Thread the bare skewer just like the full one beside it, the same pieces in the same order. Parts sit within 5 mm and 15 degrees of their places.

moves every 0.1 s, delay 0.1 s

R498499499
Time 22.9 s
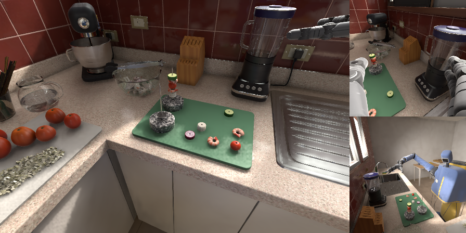C538 R591523377443525578581504558152t500408677i515590678m485590678e678496206

B497500500
B488500500
B476500500
B465500500
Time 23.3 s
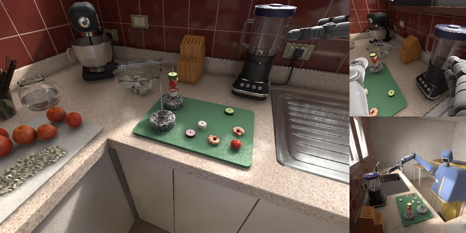C538 R591523377443525578581504558152t500408677i515590678m485590678e678496206

R497496497 B456500500
B448500500
B441500500
B437500500
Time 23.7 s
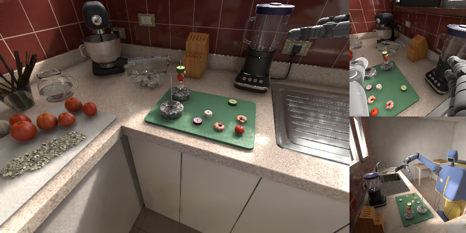C538 R591523377443525578581504558152t500408677i515590678m485590678e679496209

B435500500
B436500500
B439500500
B445500500
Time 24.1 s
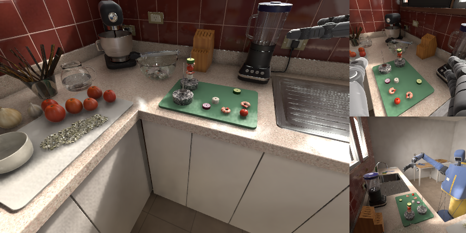C538 R591523377443525578581504558152t500408677i515590678m485590678e680496210

B452500500
B461500500
B471500500
B482500499
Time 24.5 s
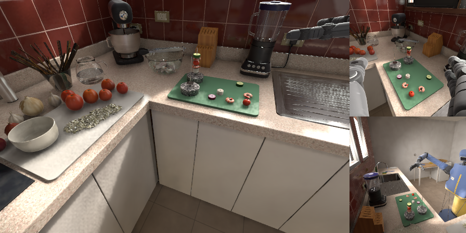C538 R591523378443525578581504558152t500408677i515590678m485590678e679496209

hold
R499499500
hold
hold
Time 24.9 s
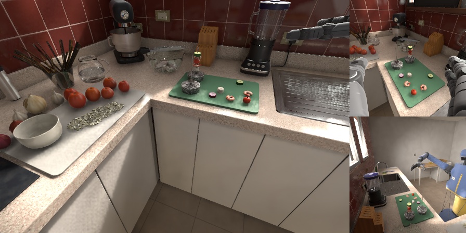C538 R592523378443525578581504558152t500408677i515590678m485590678e678496207

hold
hold
hold
hold
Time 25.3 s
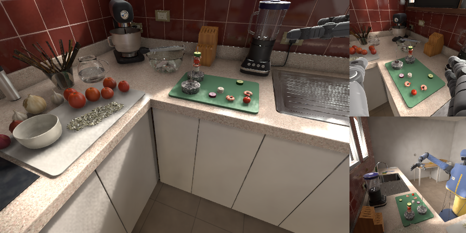C538 R591523377443525578581504558152t500408677i515590678m485590678e678496206

R498498499
R498496499
R498492499e501497499
R498489500e502492499
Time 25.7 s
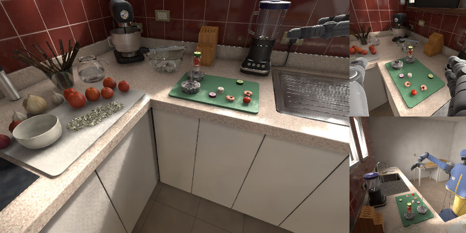C538 R591522377443525578581504558152t500408677i515590678m485590678e678496206

R498485500e502488499
R498483499e501486498
R499479499e501484498
R499476499e501483498
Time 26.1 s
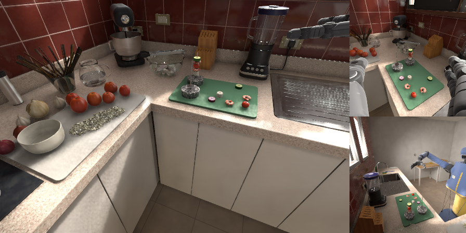C538 R591523377443525578581504558152t500408677i515590678m485590678e678497206

R498474500e501482498
R498477500e501484499
R498480500e502485499
R498479499e502484498
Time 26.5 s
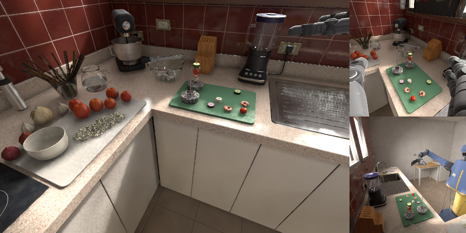C538 R591521377443525578581504558152t500408677i515590678m485590678e678497206

R498477499e501482498
R498479499e501483498
R498481499e502485499
R499478500e502483499
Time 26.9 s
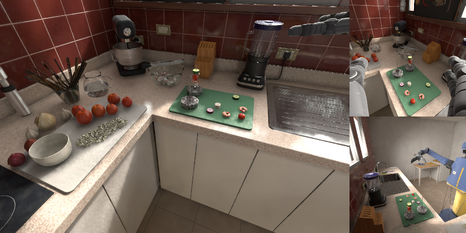C538 R591521377443525578581504558152t500408677i515590678m485590678e678497206

R499476500e501481498
R498478499e501483498
R497480499e502484498
R498480499e502483499
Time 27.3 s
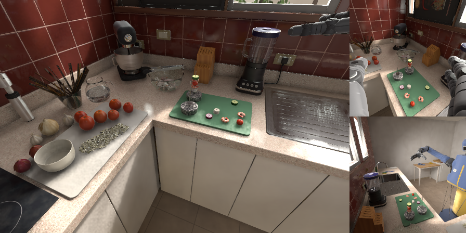C538 R591521377443525578581504558152t500408677i515590678m485590678e677497206

R498478500e502482499
R498476500e501482498
R498479499e501484498
R498481499e502485498
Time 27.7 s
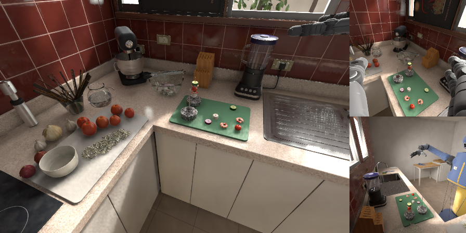C538 R591521377443525578581504558152t500408677i515590678m485590678e677497206

R498479499e502484498
R498478499e501483498
R498479499e501484498
R498481500e502485499
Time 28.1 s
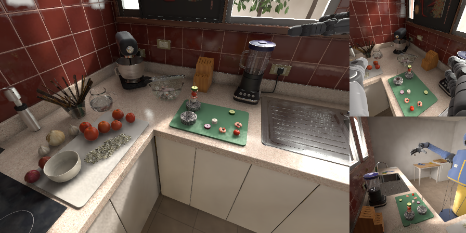C538 R591521377443525578581504558152t500408677i515590678m485590678e677497206

R498480500e502484499
R498478500e502483498
R498478499e501483498
R498479499e501484498
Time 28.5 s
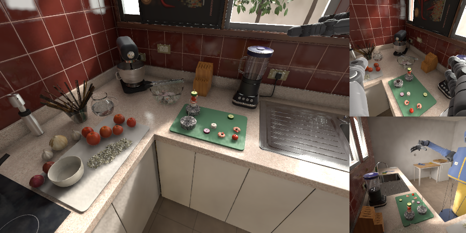C538 R591521377443525578581504558152t500408677i515590678m485590678e677497206

R498479499e502485498
R498479499e502484498
R498479499e502483498
R498478500e501482498
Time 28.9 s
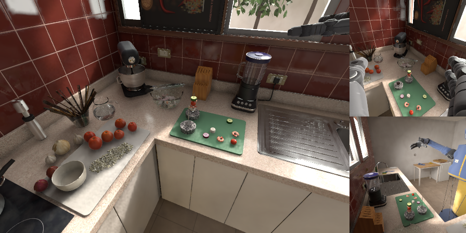C538 R591521377443525578581504558152t500408677i515590678m485590678e677497206

R498479500e501484498
R497481499e502486498
R498482499e502485498
R498483499e502485499
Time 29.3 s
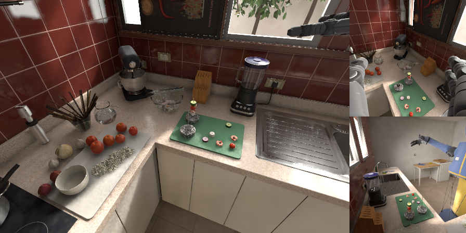C538 R591521377443525578581504558152t500408677i515590678m485590678e677497206

R498486499e502488499
R498490499e502493499
R498494500
hold
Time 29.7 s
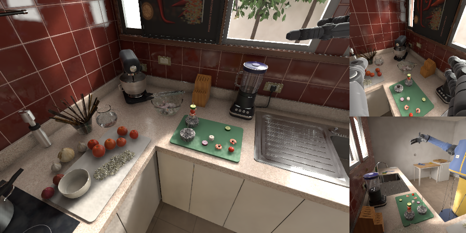C538 R591523377443525578581504558152t500408677i515590678m485590678e678497206

hold
hold
hold
R496500500497501503500t500507500i500493500m500493500e505511501
R495504502493502508500t500512500i500488500m500488500e508517505
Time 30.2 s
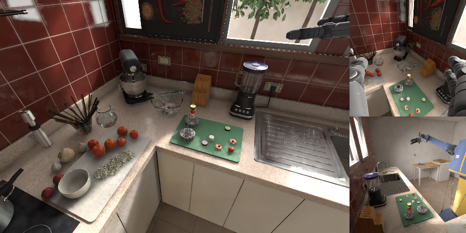C538 R591523377443525578581504558152t500408677i515590678m485590678e677496206

R495511505487504516500t500511500i500489500m500489500
R494516508480507523500t500509499i500490499m500490499
R492520510474509528500t500507499i500489499m500489499
R490523511470510533500t500506500i500489500m500489500e502507518
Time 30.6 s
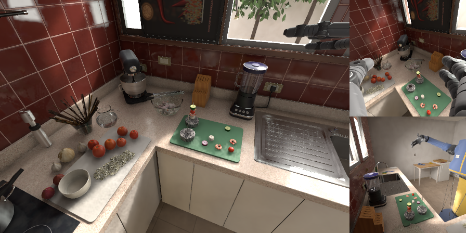C538 R589528379442527577580534549132t500422677i515576678m485576678e679501211

R490525512468512535500t500506500i500488500m500488500e501507520
R491525512468513534500t500507500i500488500m500488500e502509519
R490525512468513533500t500508500i500488500m500488500e502511521
R490525511467513533500t500508500i500488500m500488500e502511521
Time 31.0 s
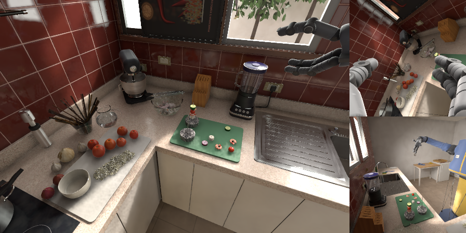C538 R586539385440532573553584507109t500430677i515561678m485561678e680503220

R491525512467514532500t500509500i500495500m500495500e502511520
R491525512467515531500t500509500i500495500m500495500e501512521
R490525512466516531500t500510500i500496500m500496500e501513521
R490525512466517531500t500510500e501513521
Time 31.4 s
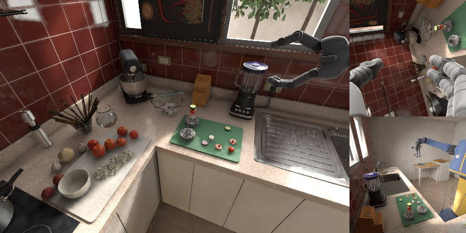C538 R583551390437537569503589455088t500441677i515551678m485551678e680507231

R490525512466518530500t500504500i500495500m500495500e500514522
R490525512466518529500t500502500i500499500m500499500e500514522
R490525512466518529500t500507500i500495500m500495500e500515521
R490525512465520529500t500502500i500501500m500501500e499516522
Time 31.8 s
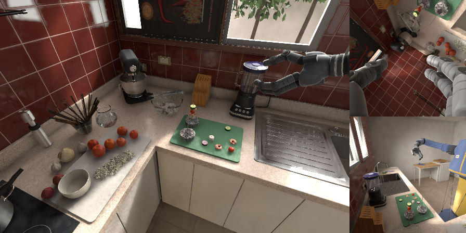C538 R579563396436542565453545424076t500448677i515547678m485547678e680512241

R491527512464521529500e498518523
R490526512464521529500e497518524
R490527512464522528500e497519523
R490526513464523527500m500501500e497520523
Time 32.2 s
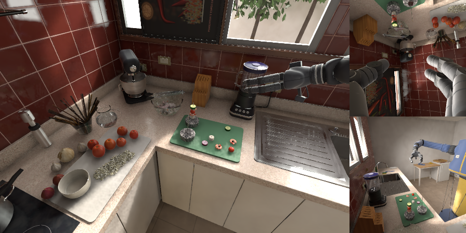C538 R576576401435547560425476438074t500451677i515547678m485547678e679519251

R490526513463524527500e496522524
R490526513463525526500e495521524
R490527512464525525500e495521522
R490527512464526524500e494523523
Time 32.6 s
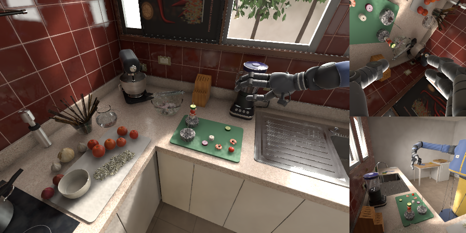C538 R572588407435553555434425494074t500451677i515547678m485548678e677527262

R490526513464527524500e493524523
R490526513464527524500e492525523
R490527512464528523500e492526522
R490526512465528521500e492524521
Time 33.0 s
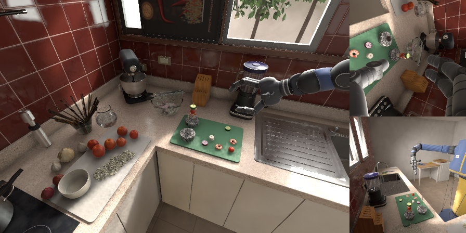C538 R569601413436558550476422558074t500451677i515547678m485548678e674537272

R491524512467527520500e491524520
R491522510470525517500e490522519
R493517508476521513500e491519515
R494512506482516510500e494515511
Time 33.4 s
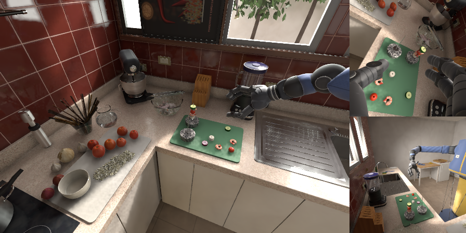C538 R565613418437562546526462589074t500451677i515547678m485548678e670547281

R496507503489510507500e497509506
R497504501494506503500e498505504
R497502500497503501500
hold
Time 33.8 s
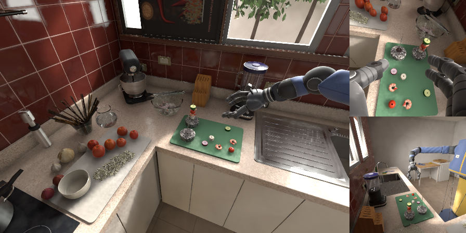C538 R564618420437564544545483588074t500451677i515547678m485548678e668551284

hold
hold
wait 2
R498497499
R497497499
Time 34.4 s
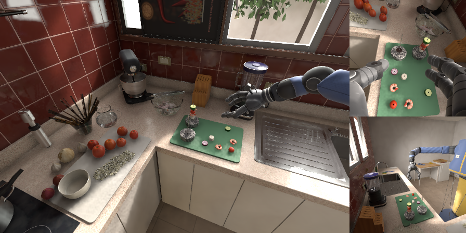C538 R564618420437564544545484588074t500451677i515547678m485548678e668552285

hold
R498498499
hold
Rt500501500i500499500m500499500
R497502500t500509500i500491500m500491500
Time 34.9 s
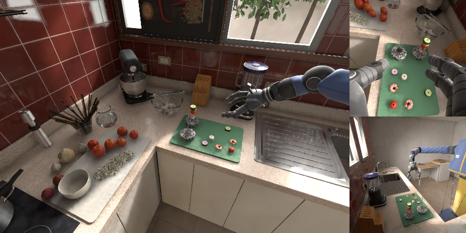C538 R564617420437564544545484588074t500451677i515547678m485548678e668551285

R496507501500501500500t500512500i500488500m500488500
R495514501501504500500t500512500i500488500m500488500
R494520502501509499500t500503500i500499500m500499500
R493523502501514499500t500508498i500494499m500494499e500518500
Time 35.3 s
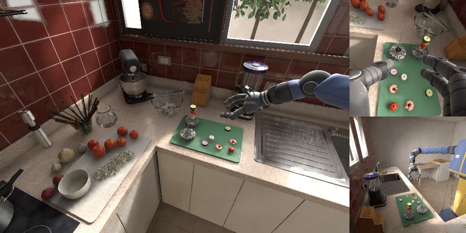C538 R563622421439564547549484586051t500463677i515536678m485536678e668554285

R493521502502516499500t500505500i500495500m500496500e500518499
R493519501502518499500i500495500m500495500e499518500
R493516501502519499500t500502500m500498500e499516501
R493516501502518499500t500513497i500490498m500490498e496518504
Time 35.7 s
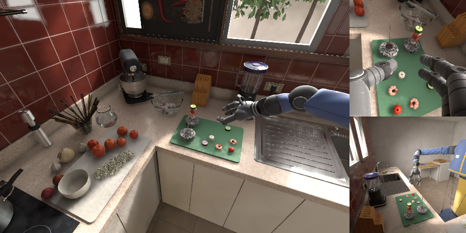C538 R561631423454564562569481570042t500468677i515532678m485532678e668561285

R493516501502518499500t500501500i500499500m500499500e494532504
R493513501502517499500t500497501m500500501e491551502
R494512500502514499500m500503501e488564499
R496509501502512499500e485565497
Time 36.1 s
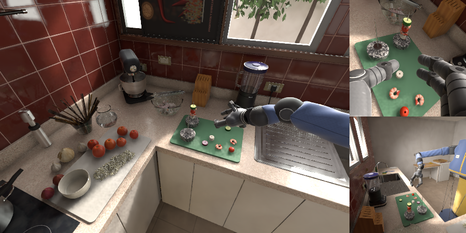C538 R559638424472562573584479550037t500470676i515529678m485530678e665574287

R496509501501512499500e480565498
R494509501501513499500e475566499
R494510500502514499500e471564498
R493512501502515498500e466563499
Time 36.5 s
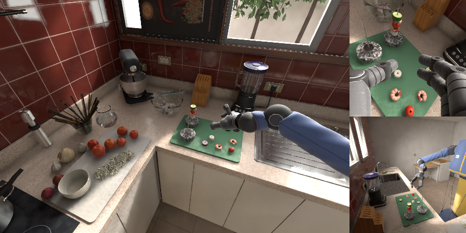C538 R558642425486561578592478533039t500469677i515530678m485530678e656602287

R493514502502517498500e461559501
R492516502502519499500e461552502
R492516502503519499500e462545500
R492518503502519498500e468534503
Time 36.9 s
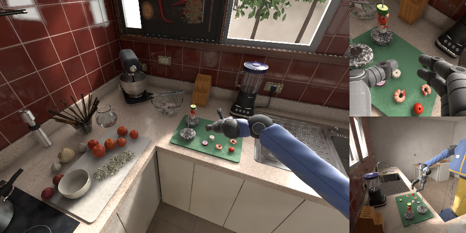C538 R557648426507559580597477509039t500469677i515530678m485530678e641627287

R492520503502518498500e478514508
R491522503502516498500e490496514
R491524504502514499500e496486518
R493524504502510499500e498485516
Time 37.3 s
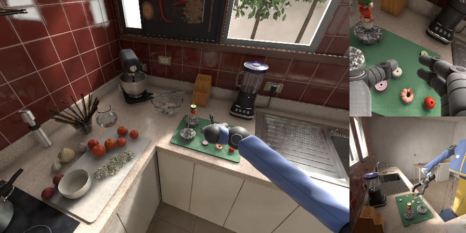C538 R555658428528558577595475484039t500469677i515530678m485530678e629637290

R493523504e500489511
R494518503e500494505
R496511502500500500500e499498502
R497505500e499501500
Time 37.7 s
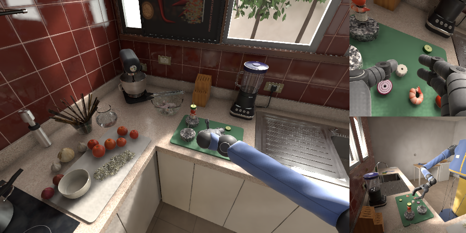C538 R553668429534556575594475477039t500469677i515530678m485530678e629632295

R498501499e500502499
Re500502498
hold
hold
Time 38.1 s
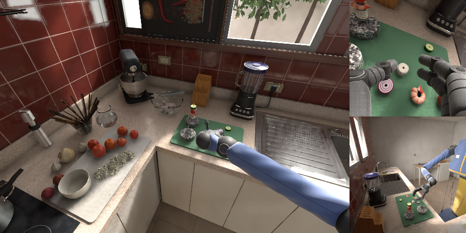C538 R553669429534557575594475477039t500469677i515530678m485530678e629632296

R499504503
R500509507e498501501
R501515509e497502501
R501520508e497504500
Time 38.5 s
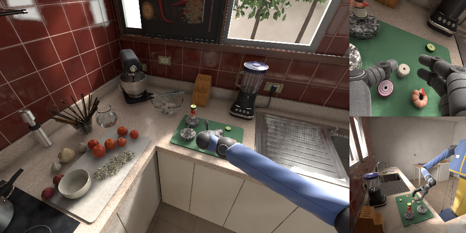C538 R553672432534557575594475477039t500469677i515530678m485530678e628632296

R502519507e497505499
R501516505e496507497
R500510503e496506497
R499505502e497505498
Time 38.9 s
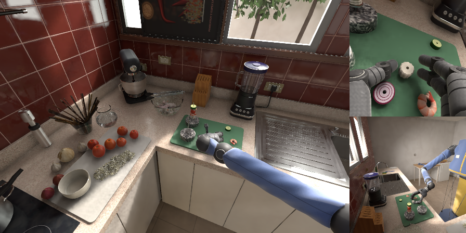C538 R554680434534557575594475477039t500469677i515530678m485530678e626634296

R499502501
hold
Rt500499500
hold
Rt500503500i500496500m500496500
Rt500504500m500495500
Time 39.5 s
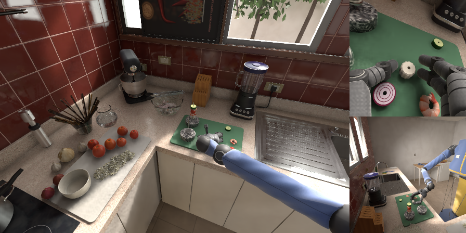C538 R554681435533556575594475477039t500469676i515530678m485530678e626635296

Rt500504500i500495500m500495500
Rt500504500i500495500m500495500
Rt500504500i500496500m500495500
Rt500501500i500499500m500499500
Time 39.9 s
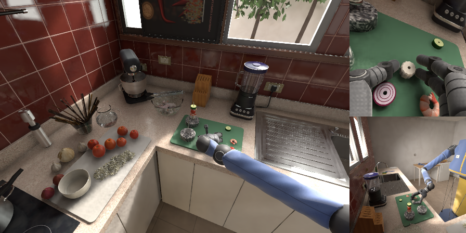C538 R554681435533556575594475477030t500473676i515525678m485525678e626635296

Rt500503499i500498499m500497499
Rt500505499i500496499m500496499
R499498499t500503499i500498499m500498499
R498493499i500499500m500497499
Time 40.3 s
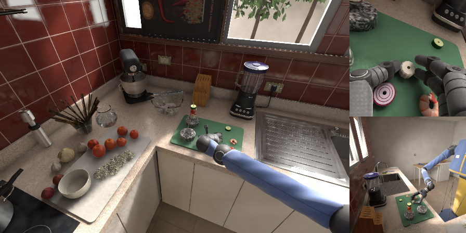C538 R554681435534557575594475477024t500476676i515522677m485523678e626635296

R497488500m500496499e496507496
R494479501500499500500i500499500e493511495
R490471501500497500500t500503499
R486466501500492500500
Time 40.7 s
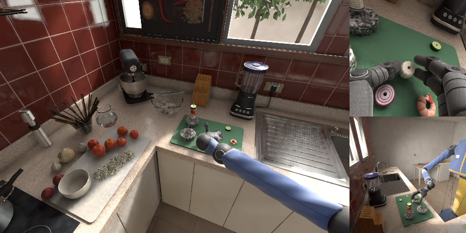C538 R554676435533557575594475478023t500476676i515521677m485522678e624637294

R484466501500488500500
R485470501501484500500i500499500m500496499
R486473502501482500500t500503500e493521483
R488476502501482500500t500504499i500498500m500495499
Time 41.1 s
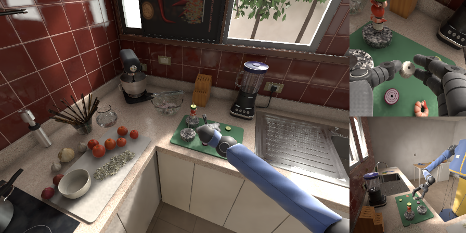C538 R547662436519557580597475494022t500477676i515520677m485522678e621645289

R488477502500482500500t500505499
R488479502500481500500i500498499m500494498e485514493
R487479502500481500500t500506499i500497500m500493498e492504500
R488479502500482500500t500504499i500498500e497497507
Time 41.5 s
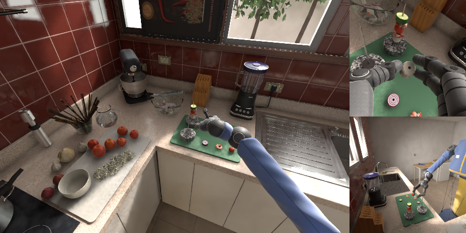C538 R541652437497557582594475521019t500479676i515518677m485522678e615653285

R488480502500482500500i500499500
R486479503500482500500t500502500i500501500m500495499
R484478503500482500500t500501500i500502500m500496499
R481478503499483500500t500499500i500503501m500497499
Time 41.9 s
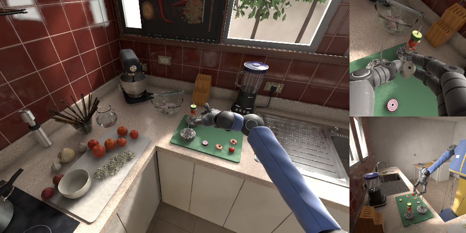C538 R536644438475556579585474546018t500479676i515516677m485522678e614650289

R479479504499485500500
R475481505500490500500i500502501
R472485506500495500500m500498500e490488519
R475491505e490492514
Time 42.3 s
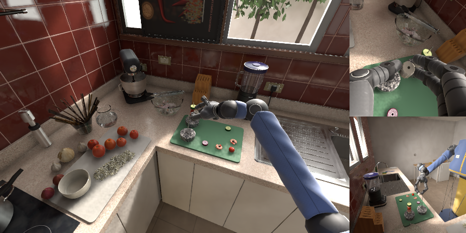C538 R527635440459556572573474563021t500477676i515519678m485521678e613643298

R482497503
R490499501
R496499500t500501500i500501500
R498499500
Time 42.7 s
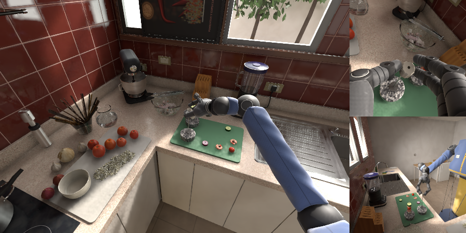C538 R519634441458557571573474564021t500477676i515519678m485521678e609641302

Rm500498499
Rt500501500
hold
hold
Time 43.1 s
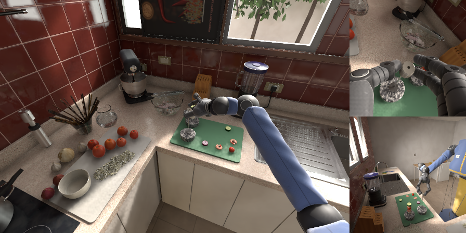C538 R519634442458556571573474564022t500476677i515520678m485521678e609641302

R499500497m500499500
R499501496
R499502497
R499503499
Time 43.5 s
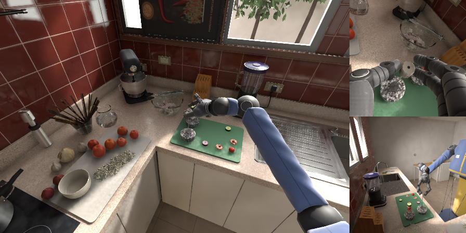C538 R519634441458556571573474564022t500476677i515520678m485522678e609642301

R499504500
R498503500
R498503499
R499503499
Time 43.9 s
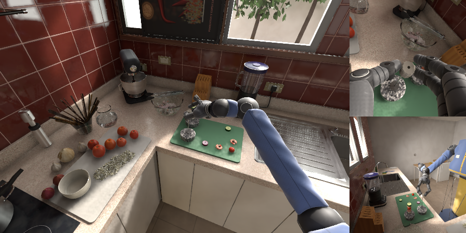C538 R519636441458556571572474564022t500476677i515520678m485522678e609643300

R499504499
R498504499
hold
hold
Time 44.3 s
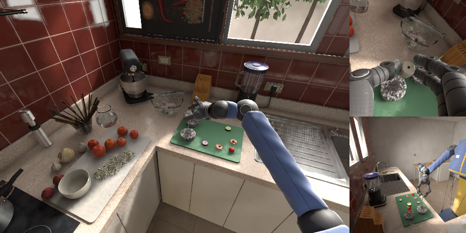C538 R519638441458556571573474564022t500476677i515520678m485522679e609644299

hold
R499504499
R499511499
R499522499
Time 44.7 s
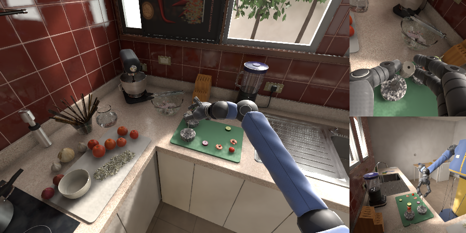C538 R519639441458556571573474564022t500476677i515520678m485522679e609645299

R498531500
R498538500e499515485
R499539499e500514484
R499534499e499513486
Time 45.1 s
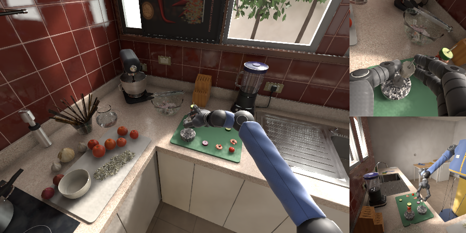C538 R519652441458557571572474564022t500476677i515520678m485522679e608650294

R499528499e498510489
R499521499
R498515499
R499508499
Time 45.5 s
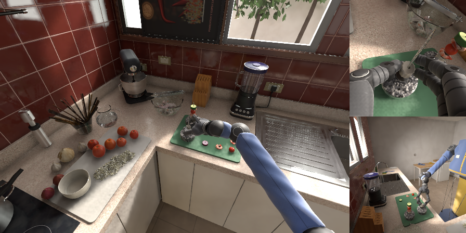C538 R519665441458556571573474564022t500476677i515520678m485522679e607655288

R499503500
hold
hold
hold
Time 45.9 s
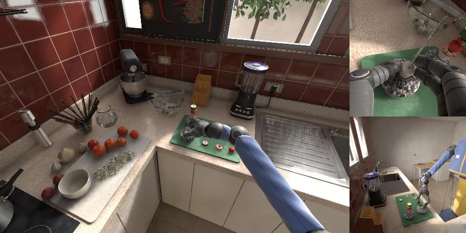C538 R519668441458556571573474564022t500476677i515520678m485522679e607656287

Rt500501500m500499500
Rt500501500m500499500
Rt500498500i500502500m500502500
Rt500497500i500503500m500503500
Rt500495500i500505500m500504500
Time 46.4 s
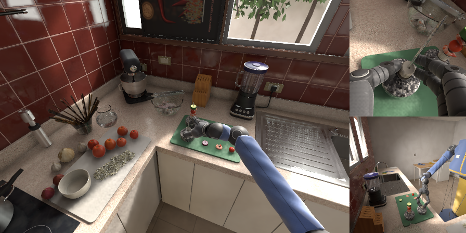C538 R519668441458556571573474564025t500475677i515521678m485523679e607656287

R499499499t500492500i500508500m500508500
Rt500488499i500514500m500513499
hold
hold
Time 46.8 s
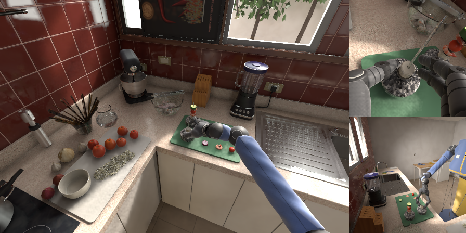C538 R519668441458556571573474564046t500465677i515532678m485533678e607656287

Rt500498500m500502500
R500497498
R503495494
R509494487500499500500
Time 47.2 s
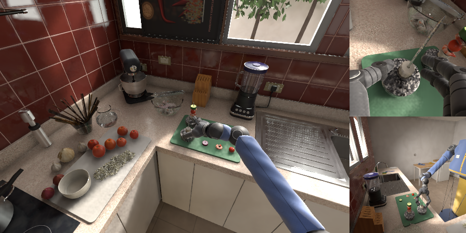C538 R520667440458556571573474564054t500461676i515537678m485537678e607656287

R518495480499498500500
R529498476499495501500e528496483
R540501475499490501500e537490482
R547503476498486501500e539484484
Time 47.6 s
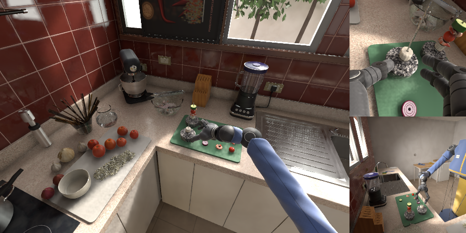C538 R530666431454557568569475568054t500461676i515537678m485537678e615656281

R549503479497485502500e537480488
R548503481497487502500
R546503481498489501500
R541503483499492500500
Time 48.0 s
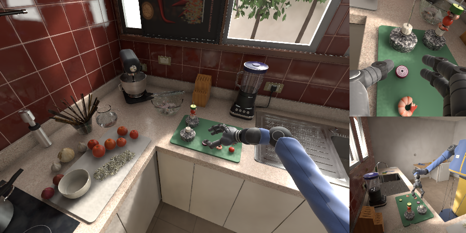C538 R550668422440557556555479581054t500461676i515537678m485537678e630649274

R533502485499495500500
R525501488
R518501491
R510501495
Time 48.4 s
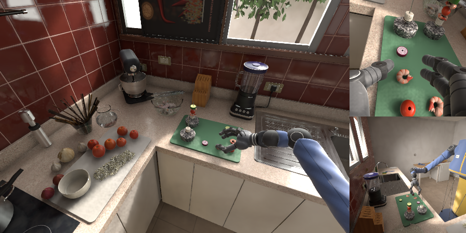C538 R564670415437557552550479584054t500461676i515537678m485537678e639645268

hold
hold
hold
R497505500
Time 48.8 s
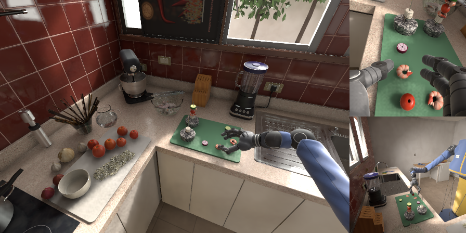C538 R566670415437558552550480584054t500461676i515537678m485537678e640645266

R496511502
R494517504
R493520504
R494518503
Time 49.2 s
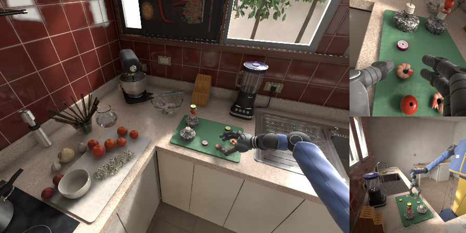C538 R565676416437558552550480584054t500461676i515537678m485537678e638646267

R495511503
R497505501500500500500
R498502500
hold
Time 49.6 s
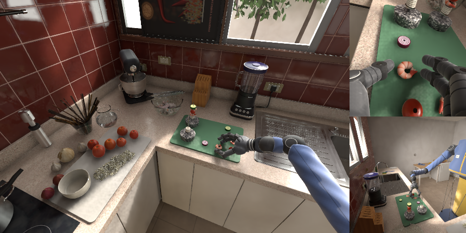C538 R564681417436557551550480584053t500462676i515537678m485537678e636648267

hold
Rt500507500i500492500m500492500
Rt500501500i500499500m500499500
Rt500505499i500497499m500497499
Rt500509499i500495499m500495499
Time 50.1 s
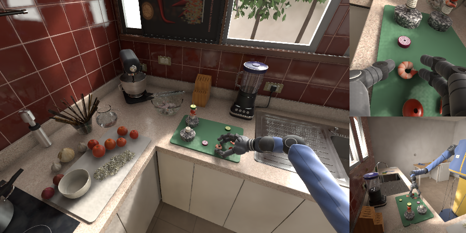C538 R563681417436557551550481584047t500463676i515533678m485533678e636648268

Rt500509499m500494499
Rt500507499
Rt500506499i500496500m500495500
Ri500496500
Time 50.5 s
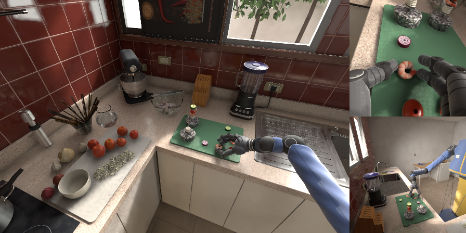C538 R563681417436558551550481584038t500469676i515529677m485530677e636648267

R499496499t500506499m500494499
R498491500t500504500i500498500m500493499
R495483502t500501500i500501500m500494499
R491474503m500495499
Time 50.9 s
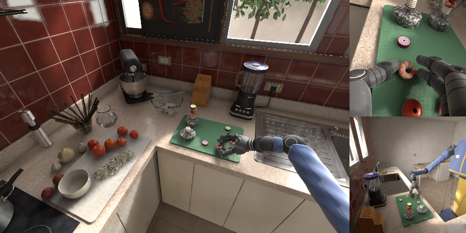C538 R563680417437558552550480584034t500472676i515525677m485530678e636648267

R484466506500502500500m500496499
R476460510500505500500m500496499
R470458512500508500500e492494519
R467457513500510499500
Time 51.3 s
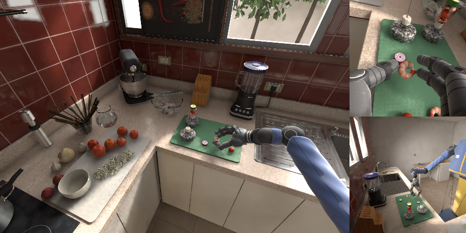C538 R557666420438557554553480582035t500471676i515526677m485529678e635646273

R466458514500512499500
R465458514500513500500
R464459515501512500500t500503499i500499500
R462463517501511500500
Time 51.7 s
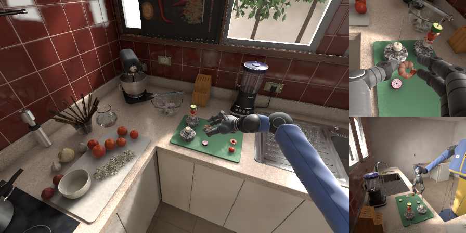C538 R543648427449558563567480572035t500471676i515527677m485529678e629644283

R461469518500509500500t500502500
R463476518500505500500
R467485516500502500500
R473493514501501500500e484494518
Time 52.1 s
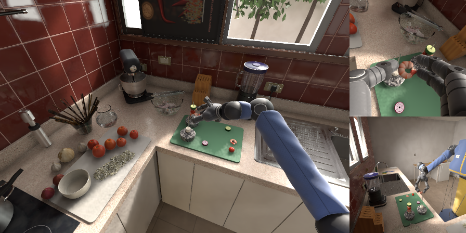C538 R528635435457558569575480563035t500470676i515526677m485529678e618640297

R481499511
R488500507
R493499503t500503499
hold
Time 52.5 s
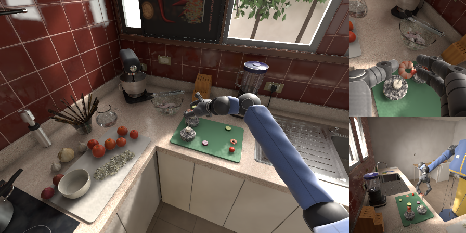C538 R520633440458558570576480562035t500470676i515526677m485529678e613638302

hold
Rm500495499
hold
R498501500
R498504499
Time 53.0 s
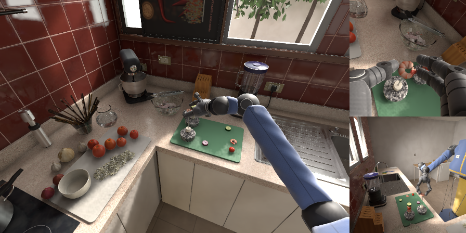C538 R519634441458557570576480562034t500471676i515526677m485529678e612639303

R498505499
R498505499
R498504499
R499504499
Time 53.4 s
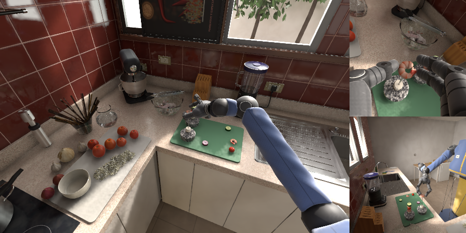C538 R519636441458557570576480562034t500471676i515526677m485529678e612640302

R499504499
R498504499
R498502499
hold
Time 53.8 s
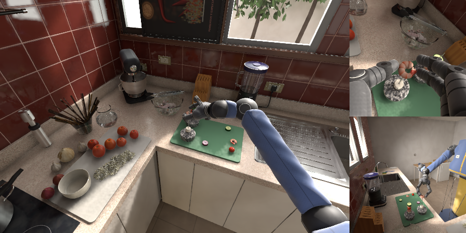C538 R519638441458557570576480562034t500471676i515526677m485529678e612641301

hold
R499504500
R499512500
R498522499
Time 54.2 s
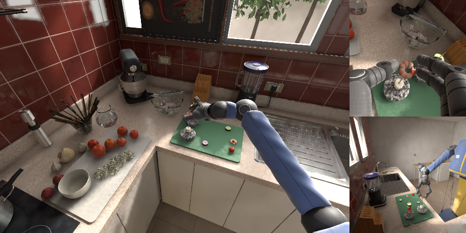C538 R519640441458557570576480562034t500471676i515526677m485529678e612642300

R498530499
R499534499e499513486
R499533499e500511487
R499527499
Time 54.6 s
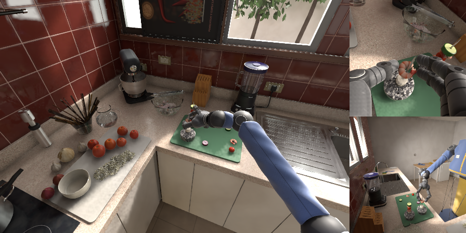C538 R519654441458557570576480562034t500471676i515526677m485529678e611647295

R499521499
R499513500
R498508499
R498503499
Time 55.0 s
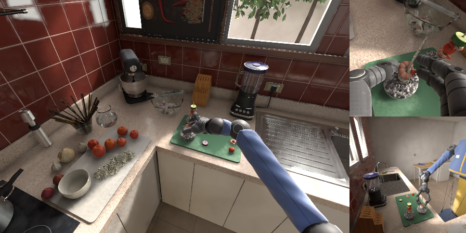C538 R519662441458557570576480562034t500471676i515526677m485529678e610651291

hold
hold
Rt500502500m500496499
Rt500501500m500499500
Rt500499500i500501500m500501500
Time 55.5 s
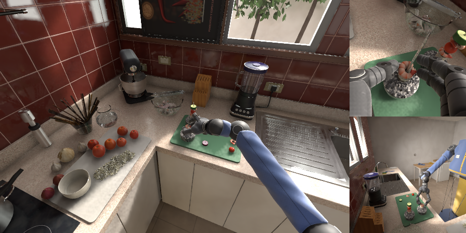C538 R519663441458557570576480562035t500471676i515526677m485529678e610652291

Rt500498500i500503500m500502500
Rt500496500i500504500m500503500
Rt500496500i500505500m500504500
Rt500495500i500506501m500504500
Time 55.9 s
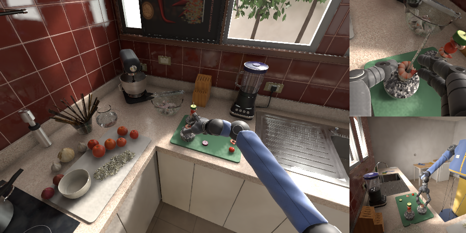C538 R519663441458557570576480562041t500467677i515529677m485532678e610652291

Ri500505501
Ri500504501
hold
R499499499
R502496496i500501500
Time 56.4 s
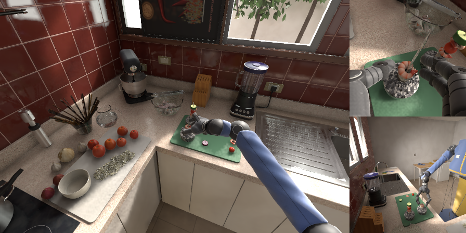C538 R519663441458557570576480562049t500463677i515535678m485535678e610652291

R506493492
R515493486
R525495480e522499484
R536499476e530498476
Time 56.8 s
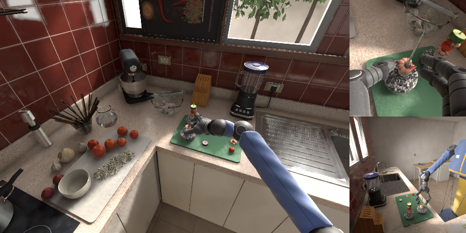C538 R522661437458557570576480562050t500463677i515535678m485535678e613652288

R543503474500499499500
R546506475
R546507477500499499500
R546508478500498498500
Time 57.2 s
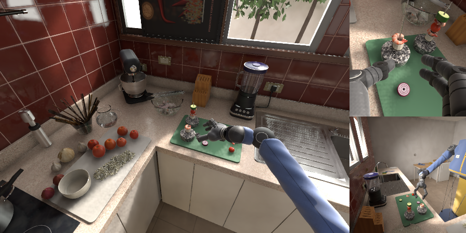C538 R541662426458557570575479562050t500463677i515535678m485535678e626652275

R548508478e531494467
R547507479501499499500e530492467
R546507479
R540507481
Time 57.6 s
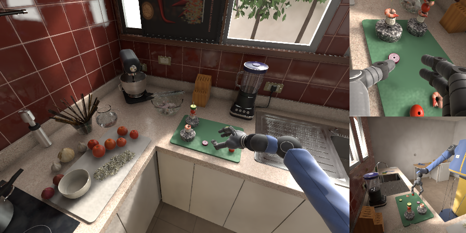C538 R562666417458558570574477563050t500463677i515535678m485535678e639650260

R533507484
R526504488500500499500
R520503490
R512502493
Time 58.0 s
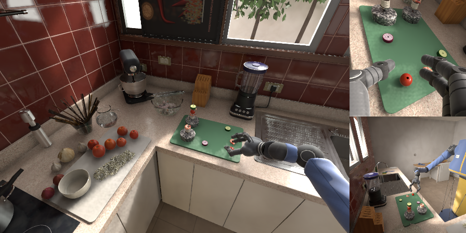C538 R577669410458558570574476563050t500463677i515535678m485535678e646648249

R506500497
R501499499
hold
hold
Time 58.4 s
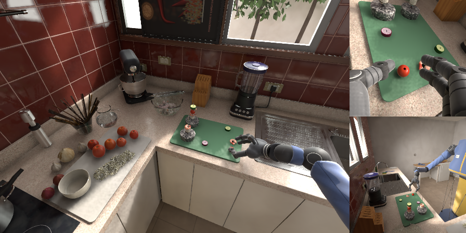C538 R581670408458558570573476563050t500463677i515535678m485535678e647648246

hold
R498504501t500501500i500499500m500498500
R497511503t500505499i500496499m500496499
R495517505t500501500i500499500m500499500
R494519506t500504499i500497499m500497499
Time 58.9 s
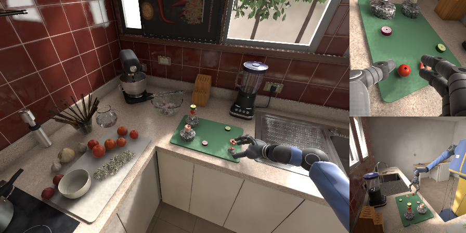C538 R581673409458558570573476563047t500465676i515534678m485534678e646649246

R494516504t500501500i500499500m500499500e496504502
R496511502t500504500i500497500m500497500
R498505501t500499501i500501501m500501501
R498501500i500500501m500501500
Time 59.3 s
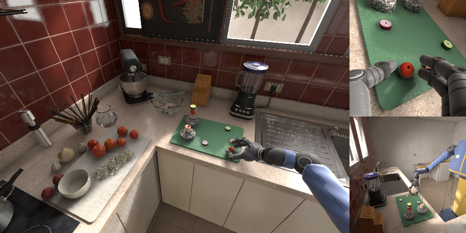C538 R579680411458558570573476564042t500468676i515532678m485532678e644651247

Rm500501500
hold
R499499500
hold
Rt500504500i500495500m500496500
Rt500505500i500494500m500495500
Rt500505500i500494500m500495500
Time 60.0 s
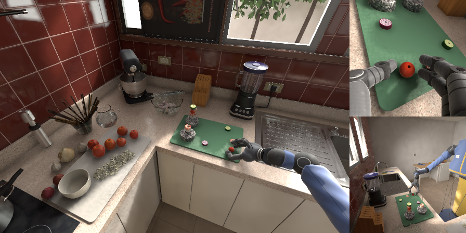C538 R579681411458558570574476563042t500467677i515531679m485532678e644651247

Rt500505500i500494500m500495500
Rt500504500m500495500
Rt500503499i500497499m500498499
R498498499t500501500i500499500m500498500
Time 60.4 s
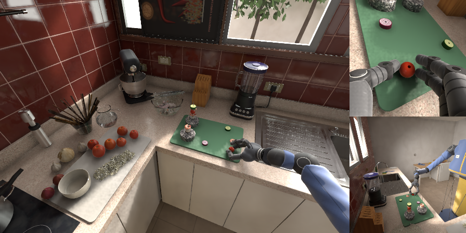C538 R579681411458558570574476563028t500474677i515524679m485525678e644651247

R498494500t500501500m500498500
R497488501t500502500i500498500m500499500
R491479503t500505498i500496498m500497499
R484472506t500507498i500495498m500495499
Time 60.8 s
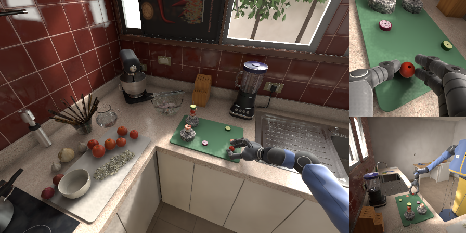C538 R579678411458558570574476563026t500475677i515522678m485524678e644650248

R475467511t500504499i500497499m500496499
R467464514m500495499
R463463516m500496499
R462463517t500501500i500500501m500497499e489489538
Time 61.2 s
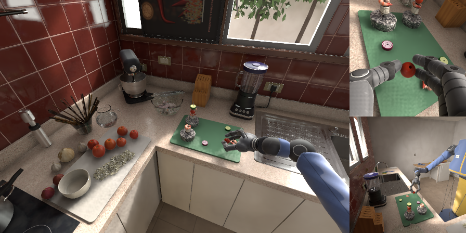C538 R569665416458558570574476563022t500477676i515518677m485524678e642648258

R461464518i500501501
R459466517m500498500
R459466518t500501500i500501500
R459467518m500499500
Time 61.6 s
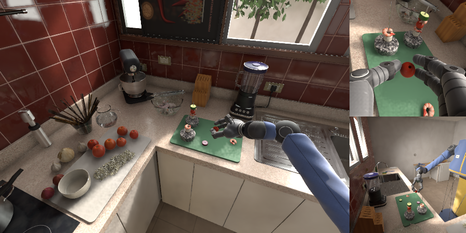C538 R552650424458558570574476563023t500476677i515519678m485524678e635644275

R457470519t500500499i500501500
R457473520i500501500e477485538
R459479519
R463484517t500501500
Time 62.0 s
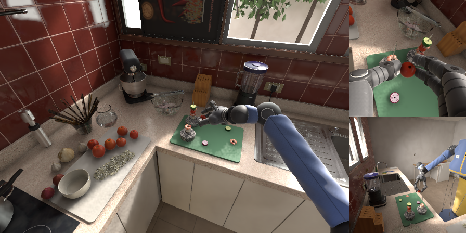C538 R535637432458558570573476564024t500475676i515520678m485524678e626638292

R469491514t500503500i500499500m500497499
R475495511t500504499i500498499m500496498
R483499508
R490499505t500502499i500499500m500497499
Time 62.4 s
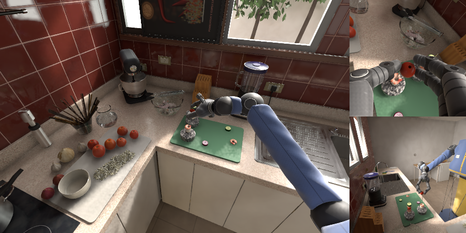C538 R521633439458558570573476564023t500476676i515519677m485524678e616636302

R495499502t500501500i500501501m500498500
Rm500497500
Rm500498500
hold
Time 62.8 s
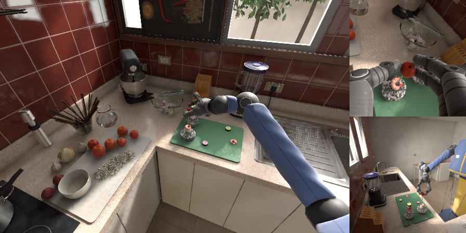C538 R519633441458558570573476563024t500476676i515520678m485524678e614636304

Rt500501500
R498502499
R498505499i500501500
R499506499m500499500
R499505499
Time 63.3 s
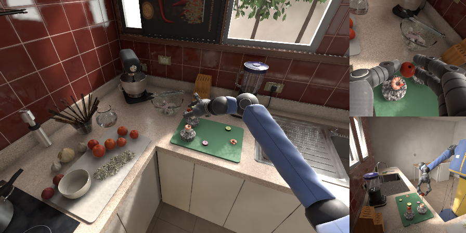C538 R519635441458558570573476564024t500475677i515520678m485524678e614636303

R499504499t500501500
R498504499
R498508499e502502497
R498514500
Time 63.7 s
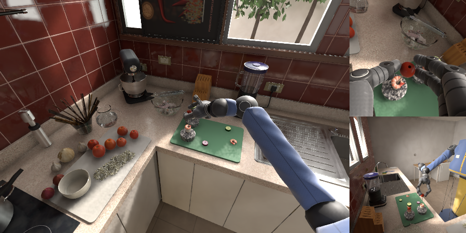C538 R519637441458558570573476564025t500475677i515520678m485524678e614638302

R499523500
R499531499
R499531499
R499528499
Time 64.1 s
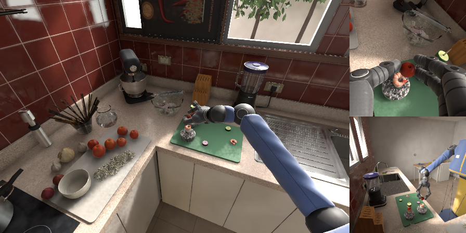C538 R519647441458558570573476564025t500475677i515520678m485524678e614642298

R498521499e501507492
R498515499
R499507499
R499503499
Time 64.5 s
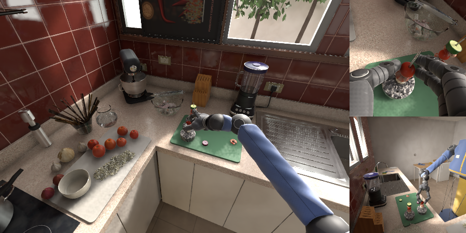C538 R519657441458558570573476564025t500475677i515520678m485524678e614646294

hold
hold
hold
Rm500499500
Rt500501500m500499500
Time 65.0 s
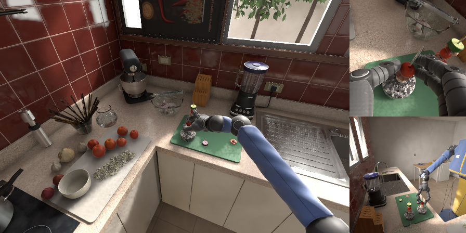C538 R519658441458558570574476563025t500475677i515520678m485524679e614647294

Rt500498500i500502500m500502500
Rt500497500i500503500m500503500
Rt500495500i500505500m500504500
Rt500492500i500510500m500508500
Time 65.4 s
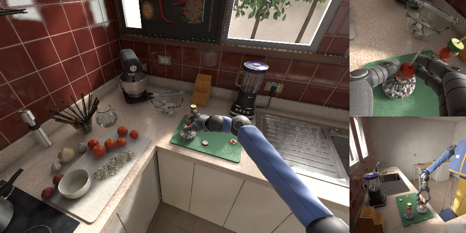C538 R519658441458558570574476563029t500473677i515522678m485527679e614647294

Rt500489499i500514500m500510499
hold
Rt500495500
Rm500502500
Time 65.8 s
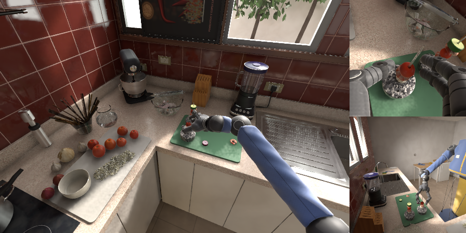C538 R519658441458558570574476563051t500462676i515536678m485536678e614647294

R500498498
R503496494
R510496488
R520498482
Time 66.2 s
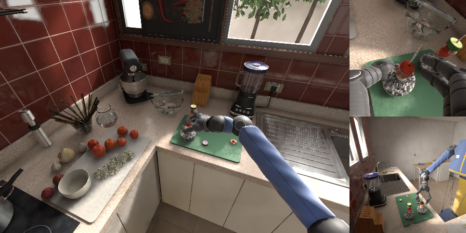C538 R520658439458558570573476563054t500461677i515537678m485537678e614647293

R531503479500500501500
R541507480e529502471
R547509485500500501500e530498472
R550509490499501501500e527498473
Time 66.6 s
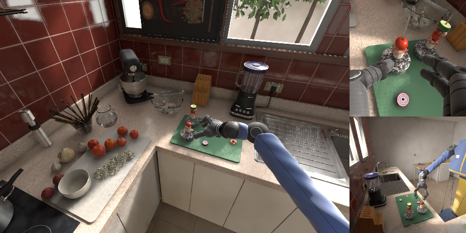C538 R536660431458557570574477563054t500461677i515537678m485537678e624648283

R551510493499501501500e525497475
R551509495500501501500e524495477
R552508496500501501500e523494478
R551509495500500501500e521494479
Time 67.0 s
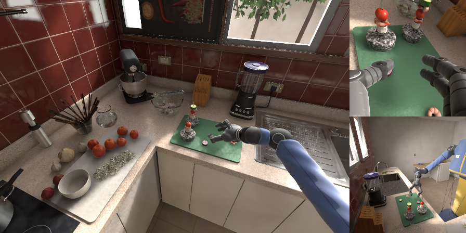C538 R559664428458557571575478562054t500461677i515537678m485537678e635647271

R548509494500500501500e519494480
R543508494
R536507494
R529505495
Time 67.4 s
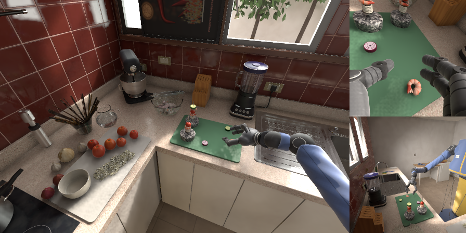C538 R580668425457557571576479562054t500461677i515537678m485537678e643644262

R520503497
R513502498
R506501499
hold
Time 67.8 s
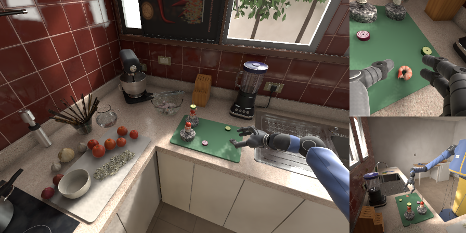C538 R588670424457557571576479562054t500461677i515537678m485537678e646643258

hold
hold
R497504501
R496511503
R495516505
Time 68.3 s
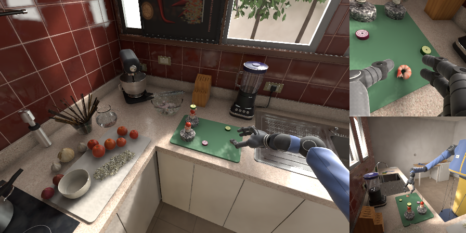C538 R588671424458557571576479562054t500461677i515537678m485537678e646643258

R495518506
R495517505
R496512503
R497505501
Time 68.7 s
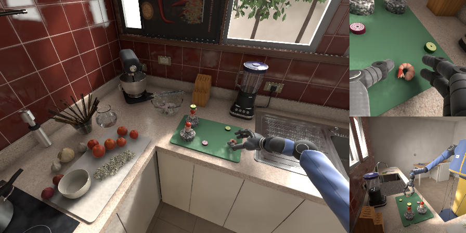C538 R587679427457557571576479562054t500461677i515537678m485537678e643646259

R498501500
hold
hold
Rt500505500i500492500m500492500
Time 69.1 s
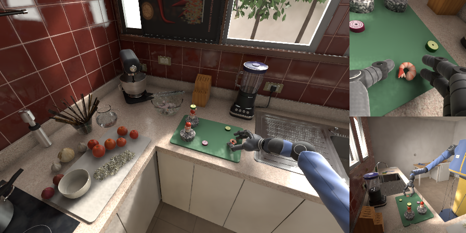C538 R587681428457556571576480562053t500462677i515537678m485537678e642647260

Ri500490500m500490500
Rt500505500i500495500m500495500
Rt500505500i500496500m500496500
Rt500506500
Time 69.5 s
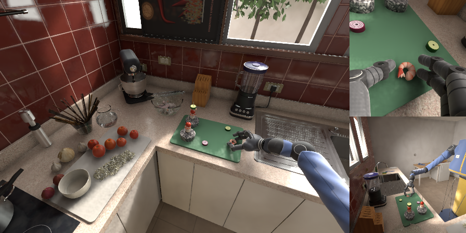C538 R586681427457557570576480562043t500464677i515529678m485529678e642647260

hold
Rt500502499
Rt500504498i500497499m500497499
Rt500507498i500495499m500494499
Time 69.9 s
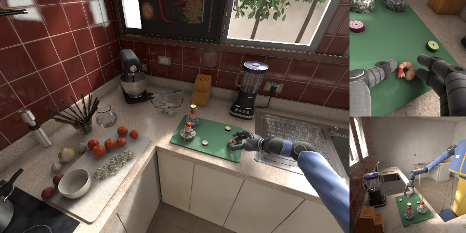C538 R586681427457557570576480562039t500467677i515527678m485528678e642647260

Rt500508498m500494498
R499496500i500496499m500494498
R498491500t500507498m500493498e503495503
R493483501t500505500e504493505
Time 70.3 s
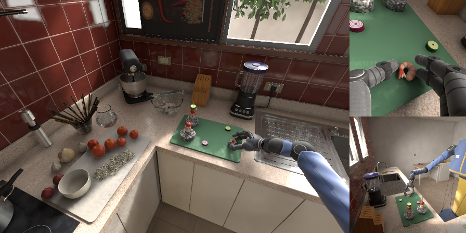C538 R586680427457557571576480562033t500470676i515522677m485528678e642647260

R486475502500500500500t500501500i500501501m500494499
R478468503i500502501m500495499
R468462505t500501500
R462462507m500496499
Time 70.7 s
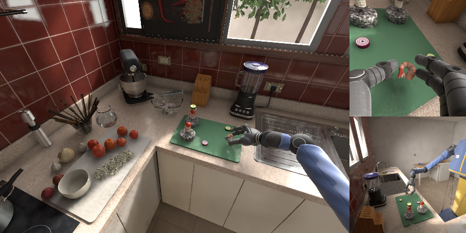C538 R579669429458557571576480562033t500469676i515523677m485527678e642644263

R458463508t500503500
R457463508e489491528
R457464507e488490529
R456465508e485491530
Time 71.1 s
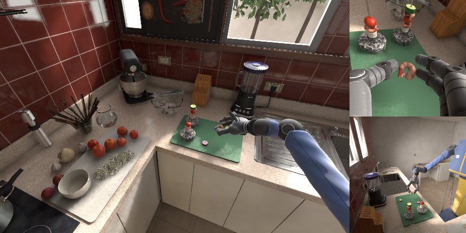C538 R562653432458557571576480562034t500469677i515523677m485527678e638642274

R454467508e482491531
R454468508e481490532
R453471508t500502499e479491531
R453476508e476492530
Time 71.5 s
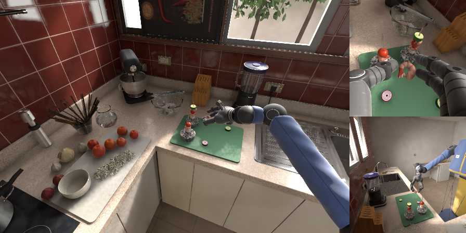C538 R542639436458557571576480562034t500469677i515523677m485527678e631637288

R455482508e476494526
R460489506e478497521
R467495504e482500515
R476499503t500503499m500495499
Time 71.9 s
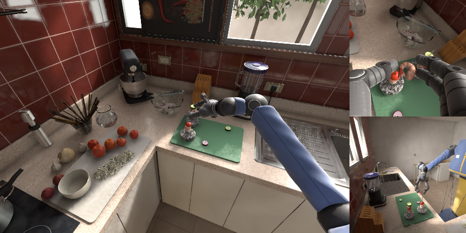C538 R524633440457557570576480562034t500469676i515523677m485527678e621635300

R485500502
R492500501
hold
hold
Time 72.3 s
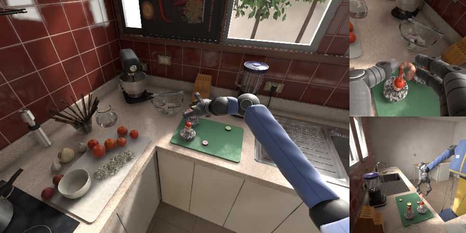C538 R519634441457557570576480562034t500469676i515523677m485527678e617635303

hold
R498502500
R499505500
R499505500
R499504499
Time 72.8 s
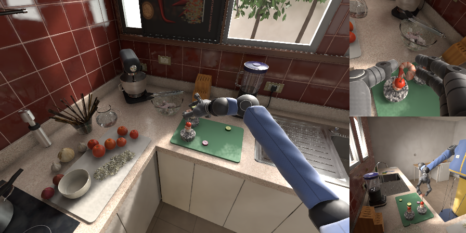C538 R519635441457557570576480562034t500469676i515523677m485527678e616636302

R498504499
R498504499
R498504499
R499503499
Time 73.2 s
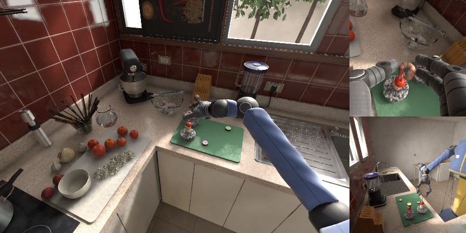C538 R519637441457557570576480562034t500469676i515523677m485527678e616637301

R499501499
hold
hold
R498505500
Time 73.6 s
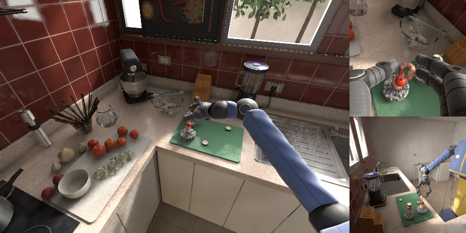C538 R519638441457557570576480562034t500469676i515523677m485527678e616638301

R498511500
R498518499
R499523499e500509490
R499523499e501509490
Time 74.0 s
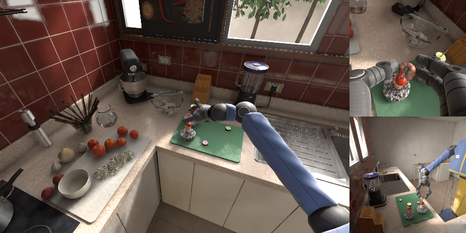C538 R519643441457557570576480562034t500469676i515523677m485527678e615640299

R499517499e500507493
R499511499
R499505500
hold
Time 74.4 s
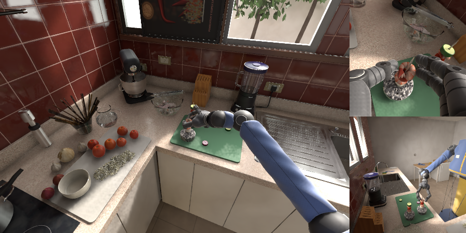C538 R519651441457557570576480562034t500469676i515523677m485527678e615643296

hold
hold
Rt500501500m500497499
Rt500499500m500499500
Rt500498500i500502500m500502500
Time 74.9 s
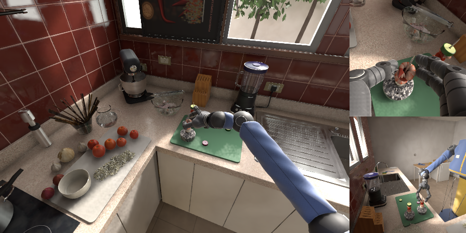C538 R519652441457557571576480562034t500469676i515523677m485527678e615644295

Rt500497500i500503500m500503500
Rt500497500i500505500m500504500
Rt500495500i500510500m500507500
Rt500497500
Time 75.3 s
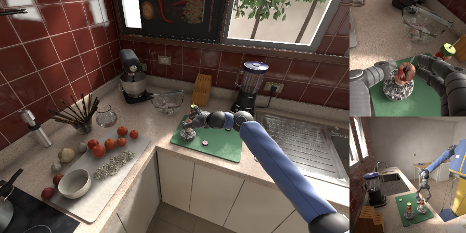C538 R519652441457557571576480562041t500465676i515527677m485531678e615644295

hold
hold
Ri500501501
R500497497
R502494494
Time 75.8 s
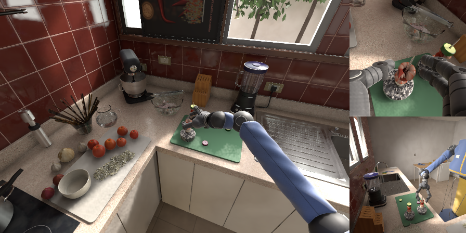C538 R519652441457557571576480562050t500463676i515535678m485536678e615644295

R508490491
R517488487
R527491487
R538500492e524496483
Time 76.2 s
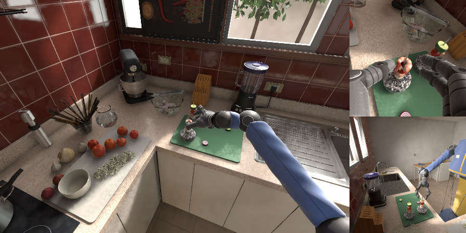C538 R525648436458557571576480562050t500463676i515535678m485536678e619643293

R544507501501500500500e524496482
R548512508e521496484
R547516513501499500500e517496487
R546518516e514496491
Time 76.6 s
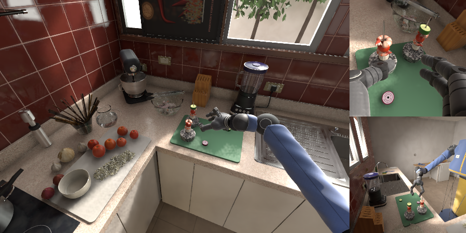C538 R545652438457556571576479562050t500463676i515535678m485536678e629642285

R546518517501500500500e512495493
R545517517
R545517517
R544519515501500499500
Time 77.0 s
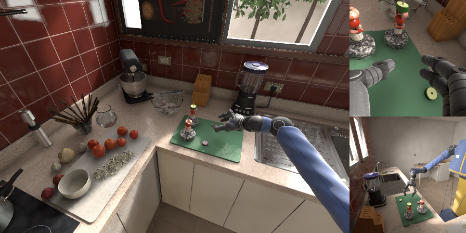C538 R566661445457555571575479562050t500463676i515535678m485536678e634640282

R540517514
R534514512
R526510509
R519507507
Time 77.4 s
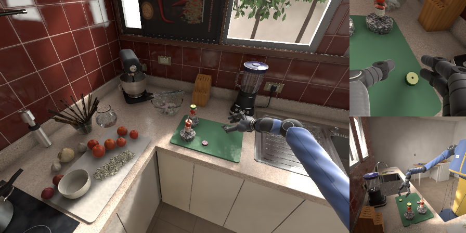C538 R583668451456555572575478562050t500463676i515535678m485536678e636637282

R512504504
R506501502
R502500500
hold
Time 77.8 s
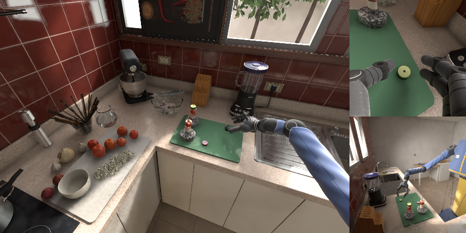C538 R588670453457555572575478562050t500463676i515535678m485536678e637636283

hold
R498498500
hold
hold
R498505501
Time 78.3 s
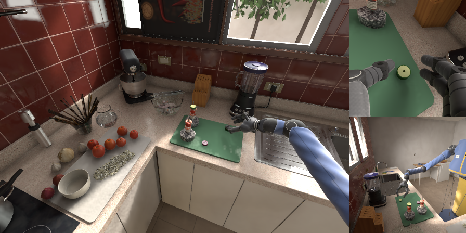C538 R588670453457555572575478562050t500463676i515535678m485536678e637636283

R496511503e496500504
R494517505e494501506
R494518506
R495517504
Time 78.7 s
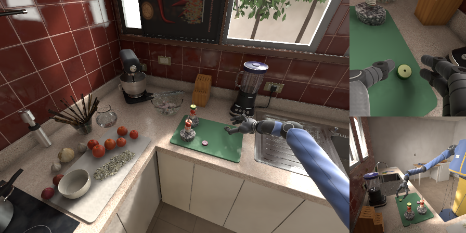C538 R587675455457555572575478562050t500463676i515535678m485536678e635636284

R497510503
R498505501
R498501500
hold
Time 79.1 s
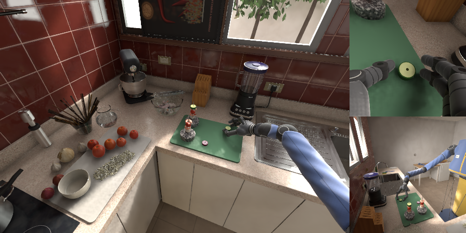C538 R586681456457555572575478562050t500463676i515535678m485536678e633638285

hold
Rt500507501i500494500m500491500
Rt500510501m500489500
Rt500506500i500494500m500495500
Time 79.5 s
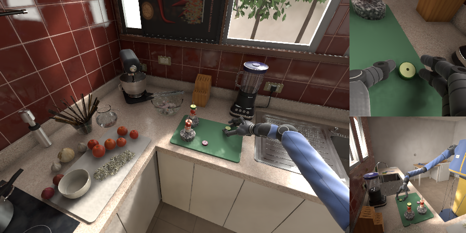C538 R586681456457555572575478562044t500466677i515532678m485532678e633638286

Rt500506500i500494500m500495500
Rt500503499i500499499m500498499
Rt500506498i500498499m500496499
Rt500508497i500496498m500494498
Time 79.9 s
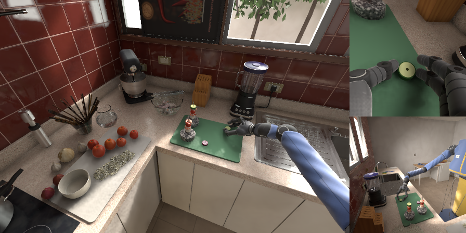C538 R586681456457555572575478562034t500471677i515527678m485527678e633638285

Rt500508498
R499497499m500493498
R498492499i500498500
R493483498t500503499i500501501m500494499
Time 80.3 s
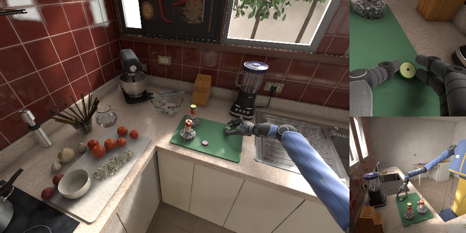C538 R586681456457555572575478562029t500474676i515523676m485527678e633638285

R487474496t500501500i500503501m500495499
R478468494
R468463492
R461462490m500496499e499496506
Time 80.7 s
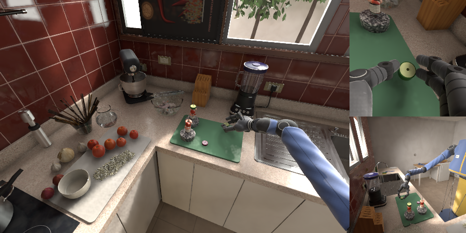C538 R579669454457555572575477562031t500473677i515526677m485527678e633637285

R459463490
R458464489
R457465489
R456465489
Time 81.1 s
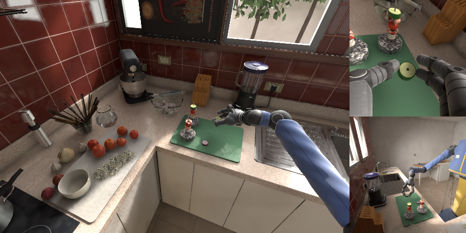C538 R562654450457555572575477562031t500473677i515526677m485527678e632636287

R455466489e491495514
R454468489e489495515
R452471489e486496516
R453477489e484498516
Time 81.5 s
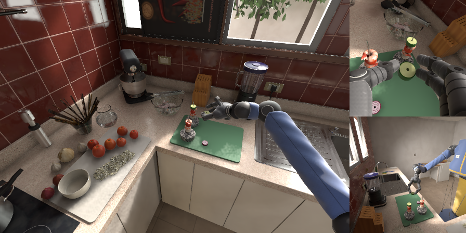C538 R542640445457555572575477562031t500473677i515526677m485527678e628635293

R455483490e483500514
R461490492e484502511
R467495493e486503508
R477498495
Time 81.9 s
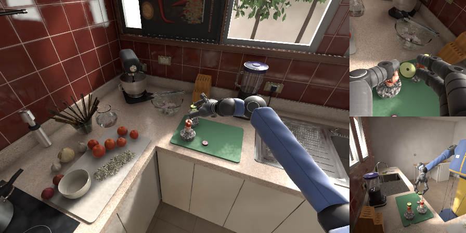C538 R524634442457555572575477562031t500473677i515526677m485527678e621635299

R485499497
R491500498
hold
hold
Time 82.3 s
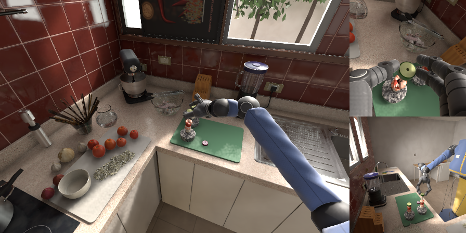C538 R519634441457555572575478562031t500473677i515526677m485527678e617636301

hold
R498502500
R498505500
R498505500
R498505499
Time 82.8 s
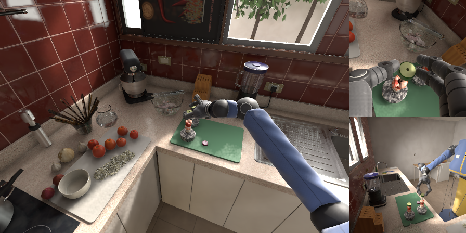C538 R519635441457555572575478562031t500473677i515526677m485527678e617637301

R498504499
R499504500
R499508500
R499514499
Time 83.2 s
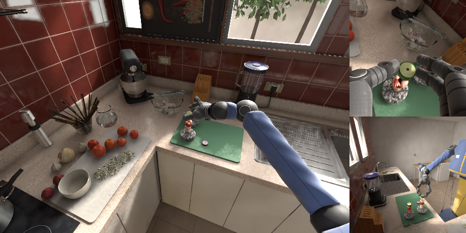C538 R519638441457555572575478562031t500473677i515526677m485527678e617638300

R499518499
R499519499e501508492
R498516499
R499510500
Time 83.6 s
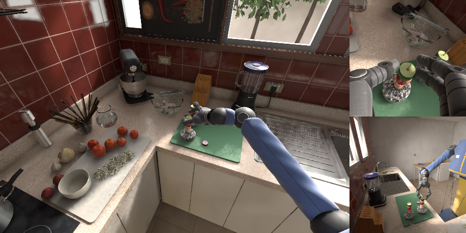C538 R519646441457555572575478562031t500473677i515526677m485527678e617641297

R498504499
hold
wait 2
Rt500501499m500498499
R499499500t500499500m500499500
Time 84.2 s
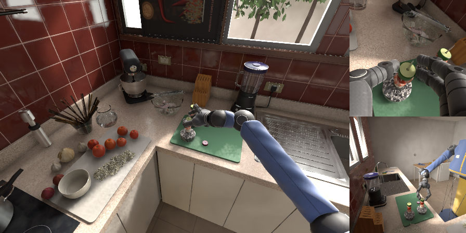C538 R519648441457555572575478562032t500472677i515526677m485527678e616643296

Rt500499500i500502500m500502500
Rt500498500i500503500m500503500
Rt500496500i500505500m500504500
Rt500492500i500508500m500507500
Rt500492500m500507500
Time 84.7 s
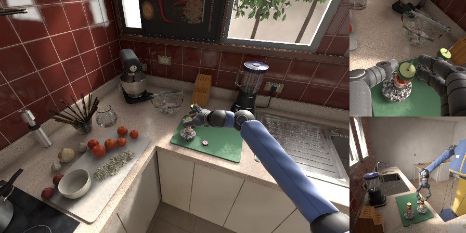C538 R519648441457555572575478562039t500469677i515530677m485531678e616643296

Ri500505501
Rm500502500
hold
R500497498
R502494494
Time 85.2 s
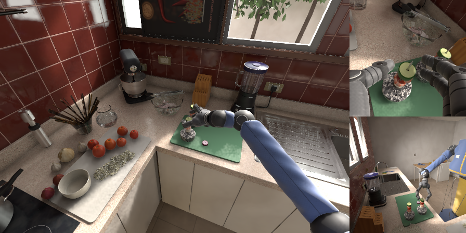C538 R519648441457555572575478562052t500462677i515536678m485536678e616643296

R506487488
R511480482501500500500
R515475476501500501500
R517472470502500502500e524496483
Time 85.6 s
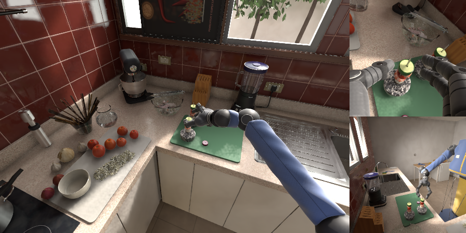C538 R522643436457554572575477562052t500462677i515536678m485536678e620642293

R515473470503500502500
R513477474
R509482480501499501500
R505487487
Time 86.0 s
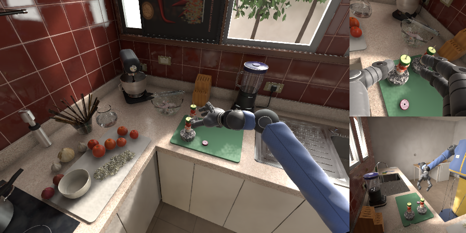C538 R529632424456551574576477561052t500462677i515536678m485536678e629641286

R503492492
R500495496
R499498498
hold
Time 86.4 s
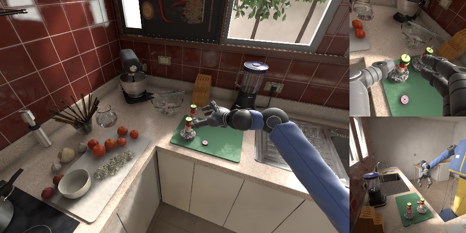C538 R531628420455550574576477561052t500462677i515536678m485536678e632640284

hold
hold
hold
hold
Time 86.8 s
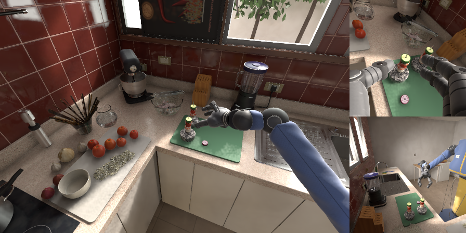C538 R531628419455550574576477561052t500462677i515536678m485536678e632640284

hold
hold
hold
hold
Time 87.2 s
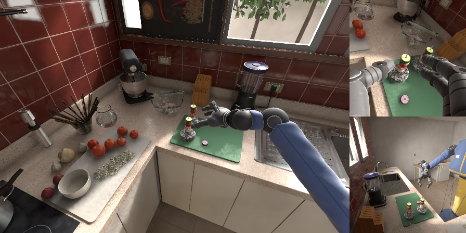C538 R531628420455550574576477561052t500462677i515536678m485536678e632640284

done
